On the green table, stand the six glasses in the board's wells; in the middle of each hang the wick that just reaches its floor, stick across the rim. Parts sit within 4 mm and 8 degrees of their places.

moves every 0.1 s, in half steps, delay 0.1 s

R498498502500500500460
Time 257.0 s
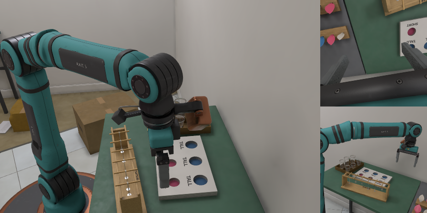C532 R498621377500600500488500599110

R497496510500500500460
R499496526500500500460
R499496555500500498481
R498496583
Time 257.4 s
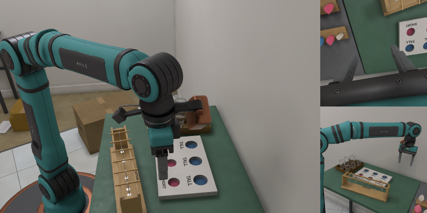C532 R498621379500600500488500599068

R498498611
R498498629500500500500
R500498641
R500496647
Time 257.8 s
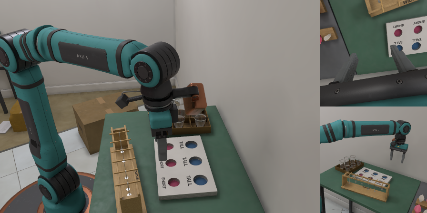C532 R498621397500600500488500599068

R500496647
R501498649
R500498647
R501498649
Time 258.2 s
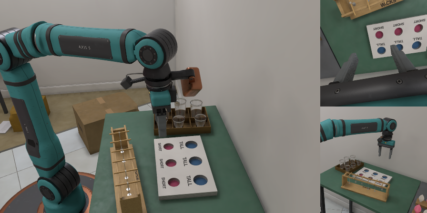C532 R498621421500600499488501599068

R500496647
R500498647
R500498647
R500498647
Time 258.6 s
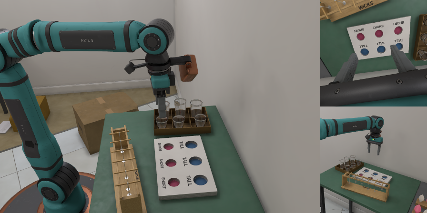C532 R498621444500600499488501599068

R501498649
R500496647
R501496649
R500498647
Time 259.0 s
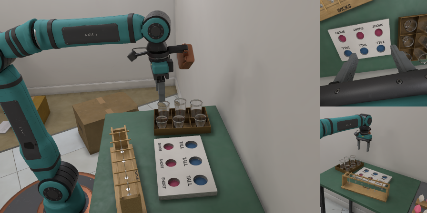C532 R498621469500600499488501599068

R502500647
R502504647
R502512645
R502524643
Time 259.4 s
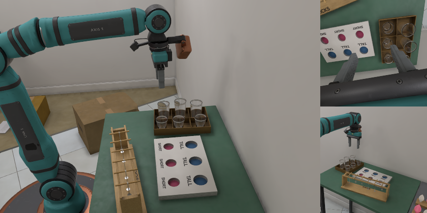C532 R498621492500600499488501599068

R501542633
R501562621
R501584601
R500598579
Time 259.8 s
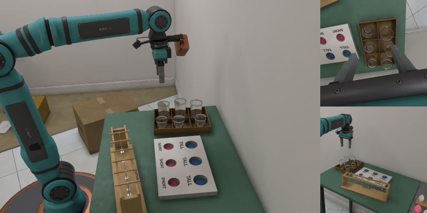C532 R498629514500600499488501599068

R501600554
R500594534
R500578516
R499558506
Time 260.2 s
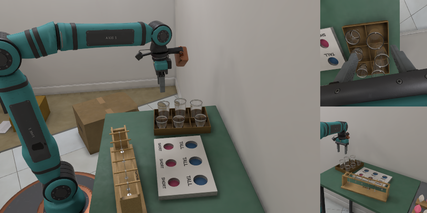C532 R499645523500600499488501599068

R498534502
R498516500
hold
hold
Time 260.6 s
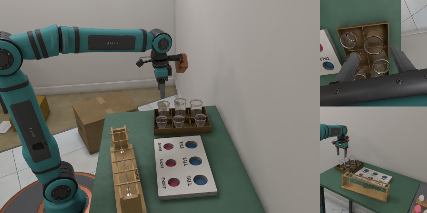C532 R499651524500600500488500599068

hold
hold
hold
R498496498
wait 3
R498500498
R502518500
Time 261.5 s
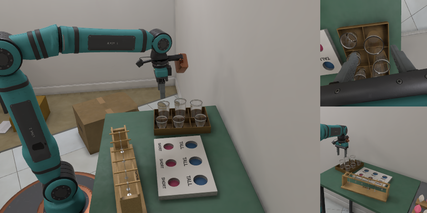C532 R499651524500600500488500599068

R508540499
R508562499
R506572499
R500570500
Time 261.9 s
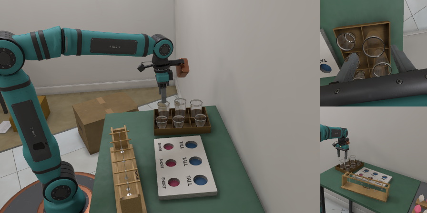C532 R500658524500600500488500599068

R498562500
R498546500
R498528498
R498514498
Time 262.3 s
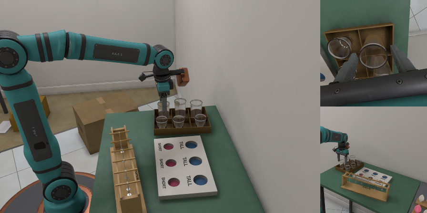C532 R500668524500600500488500599068

R498504498
hold
hold
R500498500500500500460
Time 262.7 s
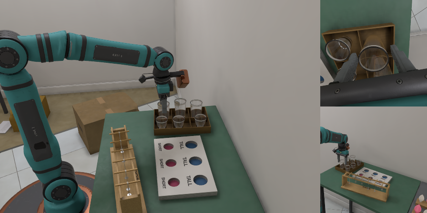C532 R500669524500600500488500599068

R498498498500500500460
R498498498500500500460
R498498498500500500490
R498496498500500500490
R500484500500500500490
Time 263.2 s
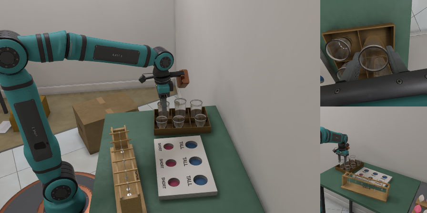C532 R500669524500600500488500599051

R498466500
R498440500
R498420498
R501410492
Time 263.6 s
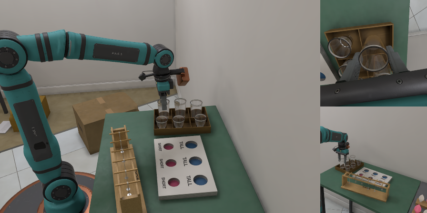C532 R500665524500600500488500599051

R504412481
R511426456
R517442429
R526462400
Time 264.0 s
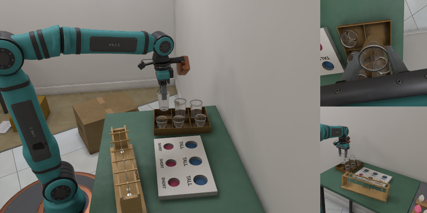C532 R501651521500600500488500599051

R531476381
R534488369
R535494365
R535498363
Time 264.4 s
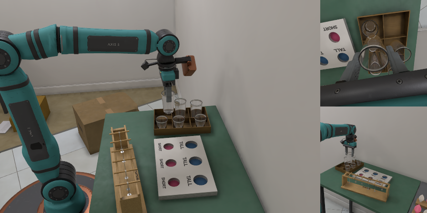C532 R506647504500600501488499599051

R535498363
R535498363
R537498362
R537500364
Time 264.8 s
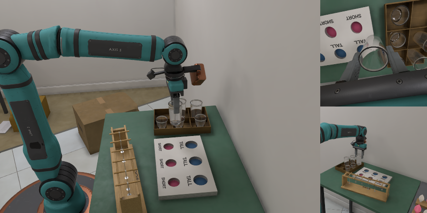C532 R512646482500600501488499599051

R537500364
R535500365
R535502363
R535508365
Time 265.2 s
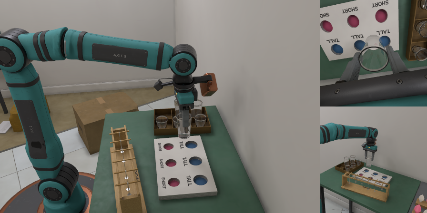C532 R518647460500600501488499599051

R536516367
R533528375
R530538387
R523548412
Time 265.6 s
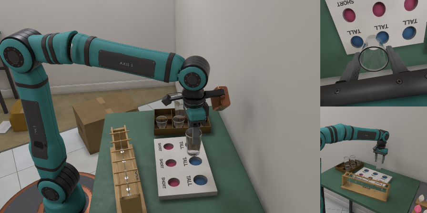C532 R525649438500600501488499599051

R516554437
R508548465
R504538483
R500522496
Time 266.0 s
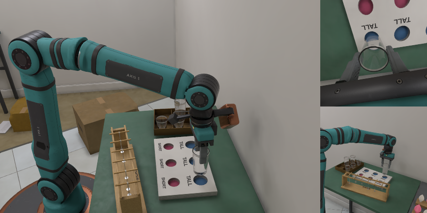C532 R528657425500600500488500599051

hold
hold
hold
hold
hold
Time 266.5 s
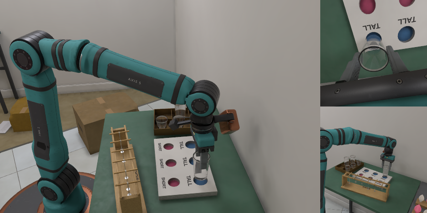C532 R528661425500600500488500599051

hold
R498496502
R499496504
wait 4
R498506500
R498514500
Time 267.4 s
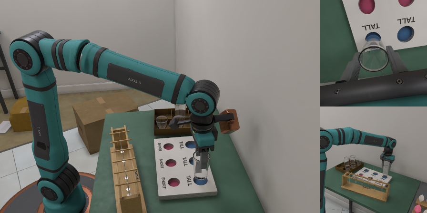C532 R529661425500600500488500599051

R498524500
R498528500
R498528500
R498524500
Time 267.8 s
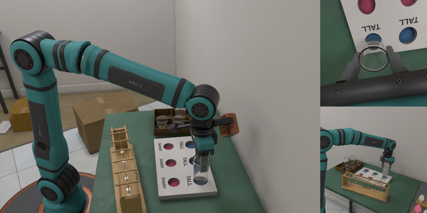C532 R529665425500600500488500599051

R498516502
R498510502
hold
hold
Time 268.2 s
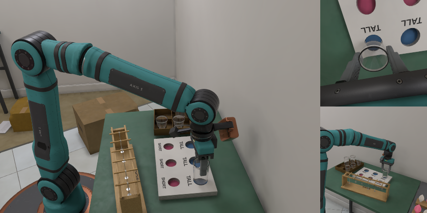C532 R529668425500600500488500599051

hold
R498498500500500500516
hold
hold
hold
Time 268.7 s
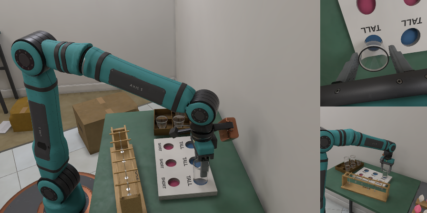C532 R529668425500600500488500599068

R498488502
R498474502
R497456504
R497444510
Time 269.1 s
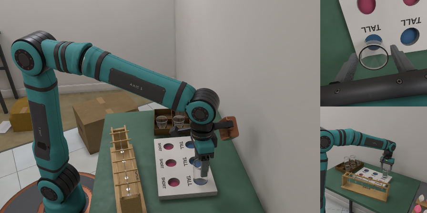C532 R529666425500600500488500599067

R496440529
R493444559500498500500
R490454594
R487466621500496500500
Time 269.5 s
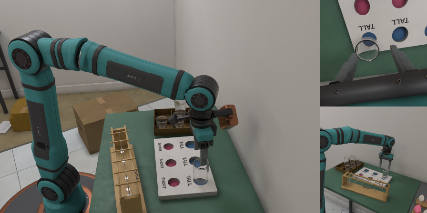C532 R528657430500600500488500599067

R485478639
R486486647500496500500
R484492649
R486496649
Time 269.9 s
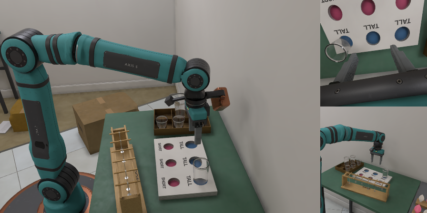C532 R526654452500600500486500599067

R484496649502498498500
R486498649502496498500
R484498649502496500500
R487500651502496500500
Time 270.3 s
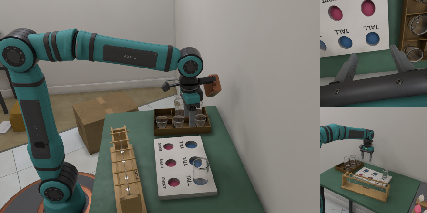C532 R524654476500600499484501599067

R487498651
R486500649502496500500
R486500647
R485502641
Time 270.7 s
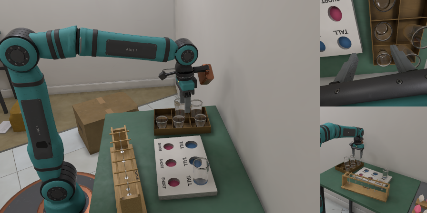C532 R521654501500600499482501598067

R488504629502498500500
R490506610502496500500
R491508586
R494510561
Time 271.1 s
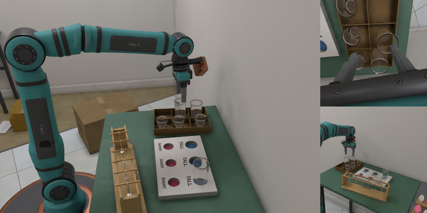C532 R519655521500600499481501598067

R495508539
hold
hold
hold
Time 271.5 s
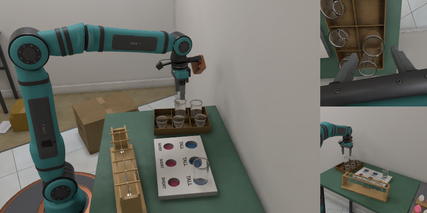C532 R519656528500600500480500598067

hold
hold
hold
R500498496
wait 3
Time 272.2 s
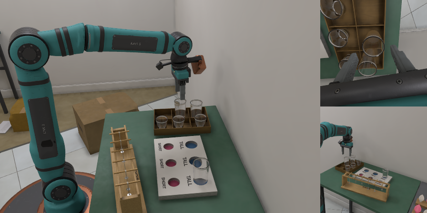C532 R519656528500600500480500598067

R498498498
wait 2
R498514498
R498530500
R498546500500498500500
R498552500
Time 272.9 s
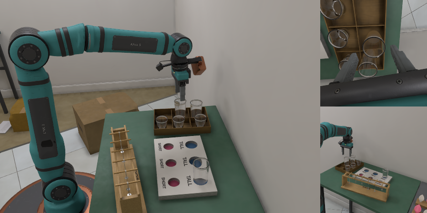C532 R519658528500600500480500598067

R498550498
R500544498
R500530498
R500518498
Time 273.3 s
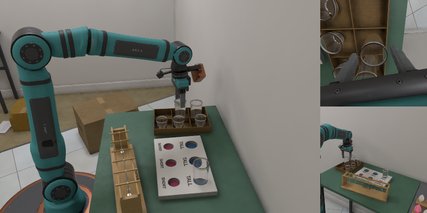C532 R519667528500600500479500598067

R498508498
hold
hold
R498498500
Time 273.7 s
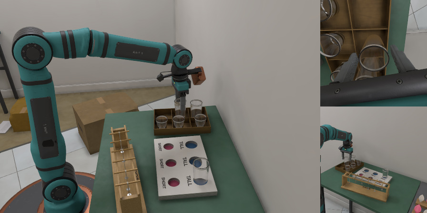C532 R519669528500600500479500598067

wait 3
R498498498500500500460
R498498498500500500460
R498498498500500500460
R498498498500500500490
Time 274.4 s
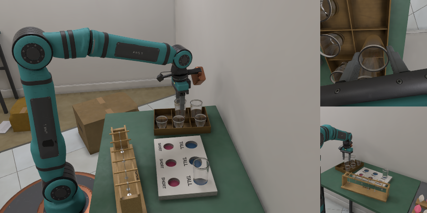C532 R519670528500600500479500598052

R498494498500500500490
R498482498500500500490
R500464498
R498436498
R498412498
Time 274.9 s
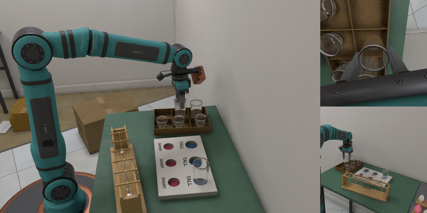C532 R519668528500600500479500598052

R499396494
R500398484
R505412457500496500500
R505430429500492500500
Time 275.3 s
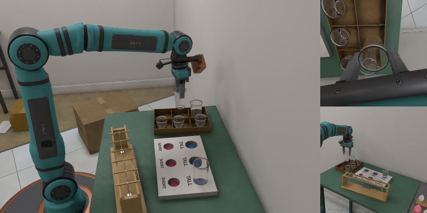C532 R519653527500600500479500598052

R509452396500490500500
R510470372500490500500
R513486359500490500500
R512494355498490500500
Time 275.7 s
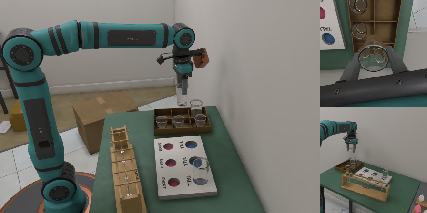C532 R520644513500600501475499597051

R512498355498490498500
R512500353498490498500
R512502353498490498500
R512504353498490500500
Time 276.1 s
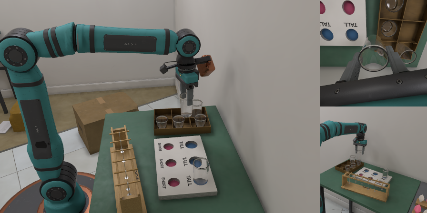C532 R523643489500600501469499595051

R512512355498490500500
R513522359498488500500
R510540374498488500500
R508554390498488500500
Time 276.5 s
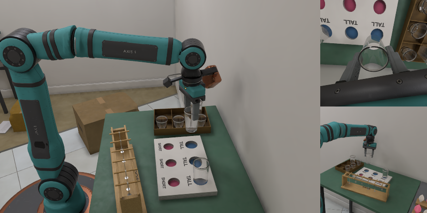C532 R525645466500600501464499593051

R506564419498490500500
R505566443498490500500
R502556469500492500500
R500544486500494500500
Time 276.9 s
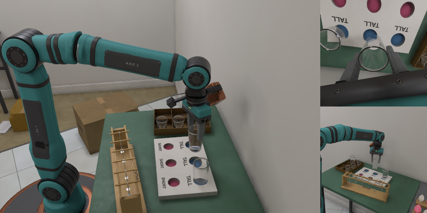C532 R527655450500600500458500591051

R498524496
R498512498
R498502500
hold
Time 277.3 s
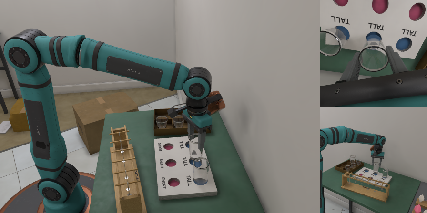C532 R527661448500600500455500589051

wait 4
R496496502
hold
hold
R498506502500498498500
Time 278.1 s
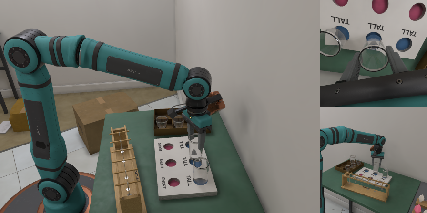C532 R527661448500600500455500589051

R498514502
R498524502
R498526502
R498526500
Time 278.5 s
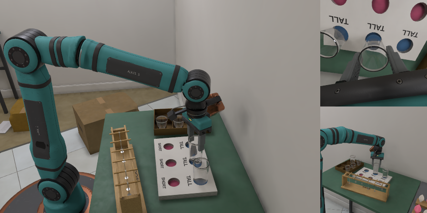C532 R527664449500600500455500589051

R498522500
R498516500
R498510500
hold
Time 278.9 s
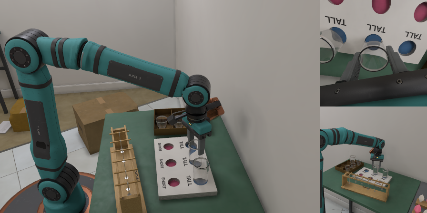C532 R527668449500600500455500589051

hold
hold
R498498502500500500516
hold
hold
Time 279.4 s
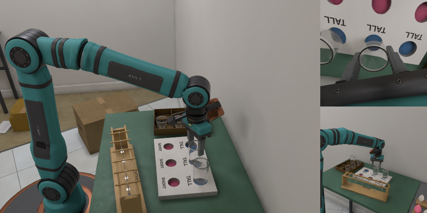C532 R527668449500600500455500589054

hold
R498496500
R498482500
R498468500
R497450504
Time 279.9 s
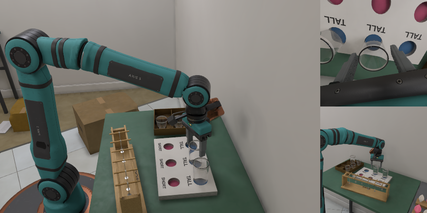C532 R527667449500600500455500589067

R500442512500496500500
R503442538500488500500
R506450568500478500500
R511460601500470500500
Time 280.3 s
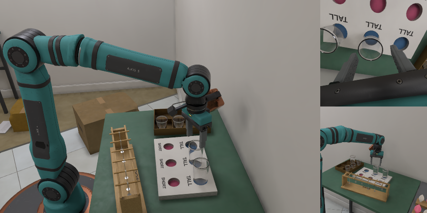C532 R527659452500600500452500587067

R513470623500466500500
R515480637500464500500
R516488641500464500500
R516494643500462500500
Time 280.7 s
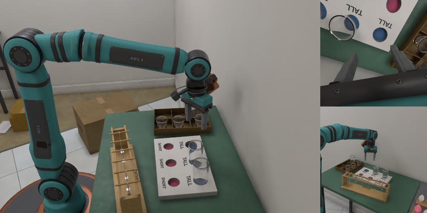C532 R530654471500600500436500577067

R516498645500462500500
R518498645502462500500
R518500643502464500500
R515500637502464500500
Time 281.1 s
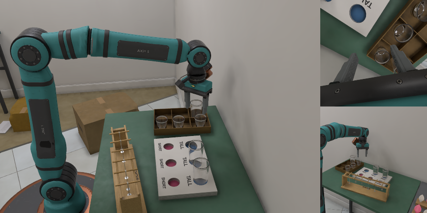C532 R533654495500600499421501561067

R514504629502464500500
R512504613502464500500
R510506594502464500500
R507510570502470500500
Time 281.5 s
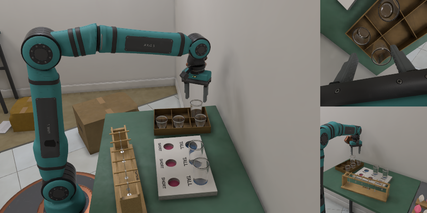C532 R535654515500600499410500544067

R506510548502476500500
R503506526
R499502510500492500500
R498500502500498500500
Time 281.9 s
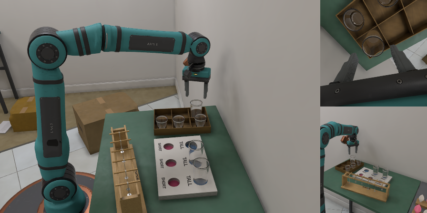C532 R536656523500600500405500532067

hold
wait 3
R498496496
R500498496
hold
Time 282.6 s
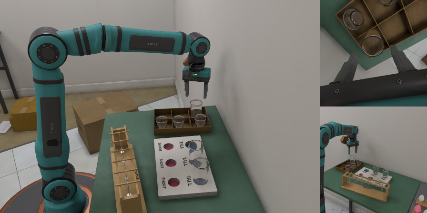C532 R536656523500600500405500531067

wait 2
R498496498
hold
R498500498
R498514498
R498530498
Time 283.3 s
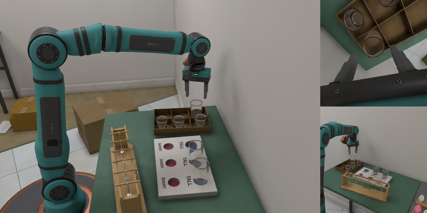C532 R536656523500600500405500531067

R498544498
R500550500
R498548500
R498542500
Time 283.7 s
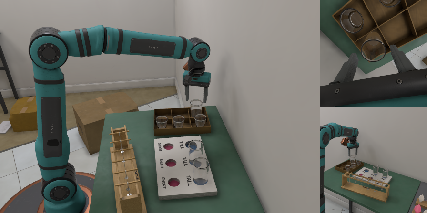C532 R536663523500600500405500531067

R498530498
R498520498
hold
hold
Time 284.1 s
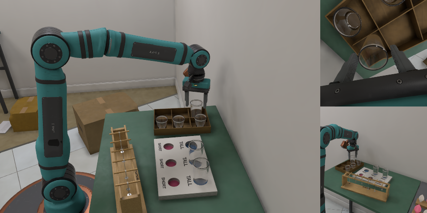C532 R536669523500600500405500531067

hold
hold
R498498498500500500460
R498498498500500500460
R498498498500500500460
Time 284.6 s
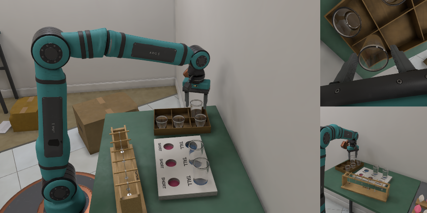C532 R536669523500600500405500531066

R498498500500500500490
R498490500500500500490
R498478500500500500490
R500454498
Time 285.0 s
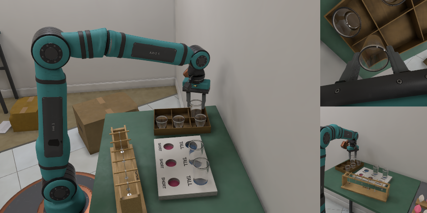C532 R536669523500600500405500531053

R500430498
R498412496
R497410492
R493416475
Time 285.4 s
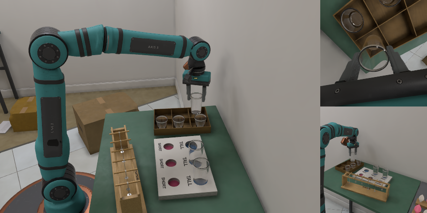C532 R536658523500600500405500531053

R488430451
R482444420
R477458394
R472472374
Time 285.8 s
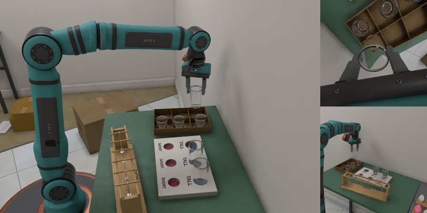C532 R534647515500600500405500531053

R471486367
R469498365
R469510367
R472524374
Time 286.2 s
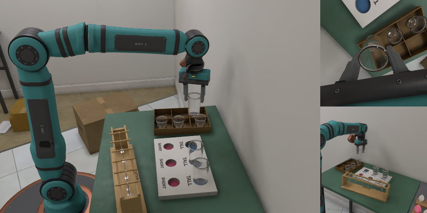C532 R530645493500600501405500531053

R474540388
R481554412
R484562437
R489560463
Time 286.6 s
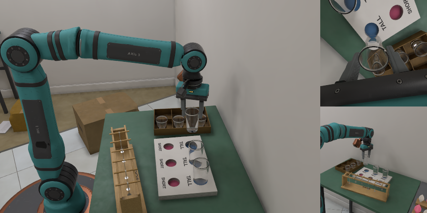C532 R527652476500600500405500531053

R494548481
R497532492
hold
R498504500
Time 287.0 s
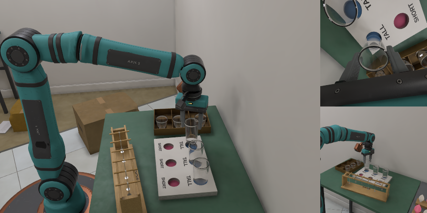C532 R526660472500600500405500531053

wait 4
R498498502
hold
hold
R498504502
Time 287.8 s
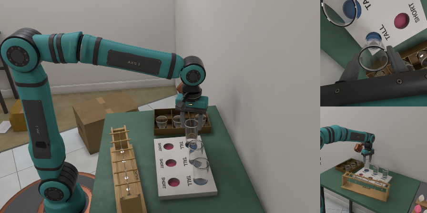C532 R526661472500600500405500531053

R498514500
R498524500
R498528500
R498526500
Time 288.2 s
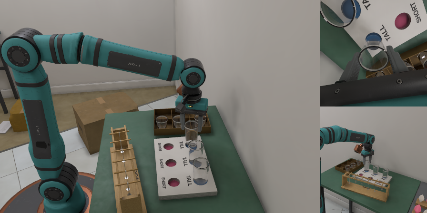C532 R526664472500600500405500531053

R498522500
R498516500
R498510500
hold
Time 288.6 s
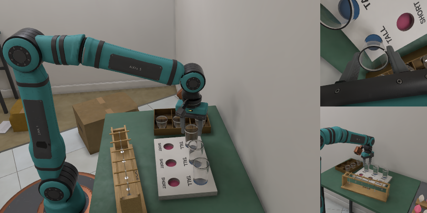C532 R526668472500600500405500531053

hold
hold
R498498500500500500515
hold
hold
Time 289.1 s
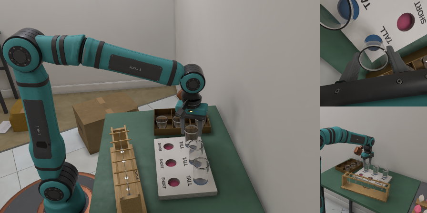C532 R526668472500600500405500531061

hold
R498490500
R498476500
R500460502
R501446506
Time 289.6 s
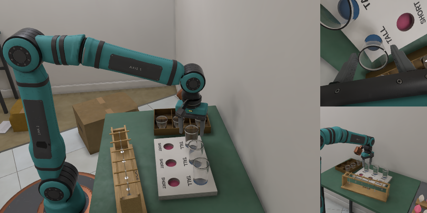C532 R526667472500600500405500531068

R507442521500498500500
R516448544500496500500
R530462575500494500500
R539476602500494500500
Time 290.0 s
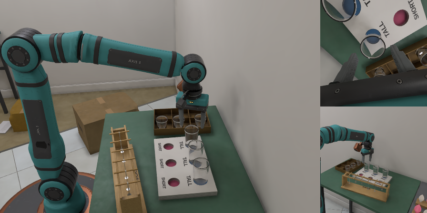C532 R527659475500600500405500530068

R545490617500494500500
R545502619502494500500
R540516608502494500500
R533528587502492500500
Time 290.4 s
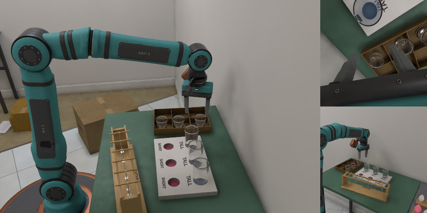C532 R534656492500600499404500527068

R522534562
R512536535500494500500
R504526518
hold
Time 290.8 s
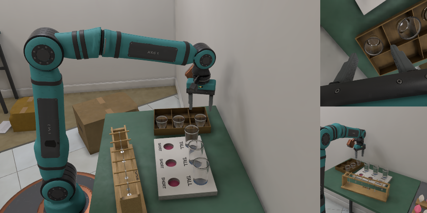C532 R538661505500600500403500524068

R498504500
R498500498502500498500
hold
hold
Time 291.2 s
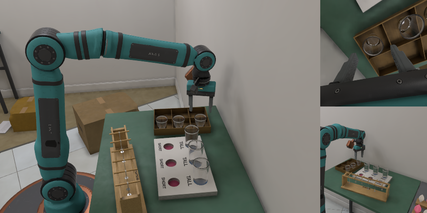C532 R539664505500600500403500523068

R500498500500500500500
R500500500
R500512500
R500526500
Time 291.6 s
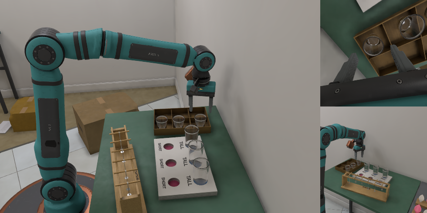C532 R539664505500600500403500523068

R498540500
R498548500
R498546498
R498540498
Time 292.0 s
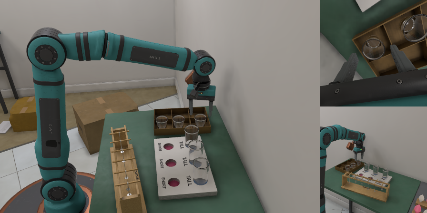C532 R539669505500600500403500523068

R500528498
R498518500
hold
R498502500
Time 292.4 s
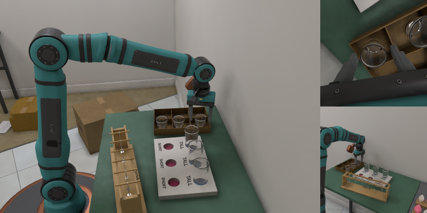C532 R539675505500600500403500523068

hold
hold
R498498500500500500460
R498498500500500500460
R498496500500500500460
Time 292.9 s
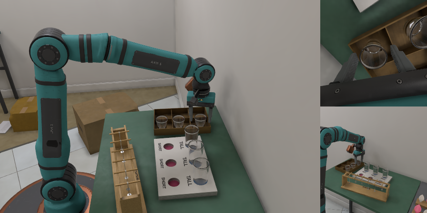C532 R539676505500600500403500523058

R498498498500500500490
R498490498500500500490
R498476498500500500490
R498452498
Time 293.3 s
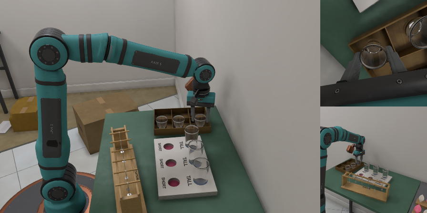C532 R539676505500600500403500523050

R497426494500504500500
R492406485500508500500
R488396469500514500500
R478400450500518500500
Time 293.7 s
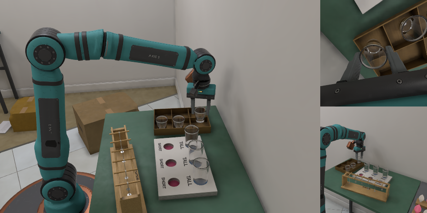C532 R538664504500600500403500525050

R471410431500522500500
R463426414500522500500
R457444397500522500500
R451460383500522500500
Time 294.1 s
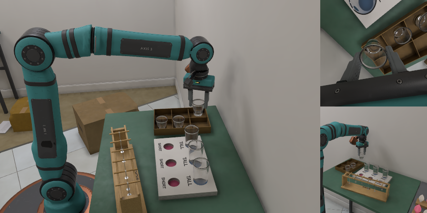C532 R534650493500600501407500536050

R448474375498522500500
R446484372498524500500
R445492370498524500500
R445498370498524500500
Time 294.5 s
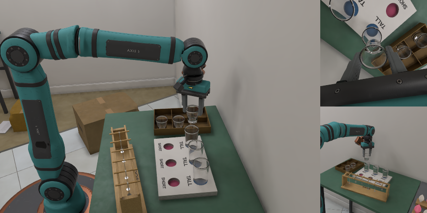C532 R526646473500600501412500548050

R445500370498522500500
R445504370498522500500
R445510370498522500500
R448520374498522500500
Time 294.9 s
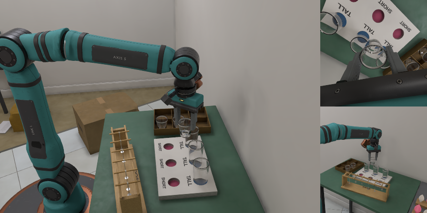C532 R517646451500600501419500559050

R449532379498522500500
R454546393498522500500
R460562408498524500500
R469572431498524500500
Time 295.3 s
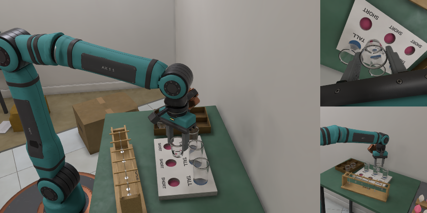C532 R510652432500600501428500569050

R480574454498522500500
R487566475500520500500
R493552489500516500500
R496534497500512500500
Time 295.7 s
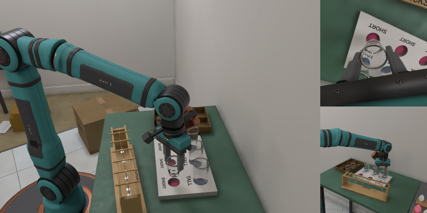C532 R507664424500600500437500578050

hold
R498504500
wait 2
R500506500
R500514500
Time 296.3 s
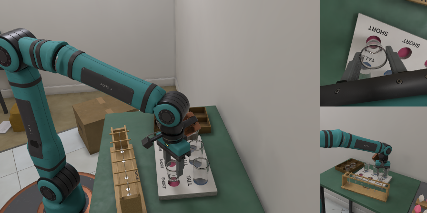C532 R506667423500600500440500580050

R498524500
R498528502
R498528502
R498524502
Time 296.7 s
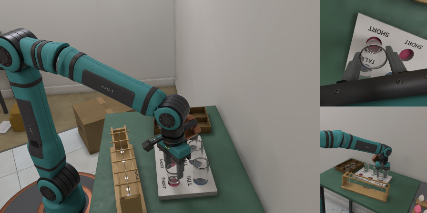C532 R506671423500600500440500580050

R498516500
R498508500
hold
R498500502
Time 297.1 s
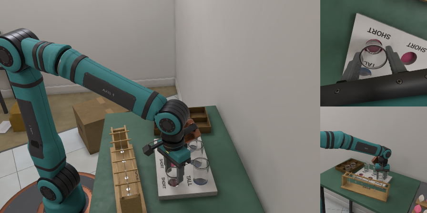C532 R507674423500600500440500580050

hold
hold
hold
R498498500500500498518
hold
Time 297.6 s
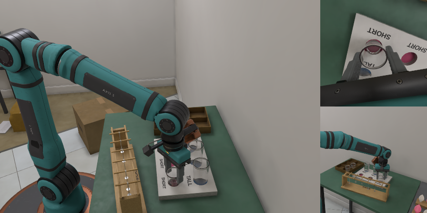C532 R507675423500600500440500580050

hold
hold
R498496502
R498484502
R498468502
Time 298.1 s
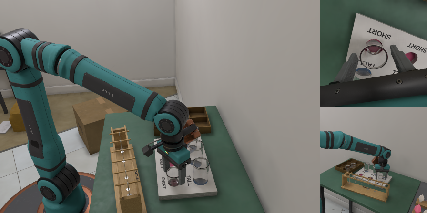C532 R507675423500600500440500580068

R499446506
R500428516
R503422540
R506428568500502500500
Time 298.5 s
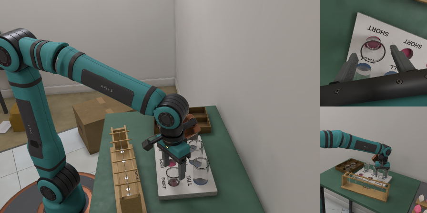C532 R507668424501600500440500580068

R510442597
R511456620500504500500
R512470631500504500500
R513480637
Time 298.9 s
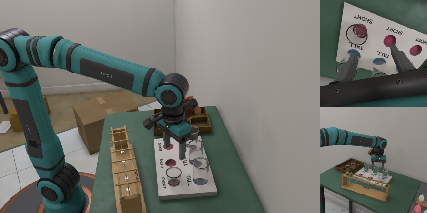C532 R508658437500600500441500581068

R515488639502504500500
R515494639502504500500
R515498639502504500500
R515500639502504500500
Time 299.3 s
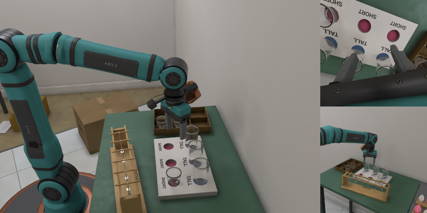C532 R511655460500600499443501582068

R515504639
R515506637502504500500
R512512631
R511516622502504500500
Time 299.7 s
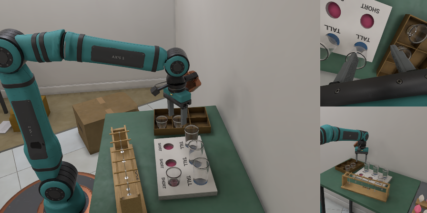C532 R513656482500600499445501583068

R509524602
R508530582502504500500
R507532554
R502530530
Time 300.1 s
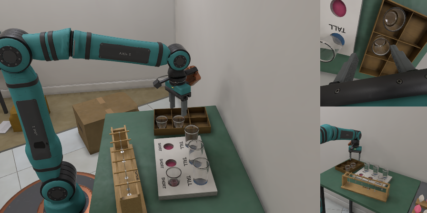C532 R515659500500600499446501584068

R500520512
R499510504
hold
hold
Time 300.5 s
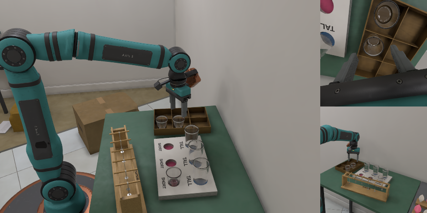C532 R515664504500600500447500585068

hold
R500512498
R500526498
R500542498
R498548500
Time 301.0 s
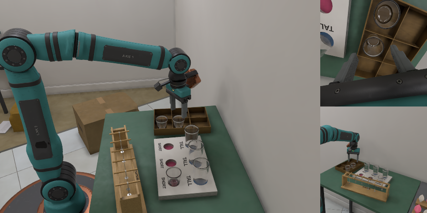C532 R516665504500600500447500585068

R498546500
R498540500
R498528498
R498518498
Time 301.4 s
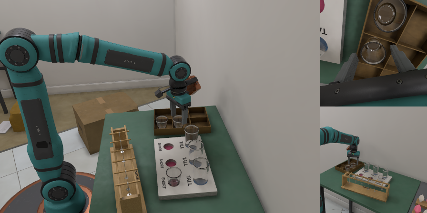C532 R516673504500600500447500585068

R498508498
hold
hold
hold
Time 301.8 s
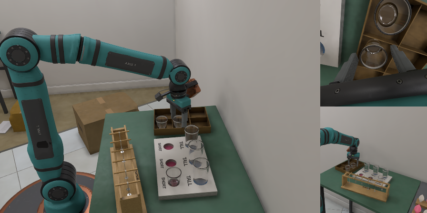C532 R516676504500600500447500585068

R498498500500502500460
R498498500500502500460
R498498500500500500460
R500498500500500500490
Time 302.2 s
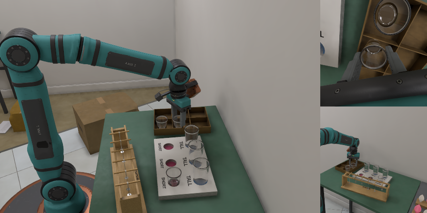C532 R515676504500600500448500585049

R500496500500500500490
R500484500500500500490
R498468498
R498442496
R495422489500502500500
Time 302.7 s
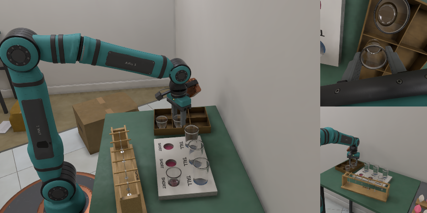C532 R516674504500600500447500585049

R493410473500504500500
R488408453500506500500
R485420427500508500500
R480434408500508500500
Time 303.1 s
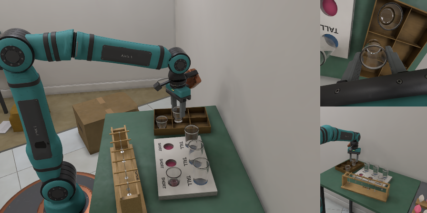C532 R515661501500600500449500586049

R476454388500508500500
R474470376498508500500
R474484370498508500500
R473494368498508500500
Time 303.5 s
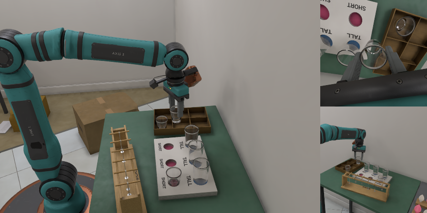C532 R512653484500600501453499588049

R473508368498508500500
R472520371498508500500
R473536382498508500500
R477548398498508500500
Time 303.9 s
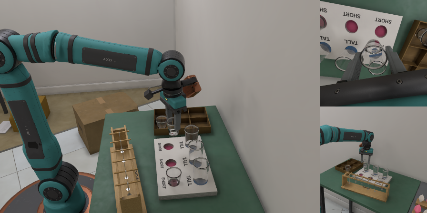C532 R508653463500600501457499590049

R485558425498508500500
R488560451498508500500
R493552475
R495540489
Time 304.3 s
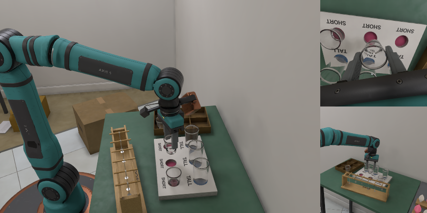C532 R505662449500600501461499592049

R498522496500502498500
hold
R498502500
hold
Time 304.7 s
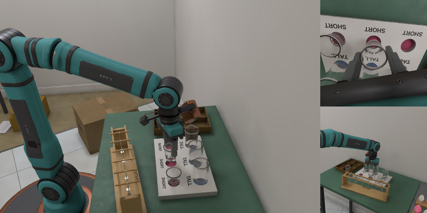C532 R505667447500600500463500593049

hold
R498506500
R498516500
R498524500
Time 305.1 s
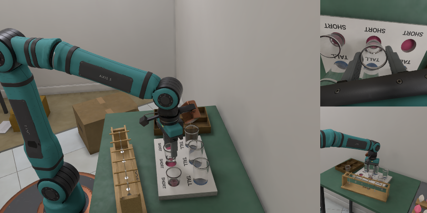C532 R505668447500600500463500593049

R498528502
R498528502
R498524502
R498518500
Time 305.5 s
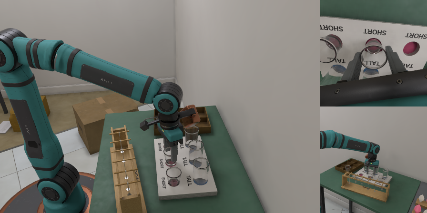C532 R505673447500600500463500593049

R500510500
hold
hold
R498500500500500500519
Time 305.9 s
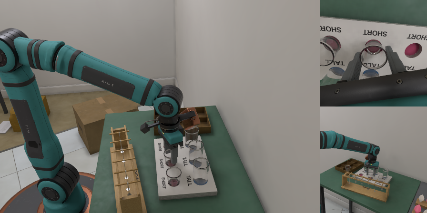C532 R505675447500600500463500593049

hold
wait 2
R498496500
R498484500
R498470502
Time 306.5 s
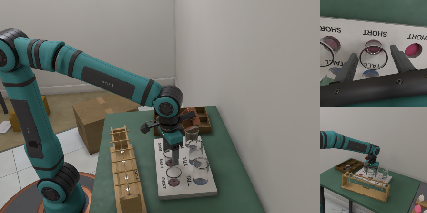C532 R505675447500600500463500593068

R499450506
R498440514500502500500
R494438535500504500500
R490446562500506500500
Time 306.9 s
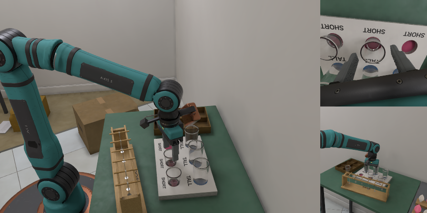C532 R505669448500600500463500593068

R487460592500508500500
R484476615500508500500
R484488627500510500500
R482496633500510500500
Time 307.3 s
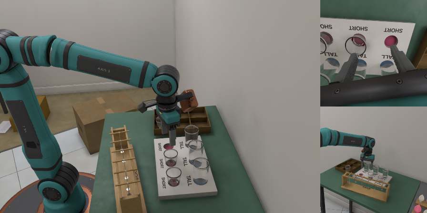C532 R503662460500600500467500594068

R483498635502510500500
R482500633502508500500
R484502627502508500500
R484502617502510500500
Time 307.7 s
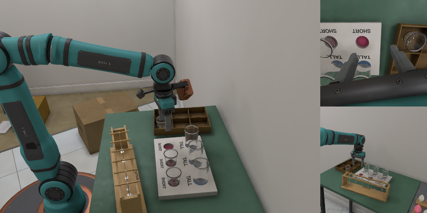C532 R501661482500600499472501596068

R486504600502510500500
R488506584502510500500
R492510562
R493512543502506500500
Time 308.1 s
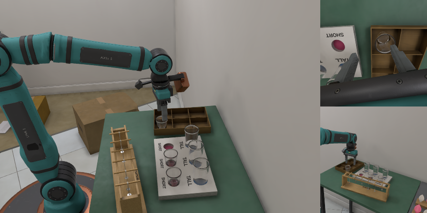C532 R498662499500600499477501597068

hold
hold
hold
R498498500
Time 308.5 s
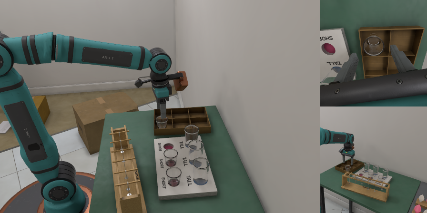C532 R498664505500600500480500598068

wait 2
R498512500
R498528498
R498542498
R498548498
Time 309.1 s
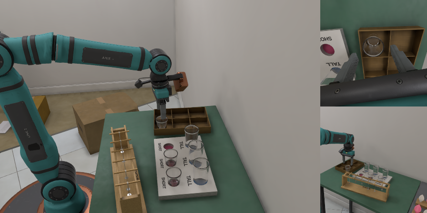C532 R497665505500600500480500598068

R500544500500500500500
R498540500
R500528500
R498518500
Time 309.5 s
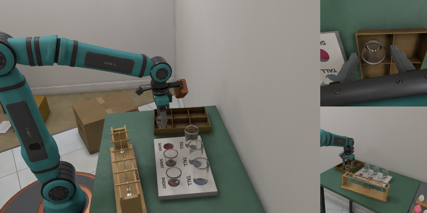C532 R498673505500600500480500598068

R498510500
hold
hold
hold
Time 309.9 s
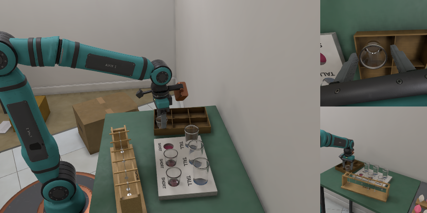C532 R498676505500600500480500598068

R498498498500500500460
R498498498500500500460
R498498498500500500460
R498498500500500500490
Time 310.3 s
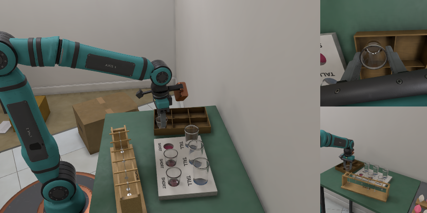C532 R497676505500600500480500598049

R500494500500500500490
R500482500500500500490
R500466500
R498446498
R498432496
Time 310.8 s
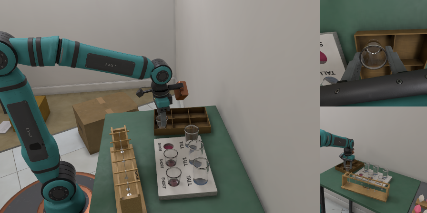C532 R498674505500600500480500598049

R501432480
R505444457
R512462420
R517476391
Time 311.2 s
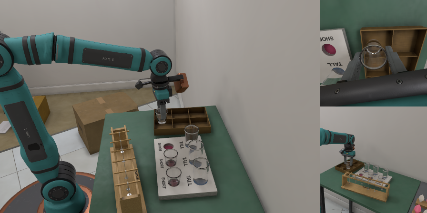C532 R498664502500600500480500598049

R520490372
R520500372
R516512387
R513522408
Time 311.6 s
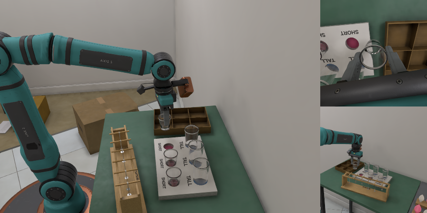C532 R501662484500600501480499598049

R508528436
R505530463
R500520484
hold
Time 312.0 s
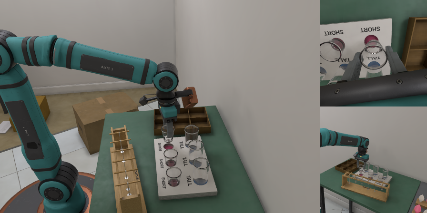C532 R504666472500600501480499598049

R498502498
hold
hold
hold
R498506500
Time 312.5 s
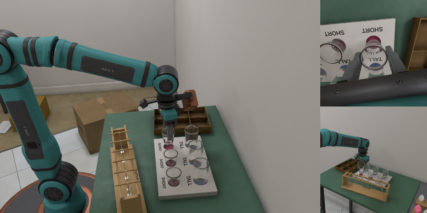C532 R504668471500600500480500598049

R498516500
R498524500
R498528500
R498526500
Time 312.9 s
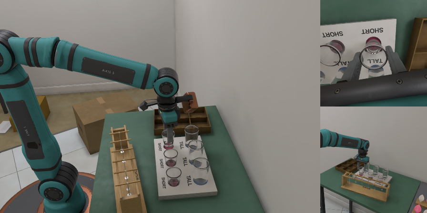C532 R504670471500600500480500598049

R498524500
R498516500
R498510500
hold
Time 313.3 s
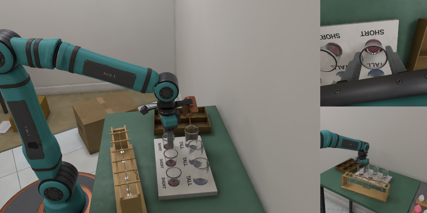C532 R503674471500600500480500598049

hold
hold
R498498500500500500519
hold
hold
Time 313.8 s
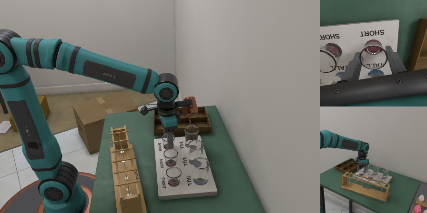C532 R503675471500600500480500598052

hold
R498492500
R498478500
R498456498
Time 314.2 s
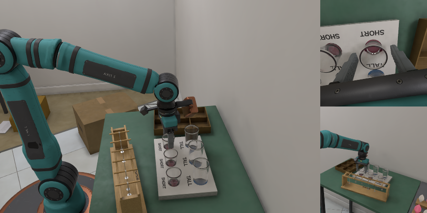C532 R503675471500600500480500598068

R496432499
R489416493
R478406485
R460410473
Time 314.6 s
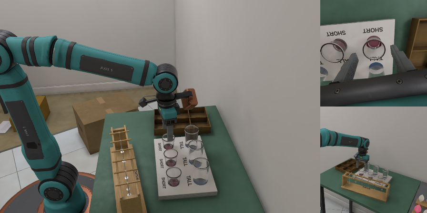C532 R503664470500600500480500598068

R442418459
R425436445
R409454433
R398472426
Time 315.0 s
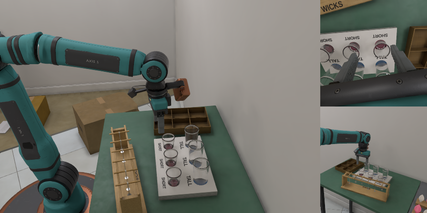C532 R494651463500600501480499598068

R394486423
R394496425
R400500428498500500500
R411504437
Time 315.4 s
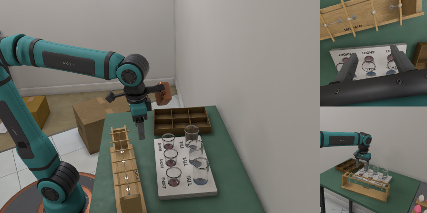C532 R477649451500600501480499598068

R425506445
R442510457
R458512469
R473510481
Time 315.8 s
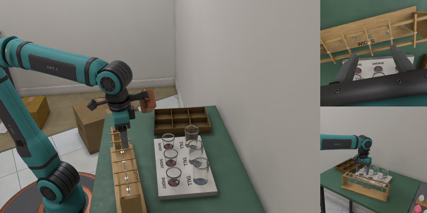C532 R465650442500600500480500598068

hold
hold
hold
hold
R500512498500500500460
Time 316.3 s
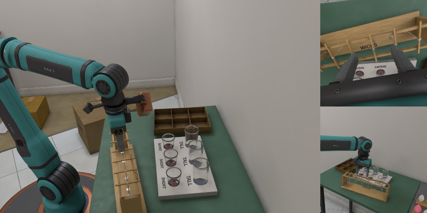C532 R463651440500600500480500598068

R502526498500500500460
R502536498500500500460
R502538500500500500470
R500530500
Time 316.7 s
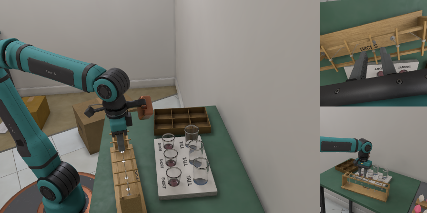C532 R463656440500600500480500598017

R498520500
R498510500
hold
hold
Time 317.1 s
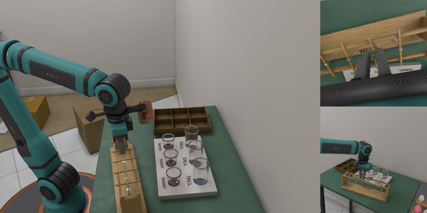C532 R464659440500600500480500598015

hold
R498498498500500500485
hold
hold
hold
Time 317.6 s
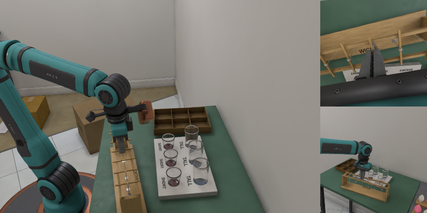C532 R463659440500600500480500598003

hold
R498490500
R498480500
R498464500
R498450500
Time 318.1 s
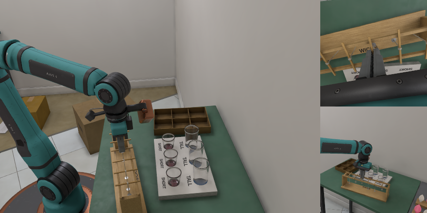C532 R463658440500600500480500598003

R500438500
R500432500
R502436504500494500500
R507444507500486500500
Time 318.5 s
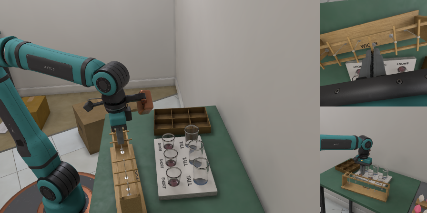C532 R464648440500600500479500598003

R520456516500472500500
R534468526500462500500
R551478538500454500500
R563488549500450500500
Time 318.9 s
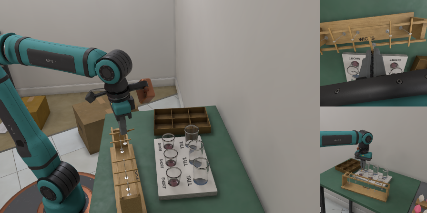C532 R467641443500600500464500593003

R572494558502450500500
R578498561502450500500
R578500563502450500500
R580498562502450500500
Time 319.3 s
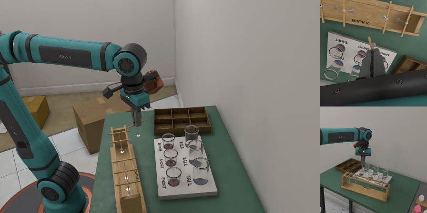C532 R479640452499600500440500580003

R578498561502450500500
R576498557502450498500
R569500552500450498500
R561504549500450498500
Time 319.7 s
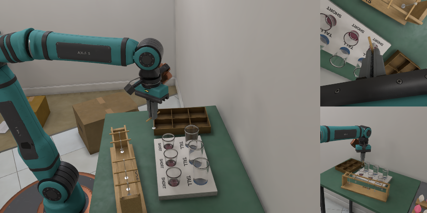C532 R492640462500600500419500559003

R550514542500450500500
R540526533502450500500
R531540524502450500500
R522550517502450500500
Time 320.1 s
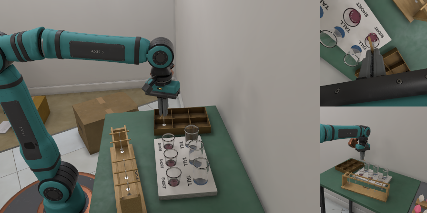C532 R501643469500600500406500534003

R512552513500450500500
R507548507500452500500
R502536502500458500500
R500524500500468500500
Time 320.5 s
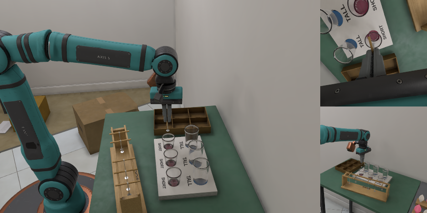C532 R503651471500600500400500506003

R498514500500480500500
hold
hold
hold
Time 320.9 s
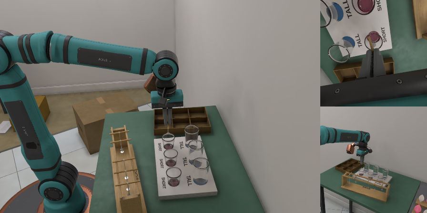C532 R503654471500600500400500494003

R498516500
R498536498
R498556498
R496562499
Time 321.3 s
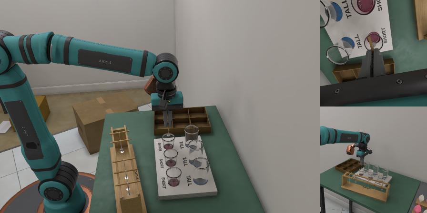C532 R504658471500600500400500494003

R498560500
R496552500
R498538500
R498526500
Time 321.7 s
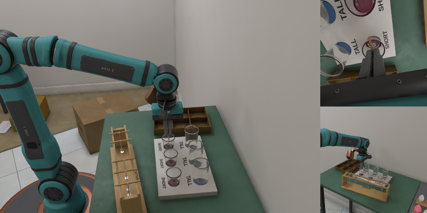C532 R503668471500600500400500494003

hold
hold
hold
hold
R498498500500500498512
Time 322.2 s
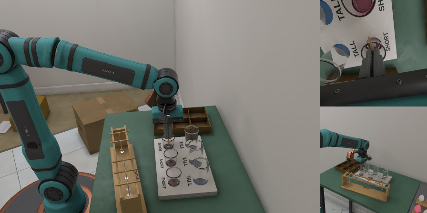C532 R503670471500600500400500494003

hold
hold
R498498500500500500500
R498494500
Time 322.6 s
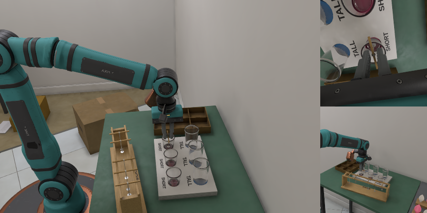C532 R503670471500600500400500494015

R498486500
R498472500500502500500
R498458498500508500500
R493444495500518500500
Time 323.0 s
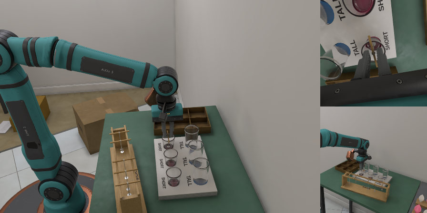C532 R503668471500600500400500495015

R486436488500530500500
R477434477500542500500
R469436466500548500500
R460444455500550500500
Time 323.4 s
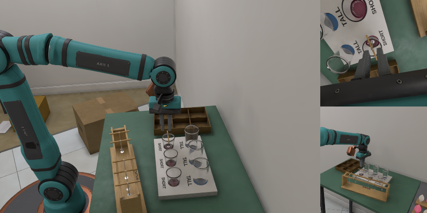C532 R501658468500600500401500512015

R451454444500550500500
R442464437500550500500
R435474430500552500500
R434482428498552500500
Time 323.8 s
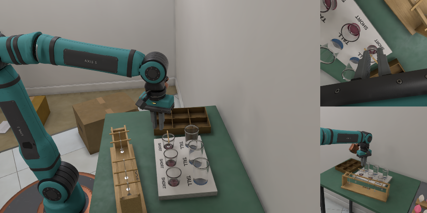C532 R493651459500600501408500540015

R432488426498552500500
R432494424498550500500
R432498424500550500500
R434500426500550500500
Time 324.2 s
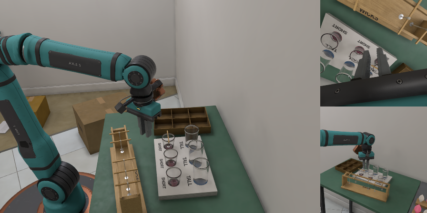C532 R483649447500600500424500565015

R437500429498550500500
R441502435498552500500
R446504442498552500500
R456504451498552500500
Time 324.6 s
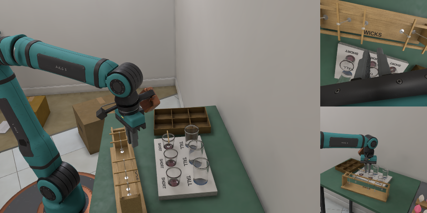C532 R473649435500600500446500584015

R463506460498550500500
R472506469500544500500
R479508476500538500500
R486506486500526500500
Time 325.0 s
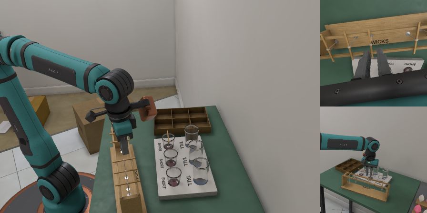C532 R467651429500600500471500596015

R491504493
hold
hold
hold
R498512500
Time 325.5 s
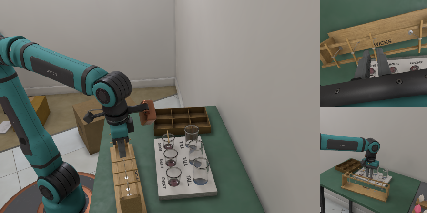C532 R466652427500600500480500598015

R498524500
R498536500
R500536500
R498530500500502500500
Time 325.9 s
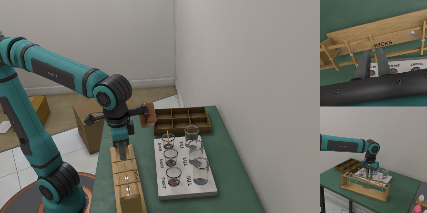C532 R466655427500600500479500598015

R498520500
R498510500
hold
hold
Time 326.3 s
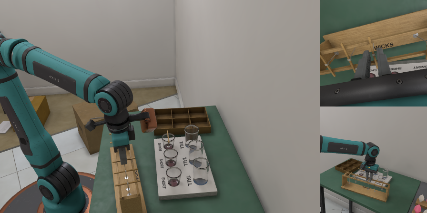C532 R466659427500600500480500598015

hold
R498498500500500500485
hold
hold
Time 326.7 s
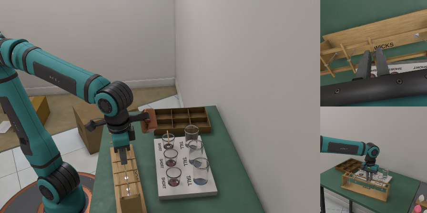C532 R466659427500600500480500598003

hold
R498496500
R498488500
R498476500500498500500
R498458500
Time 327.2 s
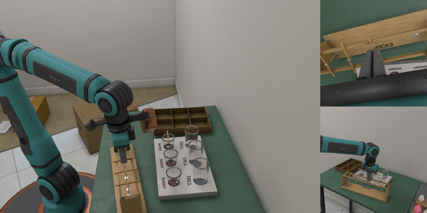C532 R466659427500600500480500598003

R498442500
R498424500
R498414500
R498412500
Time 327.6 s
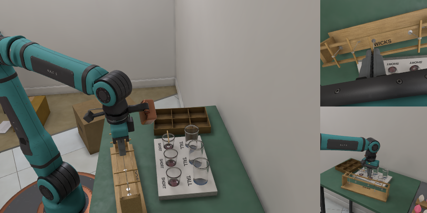C532 R466649427500600500479500598003

R500420502500498500500
R507434507500490500500
R518448516500478500500
R538464530500466500500
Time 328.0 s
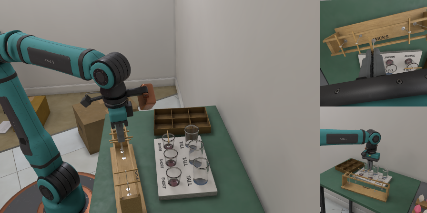C532 R467637428500600500477500597003

R554478542500458500500
R571488554500452500500
R580494560500452500500
R587496566502450500500
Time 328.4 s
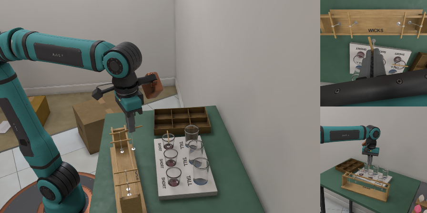C532 R476633435500600499454501589003

R589500567502452500500
R589498567502452500500
R589500567502452500500
R589498567502452498500
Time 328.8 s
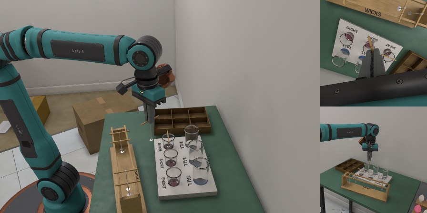C532 R491633446499600499432500573003

R589500567502450498500
R589498567502450498500
R589498567500450500500
R587498568500452500500
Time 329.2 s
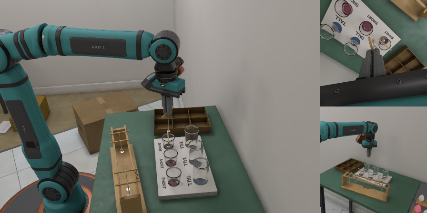C532 R506633457500600500414500551003

R583500564500452500500
R576504559502452500500
R565508550502452500500
R551518538502452500500
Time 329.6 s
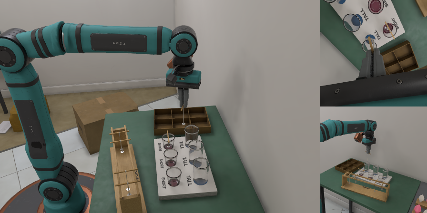C532 R519633467500600500403500525003

R536526528500454498500
R518528516500460498500
R507526509500468498500
hold
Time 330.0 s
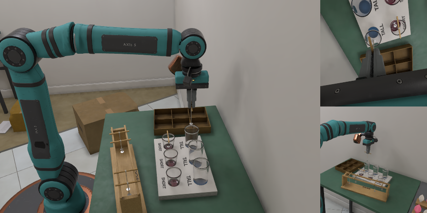C532 R525638472500600500400500500003

hold
R500500500500498500500
hold
hold
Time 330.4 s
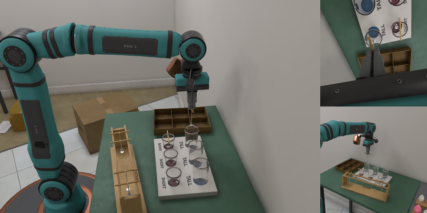C532 R526639472500600500400500494003

R498498500
R498510500
R498528500
R498552500
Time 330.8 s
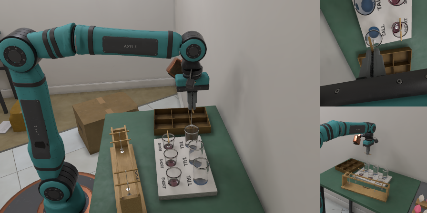C532 R526640472500600500400500494003

R498570500
R498576500
R498578500
R498570500
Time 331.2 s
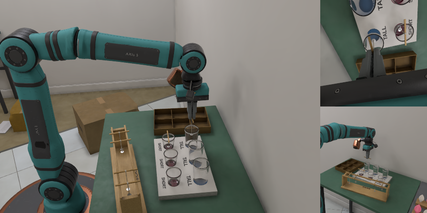C532 R526651472500600500400500494003

R498560500
R496544500
R498528500
R498516500
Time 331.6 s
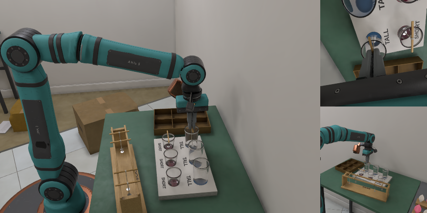C532 R526661472500600500400500494003

hold
hold
hold
R498498500500500500512
hold
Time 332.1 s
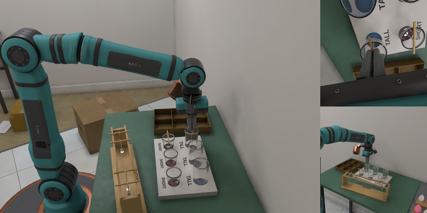C532 R526663472500600500400500494003

hold
hold
R498494500
R498486500
R496472500500502500500
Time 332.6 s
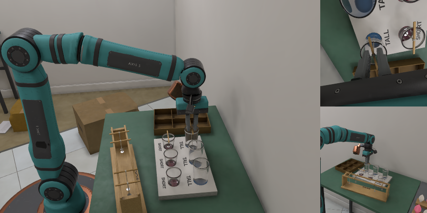C532 R526663472500600500400500494015

R492458499500508500500
R479452495500518500500
R463450491500532500500
R441456483500542500500
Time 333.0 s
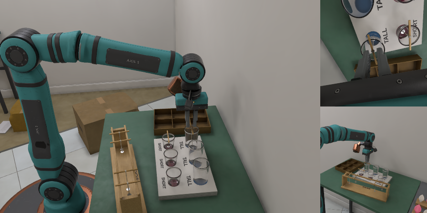C532 R525658472500600500400500498015

R423460479500548500500
R408470473500550500500
R402478472500550500500
R400484472500550500500
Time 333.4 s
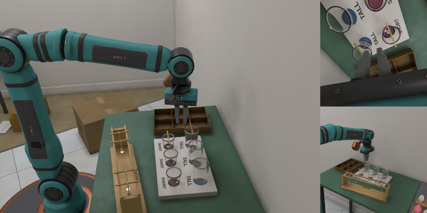C532 R514651469500600500403500523015

R398490473500550500500
R398492471500550500500
R398496471500550500500
R398496471500550500500
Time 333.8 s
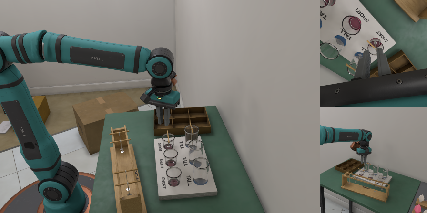C532 R498649464500600500413500550015

R396500473500552502500
R398500473500552502500
R402500472500550500500
R410502473498550500500
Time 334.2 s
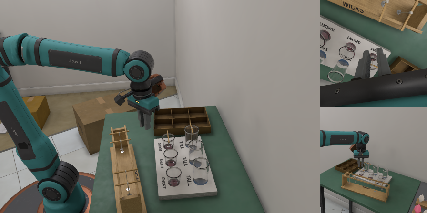C532 R481649459500600501432500573015

R418502476498550500500
R431504480498550502500
R442504485500550500500
R454506488500546500500
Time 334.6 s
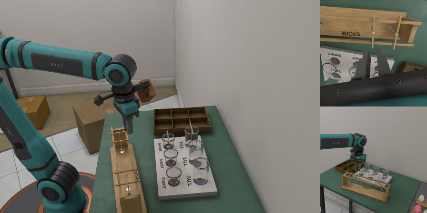C532 R467650455500600500455500589015

R467506490500538500500
R479508495500526500500
R490504497
R496500499500506500500
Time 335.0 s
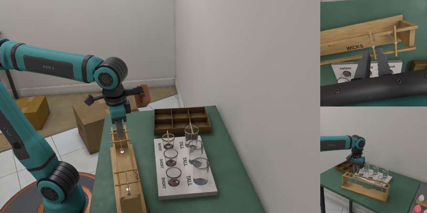C532 R461651453500600500477500597015

hold
hold
hold
R498512500
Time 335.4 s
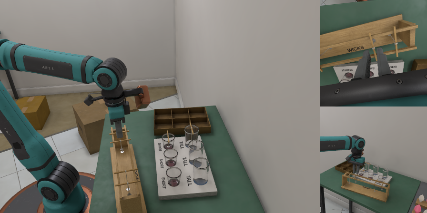C532 R461652453500600500480500598015

R498524500
R498536500
R498536498
R498530498
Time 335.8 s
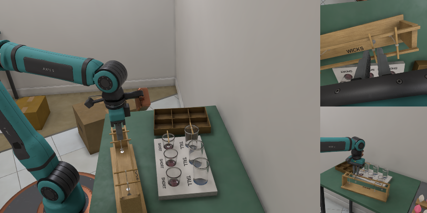C532 R461655453500600500480500598015

R500520498
R498512500
hold
R498500500
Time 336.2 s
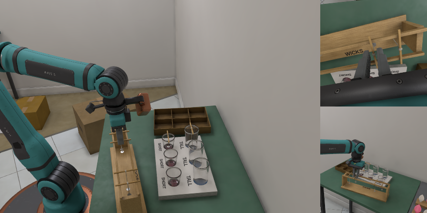C532 R461659453500600500480500598015

hold
hold
R500498500500500500485
hold
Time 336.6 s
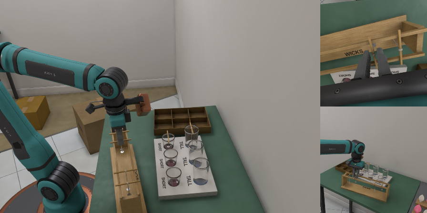C532 R461659453500600500480500598015

hold
hold
R498494500
R498486500
R498472500
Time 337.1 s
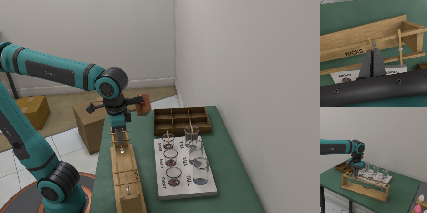C532 R461659453500600500480500598003

R498456500
R498440500
R498430500
R502432498500496500500
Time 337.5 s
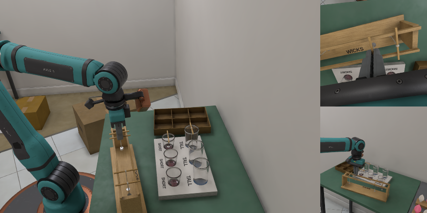C532 R461653453500600500480500598003

R507438493500488500500
R518452486500476500500
R533464476500464500500
R550476465500456500500
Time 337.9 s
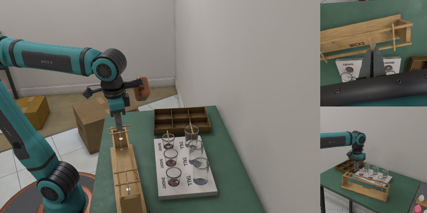C532 R462643452500600500474500597003

R567488453498452500500
R578494446498452500500
R585498441500450500500
R587498441500450500500
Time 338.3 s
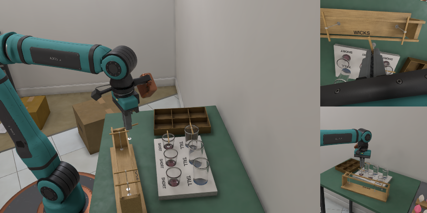C532 R472640446500600500450500587003

R587498441500450500500
R585500441500452500500
R584498443500452498500
R578500448500450498500
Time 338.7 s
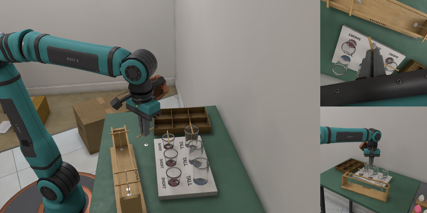C532 R486640436499600500428499569003

R570500451498450498500
R561506458498450500500
R552516463498450500500
R541532473500450500500
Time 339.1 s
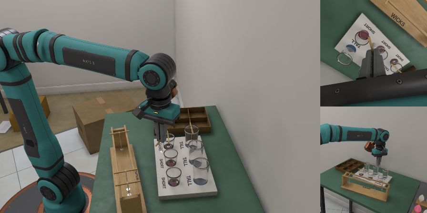C532 R499641428500600500411500546003

R530546480500450500500
R519552488500452500500
R511550493500452500500
R505542495500456500500
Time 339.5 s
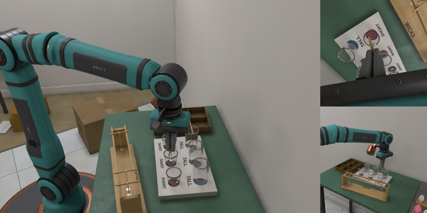C532 R505647424500600500402500519003

R502534498500462500500
R500522500500474500500
hold
hold
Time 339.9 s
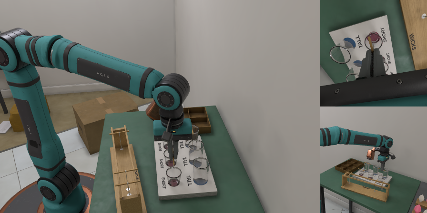C532 R506654423500600500400500496003

hold
hold
R496516502
R496536502500500498500
R496556502
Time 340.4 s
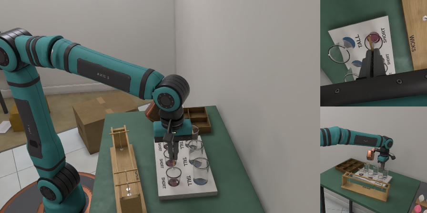C532 R506655423500600500400500494003

R498562502
R498560502
R500552502
R498538502
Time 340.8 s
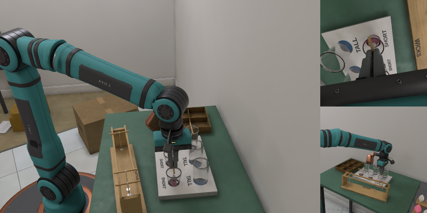C532 R506665423500600500400500494003

R498524500
R498512500
hold
hold
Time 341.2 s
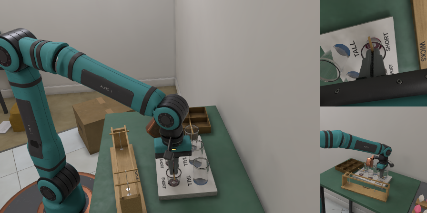C532 R506670423500600500400500494003

R498500502500500500512
hold
hold
hold
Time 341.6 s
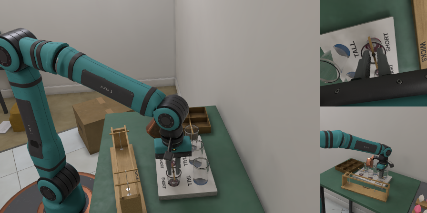C532 R506670423500600500400500494015

R498496500
R498492500
R498486500
R498476500
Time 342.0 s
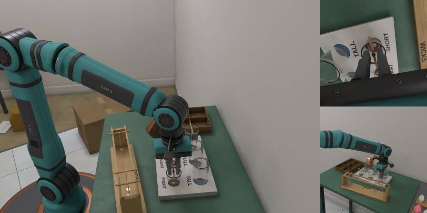C532 R506670423500600500400500494015

R498468500500504500500
R496458500500514500500
R492448501500526500500
R486442500500536500500
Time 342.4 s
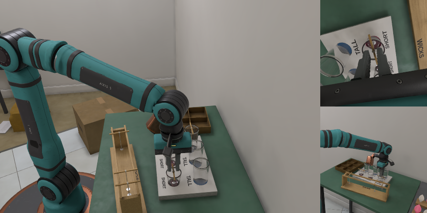C532 R506665423500600500400500498015

R480440499500544500500
R471442496500546500500
R465448492500548500500
R455456492500548500500
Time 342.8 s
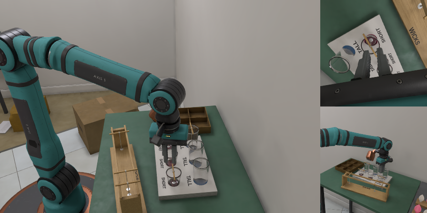C532 R503656422500600500402500522015

R448462490500548500500
R440470489500548500500
R434478486500548500500
R428486487498548500500
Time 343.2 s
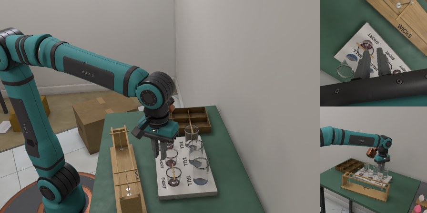C532 R495650420500600500412500548015

R426494485498548500500
R428496487498548500500
R430500487500548500500
R436500488500548500500
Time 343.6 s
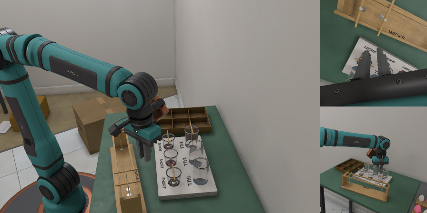C532 R483649418500600500429500570015

R442500489500548500500
R450502490500548500500
R457502491500548500500
R463504493500548500500
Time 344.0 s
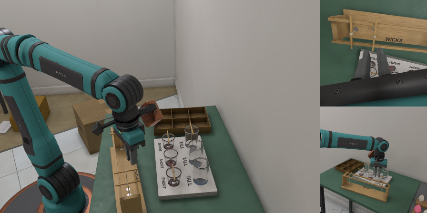C532 R474650416500600500451500587015

R469506494500546500500
R477508497500538500500
R486508498500530500500
R492504499
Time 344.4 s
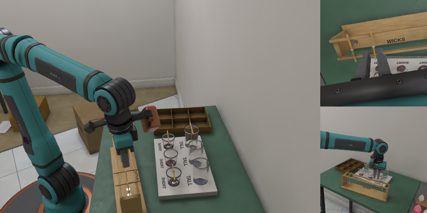C532 R469651415500600500474500597015

hold
hold
hold
R498512500
R498524500
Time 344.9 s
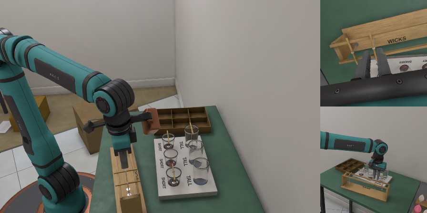C532 R469652415500600500479500598015

R498536500
R498536500
R498530500
R498520500
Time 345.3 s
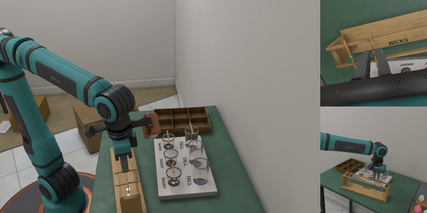C532 R469656415500600500479500598015

R498510500500502500500
hold
hold
hold
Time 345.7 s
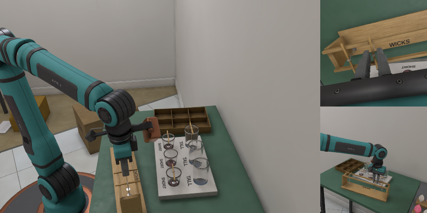C532 R469659415500600500480500598015

R498498500500500500485
hold
hold
hold
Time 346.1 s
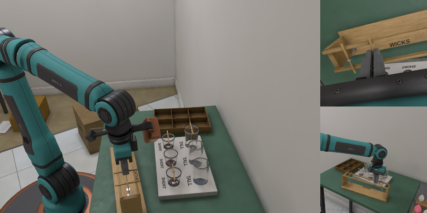C532 R469659415500600500480500598003

hold
R498490500
R498480500
R498464500
R498450502
R498434502
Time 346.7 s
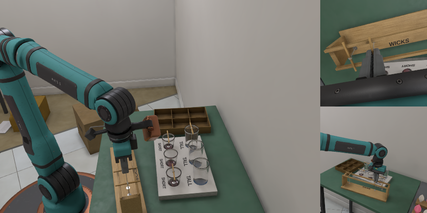C532 R469657415500600500480500598003

R498422500
R498420500
R500422500500498500500
R502432502500494500500
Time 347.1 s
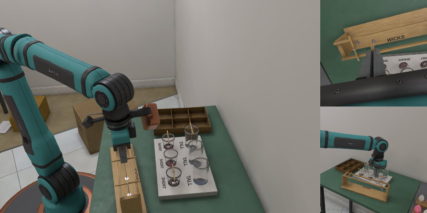C532 R469646415500600500480500598003

R508442503500486500500
R523454505500474500500
R539466507500462500500
R560478511500454500500
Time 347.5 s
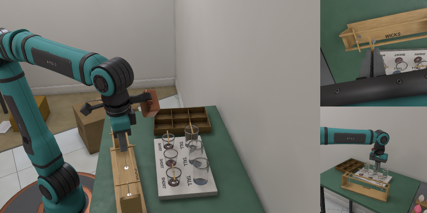C532 R470635415500600500473500596003

R574488513500450500500
R587494515500450500500
R595498514500450500500
R597498516500450500500
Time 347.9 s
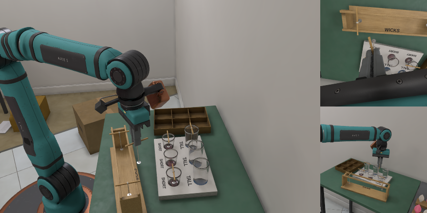C532 R481633417500600500448500586003

R599498516500450498500
R599498518500450498500
R599498518502450498500
R599498518502450500500
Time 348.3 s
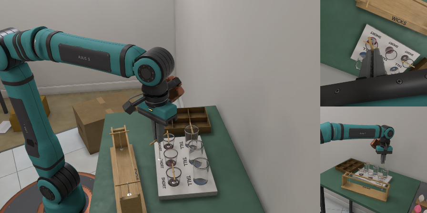C532 R498633419500600499426500568003

R597498518500450500500
R593498517500450500500
R587500515500450500500
R576506515500450500500
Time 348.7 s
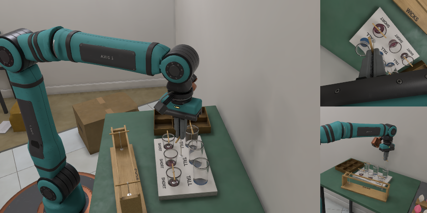C532 R514633422500600500410500544003

R564512512500450500500
R548520510500450498500
R531526506500452498500
R517526504500458498500
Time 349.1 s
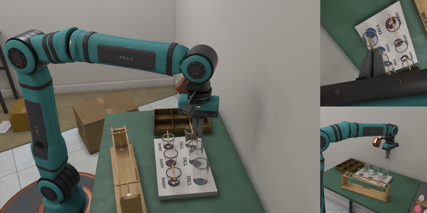C532 R526635424499600500401500516003

R508520503500468500500
R502512504500480500500
hold
hold
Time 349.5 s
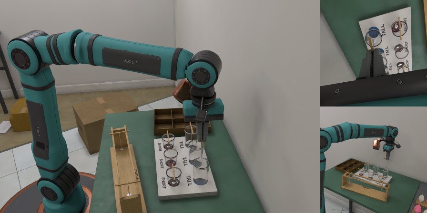C532 R529639425500600500400500496003

hold
hold
R498518500
R496540500
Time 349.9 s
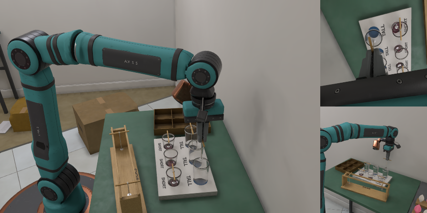C532 R529639425500600500400500494003

R496564500
R498574502
R498578502
R498574502
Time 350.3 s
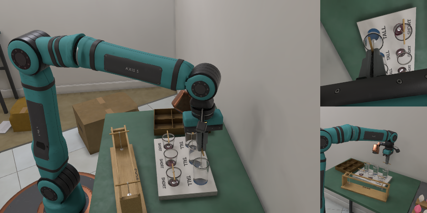C532 R529649425500600500400500494003

R498564502
R498552502
R496536502
R498522500
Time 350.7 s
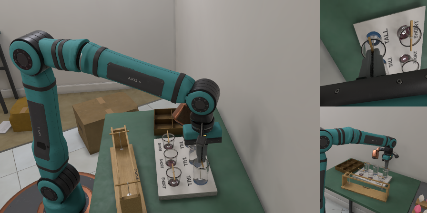C532 R529661425500600500400500494003

R498510500
hold
R498500502
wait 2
R498498502500500500512
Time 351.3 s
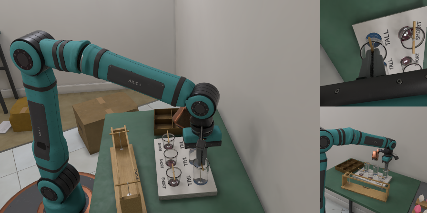C532 R529663425500600500400500494003

hold
hold
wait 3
R498492500
R498482500
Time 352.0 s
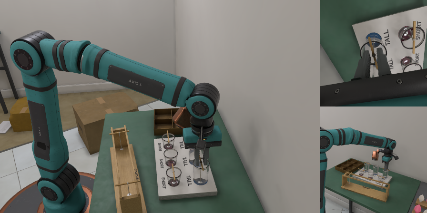C532 R529663425500600500400500494015

R494468503500504500500
R487454508500510500500
R470446518500520500500
R451444530500532500500
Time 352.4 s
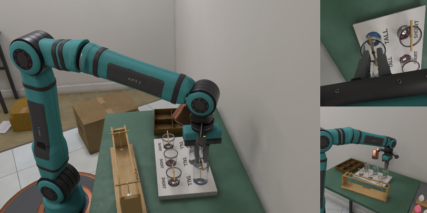C532 R528659425500600500400500496015

R429452543500542500500
R414464553500548500500
R403474559500550500500
R397482559500550500500
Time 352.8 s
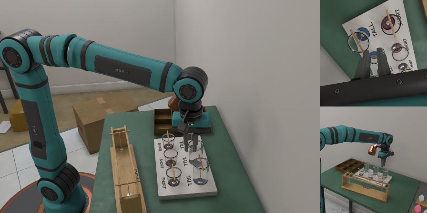C532 R519651431500600500401500517015

R395488562500550500500
R395492562500550500500
R395494562500550500500
R395496562502550500500
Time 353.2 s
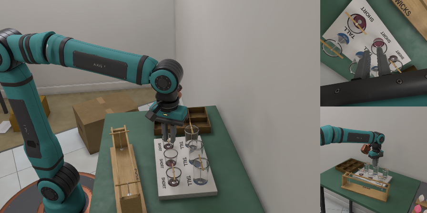C532 R502649440500600499410500544015

R395498562502550500500
R397498561502550500500
R397500559500550500500
R399500559500550500500
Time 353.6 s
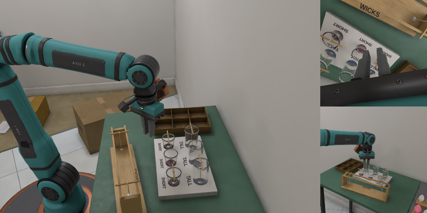C532 R485649450500600500427500568015

R402502557500550500500
R410502552502550500500
R421504544502550500500
R434506536502550500500
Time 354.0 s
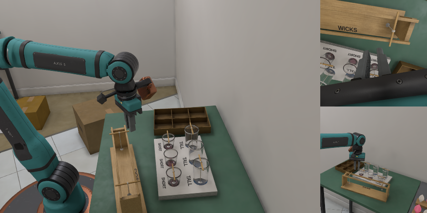C532 R469650459500600499449501586015

R449506529500544500500
R464508521500536500500
R477506513500526500500
R489504507
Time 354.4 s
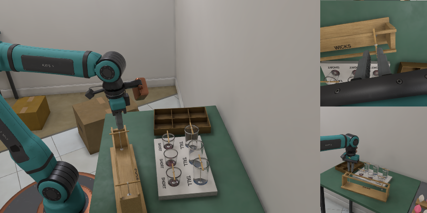C532 R459651465500600500473501596015

R494502503
hold
hold
hold
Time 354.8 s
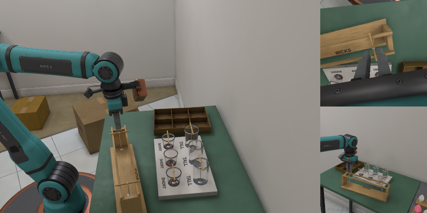C532 R458652466500600500479500598015

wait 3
R500500498
hold
hold
R500498500
hold
hold
R498512500
R498524500
R498536500
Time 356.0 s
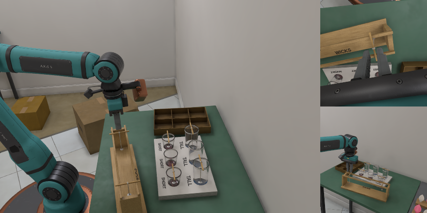C532 R458652465500600500479500598015

R500536500
R500530500
R500520500
hold
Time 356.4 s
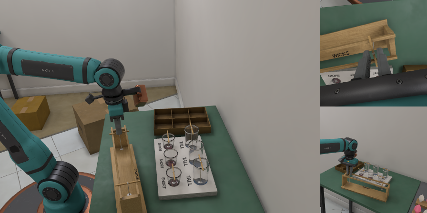C532 R458658466500600500479500598015

hold
R498500498
hold
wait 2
R500498500500500500485
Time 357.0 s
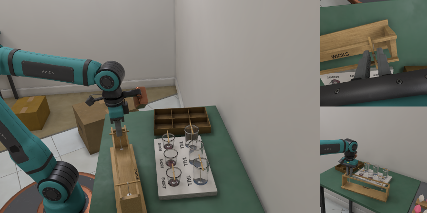C532 R458659465500600500479500598015

hold
hold
hold
R498494500
R498486500
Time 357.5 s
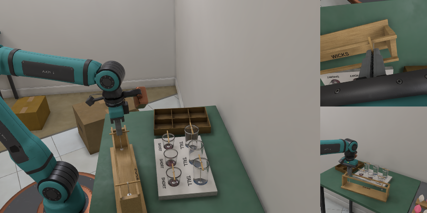C532 R458659465500600500479500598003

R498470500
R498452500
R500434500
R500420500
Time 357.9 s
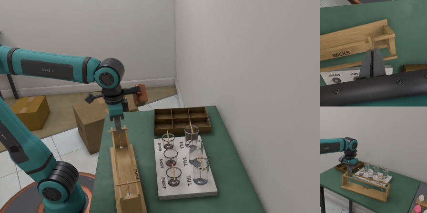C532 R458656466500600500479500598003

R500414500
R500418500500500502500
R504428498500494502500
R514440496500486502500
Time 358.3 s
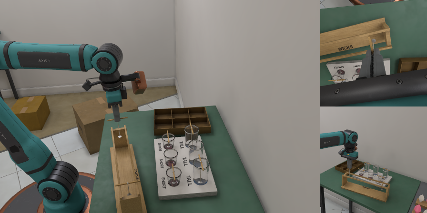C532 R458643466500600500479500598003

R529454490500474500500
R549468488500462500500
R570482481500454500500
R588492477500452500500
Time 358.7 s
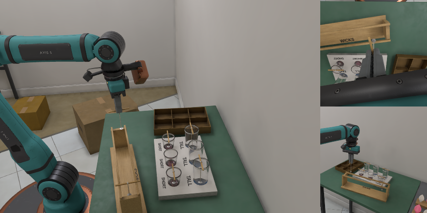C532 R462634465500600500468500595003

R599496473500452500500
R603498473500452500500
R606498475500450500500
R603500473500450500500
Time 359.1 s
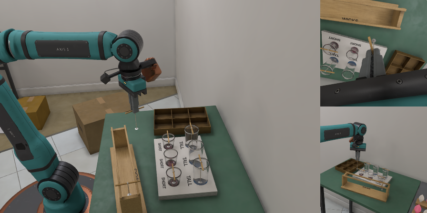C532 R478633461500600500443500582003

R605498473500450498500
R603500473500452498500
R603498473500452498500
R603498473500452500500
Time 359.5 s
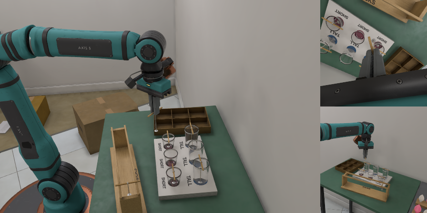C532 R495633457500600500422500563003

R603498473500452500500
R602500475500452500500
R594502478500452500500
R582506480500450498500
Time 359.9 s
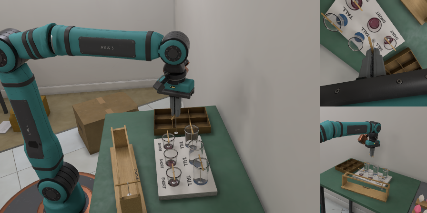C532 R513633452499600500408499539003

R564514484500450498500
R547522488500450498500
R529528492500456500500
R516526496500464500500
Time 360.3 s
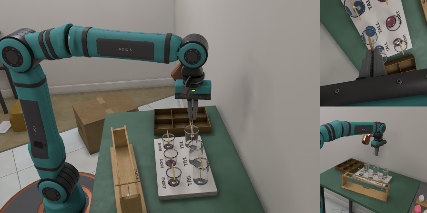C532 R525635449500600500401500511003

R506520499500476500500
hold
hold
hold
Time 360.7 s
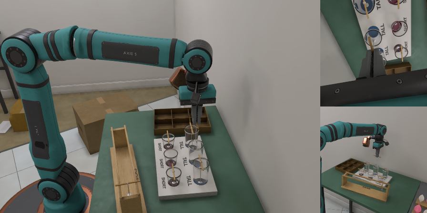C532 R527639449500600500400500494003

R498498500
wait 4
R496496502
hold
hold
R498518500
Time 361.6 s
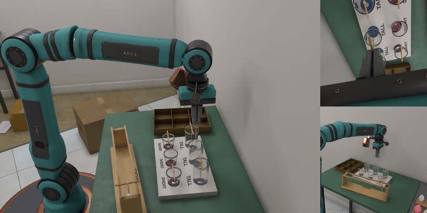C532 R527639449500600500400500494003

R498540498
R498564498
R498574500
R498578500
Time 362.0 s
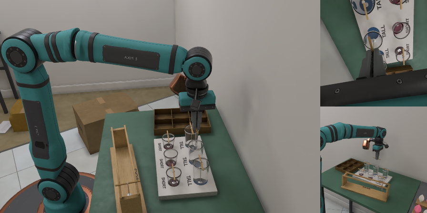C532 R527646449500600500400500494003

R498574500
R498564500
R498554500
R498536502
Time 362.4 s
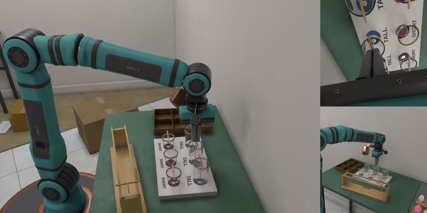C532 R527658449500600500400500494003

R498524500
hold
R498502500
hold
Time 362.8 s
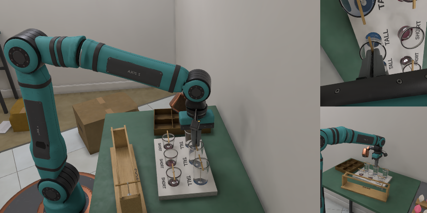C532 R527663449500600500400500494003

hold
R498498502500498500512
hold
hold
R498498500
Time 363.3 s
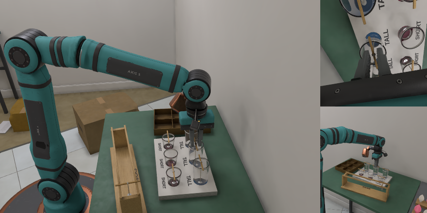C532 R527663449500600500400500494015

R498492500
R498484500
R496470499500504498500
R491458495500510498500
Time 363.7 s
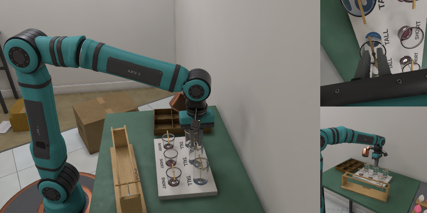C532 R527662449500600500400500493015

R480450486500520500500
R465448474500532500500
R448454458498542500500
R431462446498548500500
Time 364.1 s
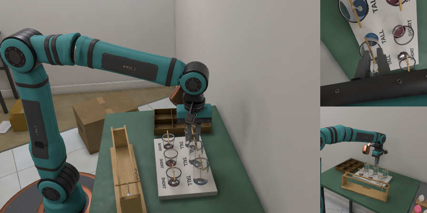C532 R524654446500600500400500506015

R422470437500550500500
R417480434500552500500
R415484432500552500500
R413490432498550500500
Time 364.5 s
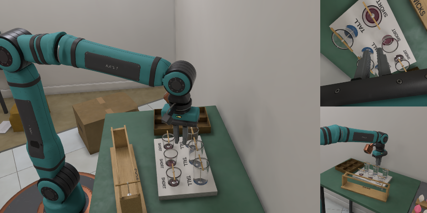C532 R512650436500600500406500534015

R413494430500550500500
R413496430500550500500
R413498430500550500500
R413498430498550500500
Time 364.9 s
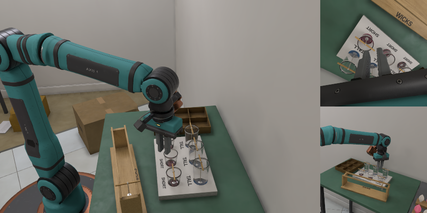C532 R498649424500600501419500559015

R413498432498550500500
R415500434498550502500
R422502437498550502500
R428502442498550502500
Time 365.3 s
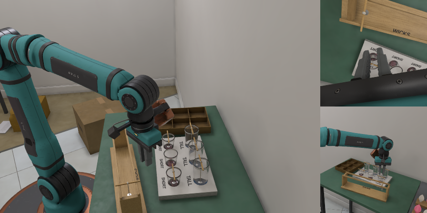C532 R484649413500600500440500580015

R439504451498550500500
R449504460500550500500
R460506471500546500500
R471508479500538500500
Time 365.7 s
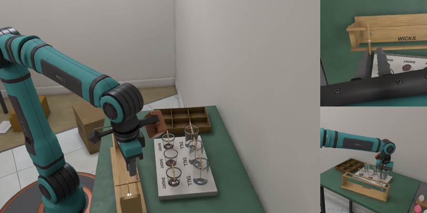C532 R474650404500600500465500594015

R480506486498526500500
R489504493498514500500
hold
hold
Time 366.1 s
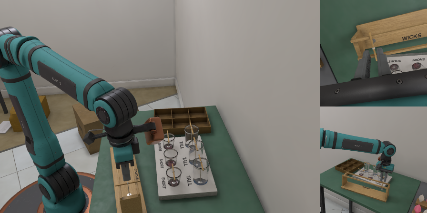C532 R471652402500600500479500598015

hold
R498510502500500500500
R498524502
R498534502
R498536500
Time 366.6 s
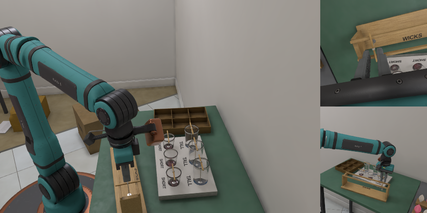C532 R471653402500600500479500598015

R498528500
R498520500
hold
hold
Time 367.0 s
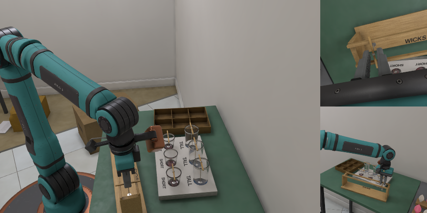C532 R472659402500600500479500598015

R498500502
hold
hold
hold
R498498500500500500485
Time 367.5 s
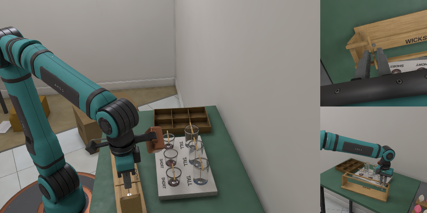C532 R472659402500600500479500598015

hold
hold
hold
R498492500
R498484500
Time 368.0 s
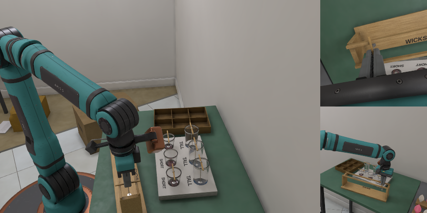C532 R472659402500600500479500598003

R498468502
R498452502
R498438502
R498432500
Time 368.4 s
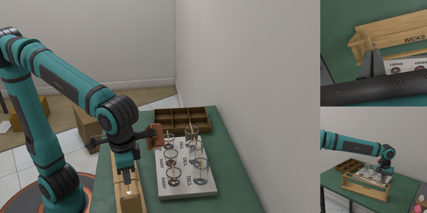C532 R472656402500600500479500598003

R500432504500496500500
R505440509500488500500
R513450523500476500500
R525464537500464500500
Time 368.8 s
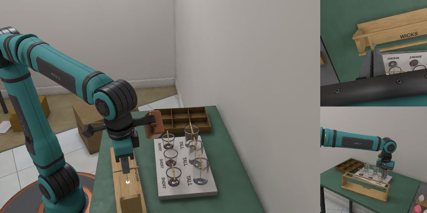C532 R472645402500600500477500597003

R537476554500456500500
R549486568500452500500
R556494580502450500500
R561496585502450500500
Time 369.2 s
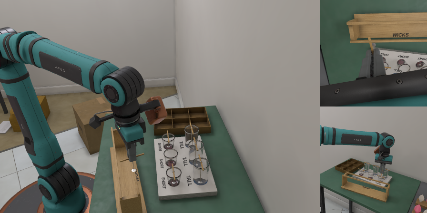C532 R477640410500600499456500590003

R561498587502450500500
R563498587502450498500
R561498587502450498500
R561498587502450498500
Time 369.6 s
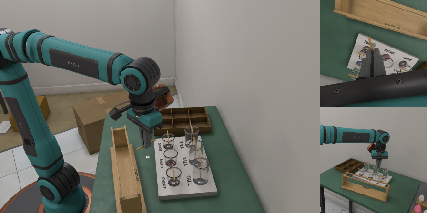C532 R487640424499600500433500574003

R557498584500452500500
R554500576500452500500
R546506565502452500500
R539516556502450500500
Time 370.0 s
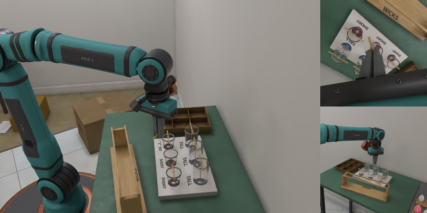C532 R497640437500600499415500552003

R530530545502450500500
R522544533500450500500
R515552522500450500500
R508552513500450500500
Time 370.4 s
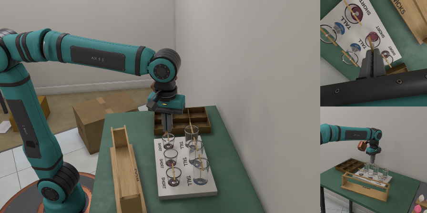C532 R503644445500600500403500526003

R503546508500456500500
R500534504500464498500
R498522502500474500500
hold
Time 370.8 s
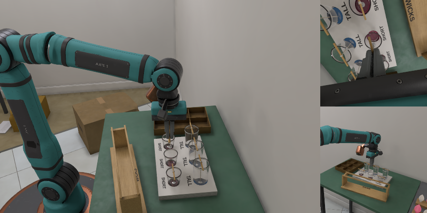C532 R505653447500600500400500500003

hold
hold
hold
R500516500
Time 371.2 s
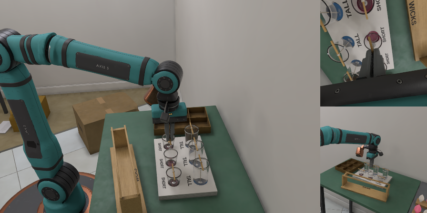C532 R505654447500600500400499494003

R500536500
R500558500
R498564500
R498560500502500498500
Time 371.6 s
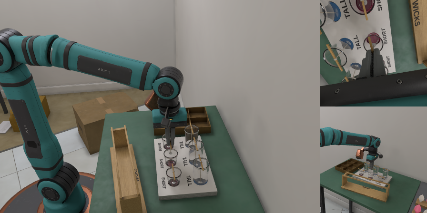C532 R505660447499600500400499494003

R498554500
R498538500
R498526500
hold
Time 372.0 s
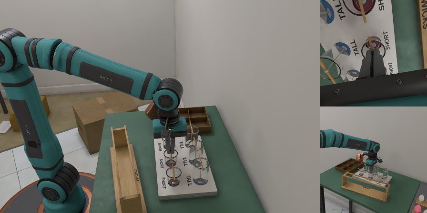C532 R505669447500600500400500494003

R498504500
hold
hold
hold
R498498500500500500512
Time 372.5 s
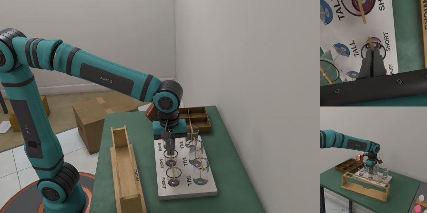C532 R505670447500600500400500494003

hold
hold
hold
R498492500
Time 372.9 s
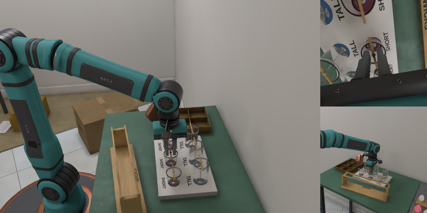C532 R505670447500600500400500494015

R498484500
R498468500
R498454502
R498446502
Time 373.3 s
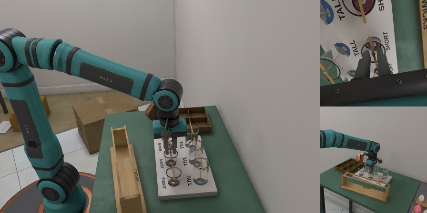C532 R505669447500600500400500494015

R498446502
R498458500
R498472500
hold
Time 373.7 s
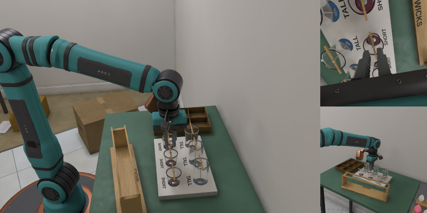C532 R505660447500600500400500494015

hold
hold
R498484500500500500540
R498466500500500500540
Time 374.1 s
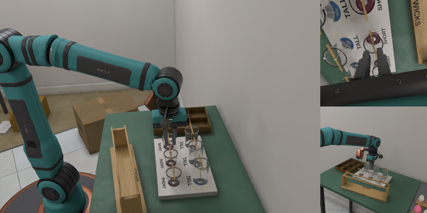C532 R505659447500600501400500494015

R498436500500500500540
R498412500500500500540
R500388498500500500540
R501372496498500500535
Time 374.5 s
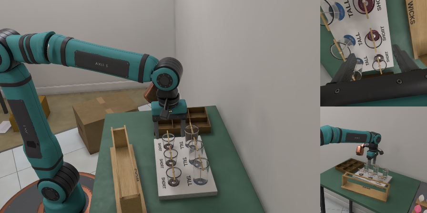C532 R505649447500600501400500494085

R505362491
R506362485
R513374478500500500500
R518390469
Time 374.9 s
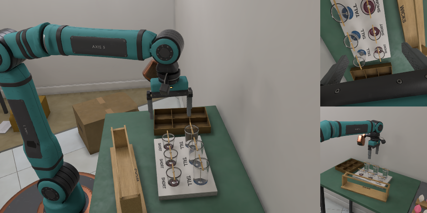C532 R506627446500600500400500494110

R525420459
R532448448
R535478439
R537496439
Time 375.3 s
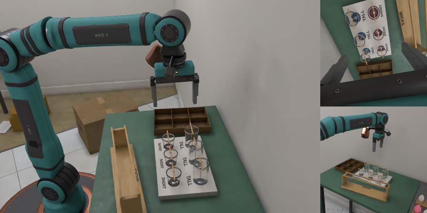C532 R510614439500600500400500494110

R530508450
R520512465
R510510483
hold
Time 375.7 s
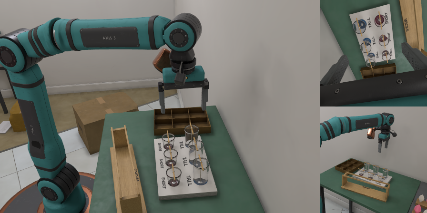C532 R515615431500600500400500494110

hold
hold
hold
hold
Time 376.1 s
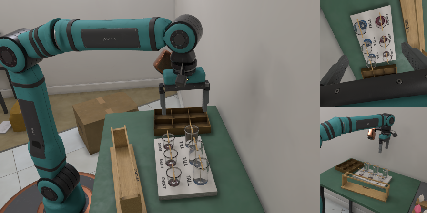C532 R516616430500600500400500494110

R498498500
hold
hold
hold
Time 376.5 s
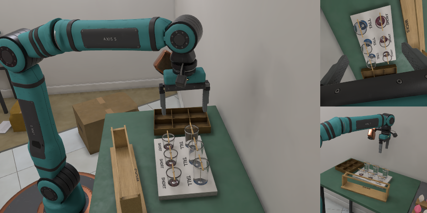C532 R516616430500600500400500494110

done
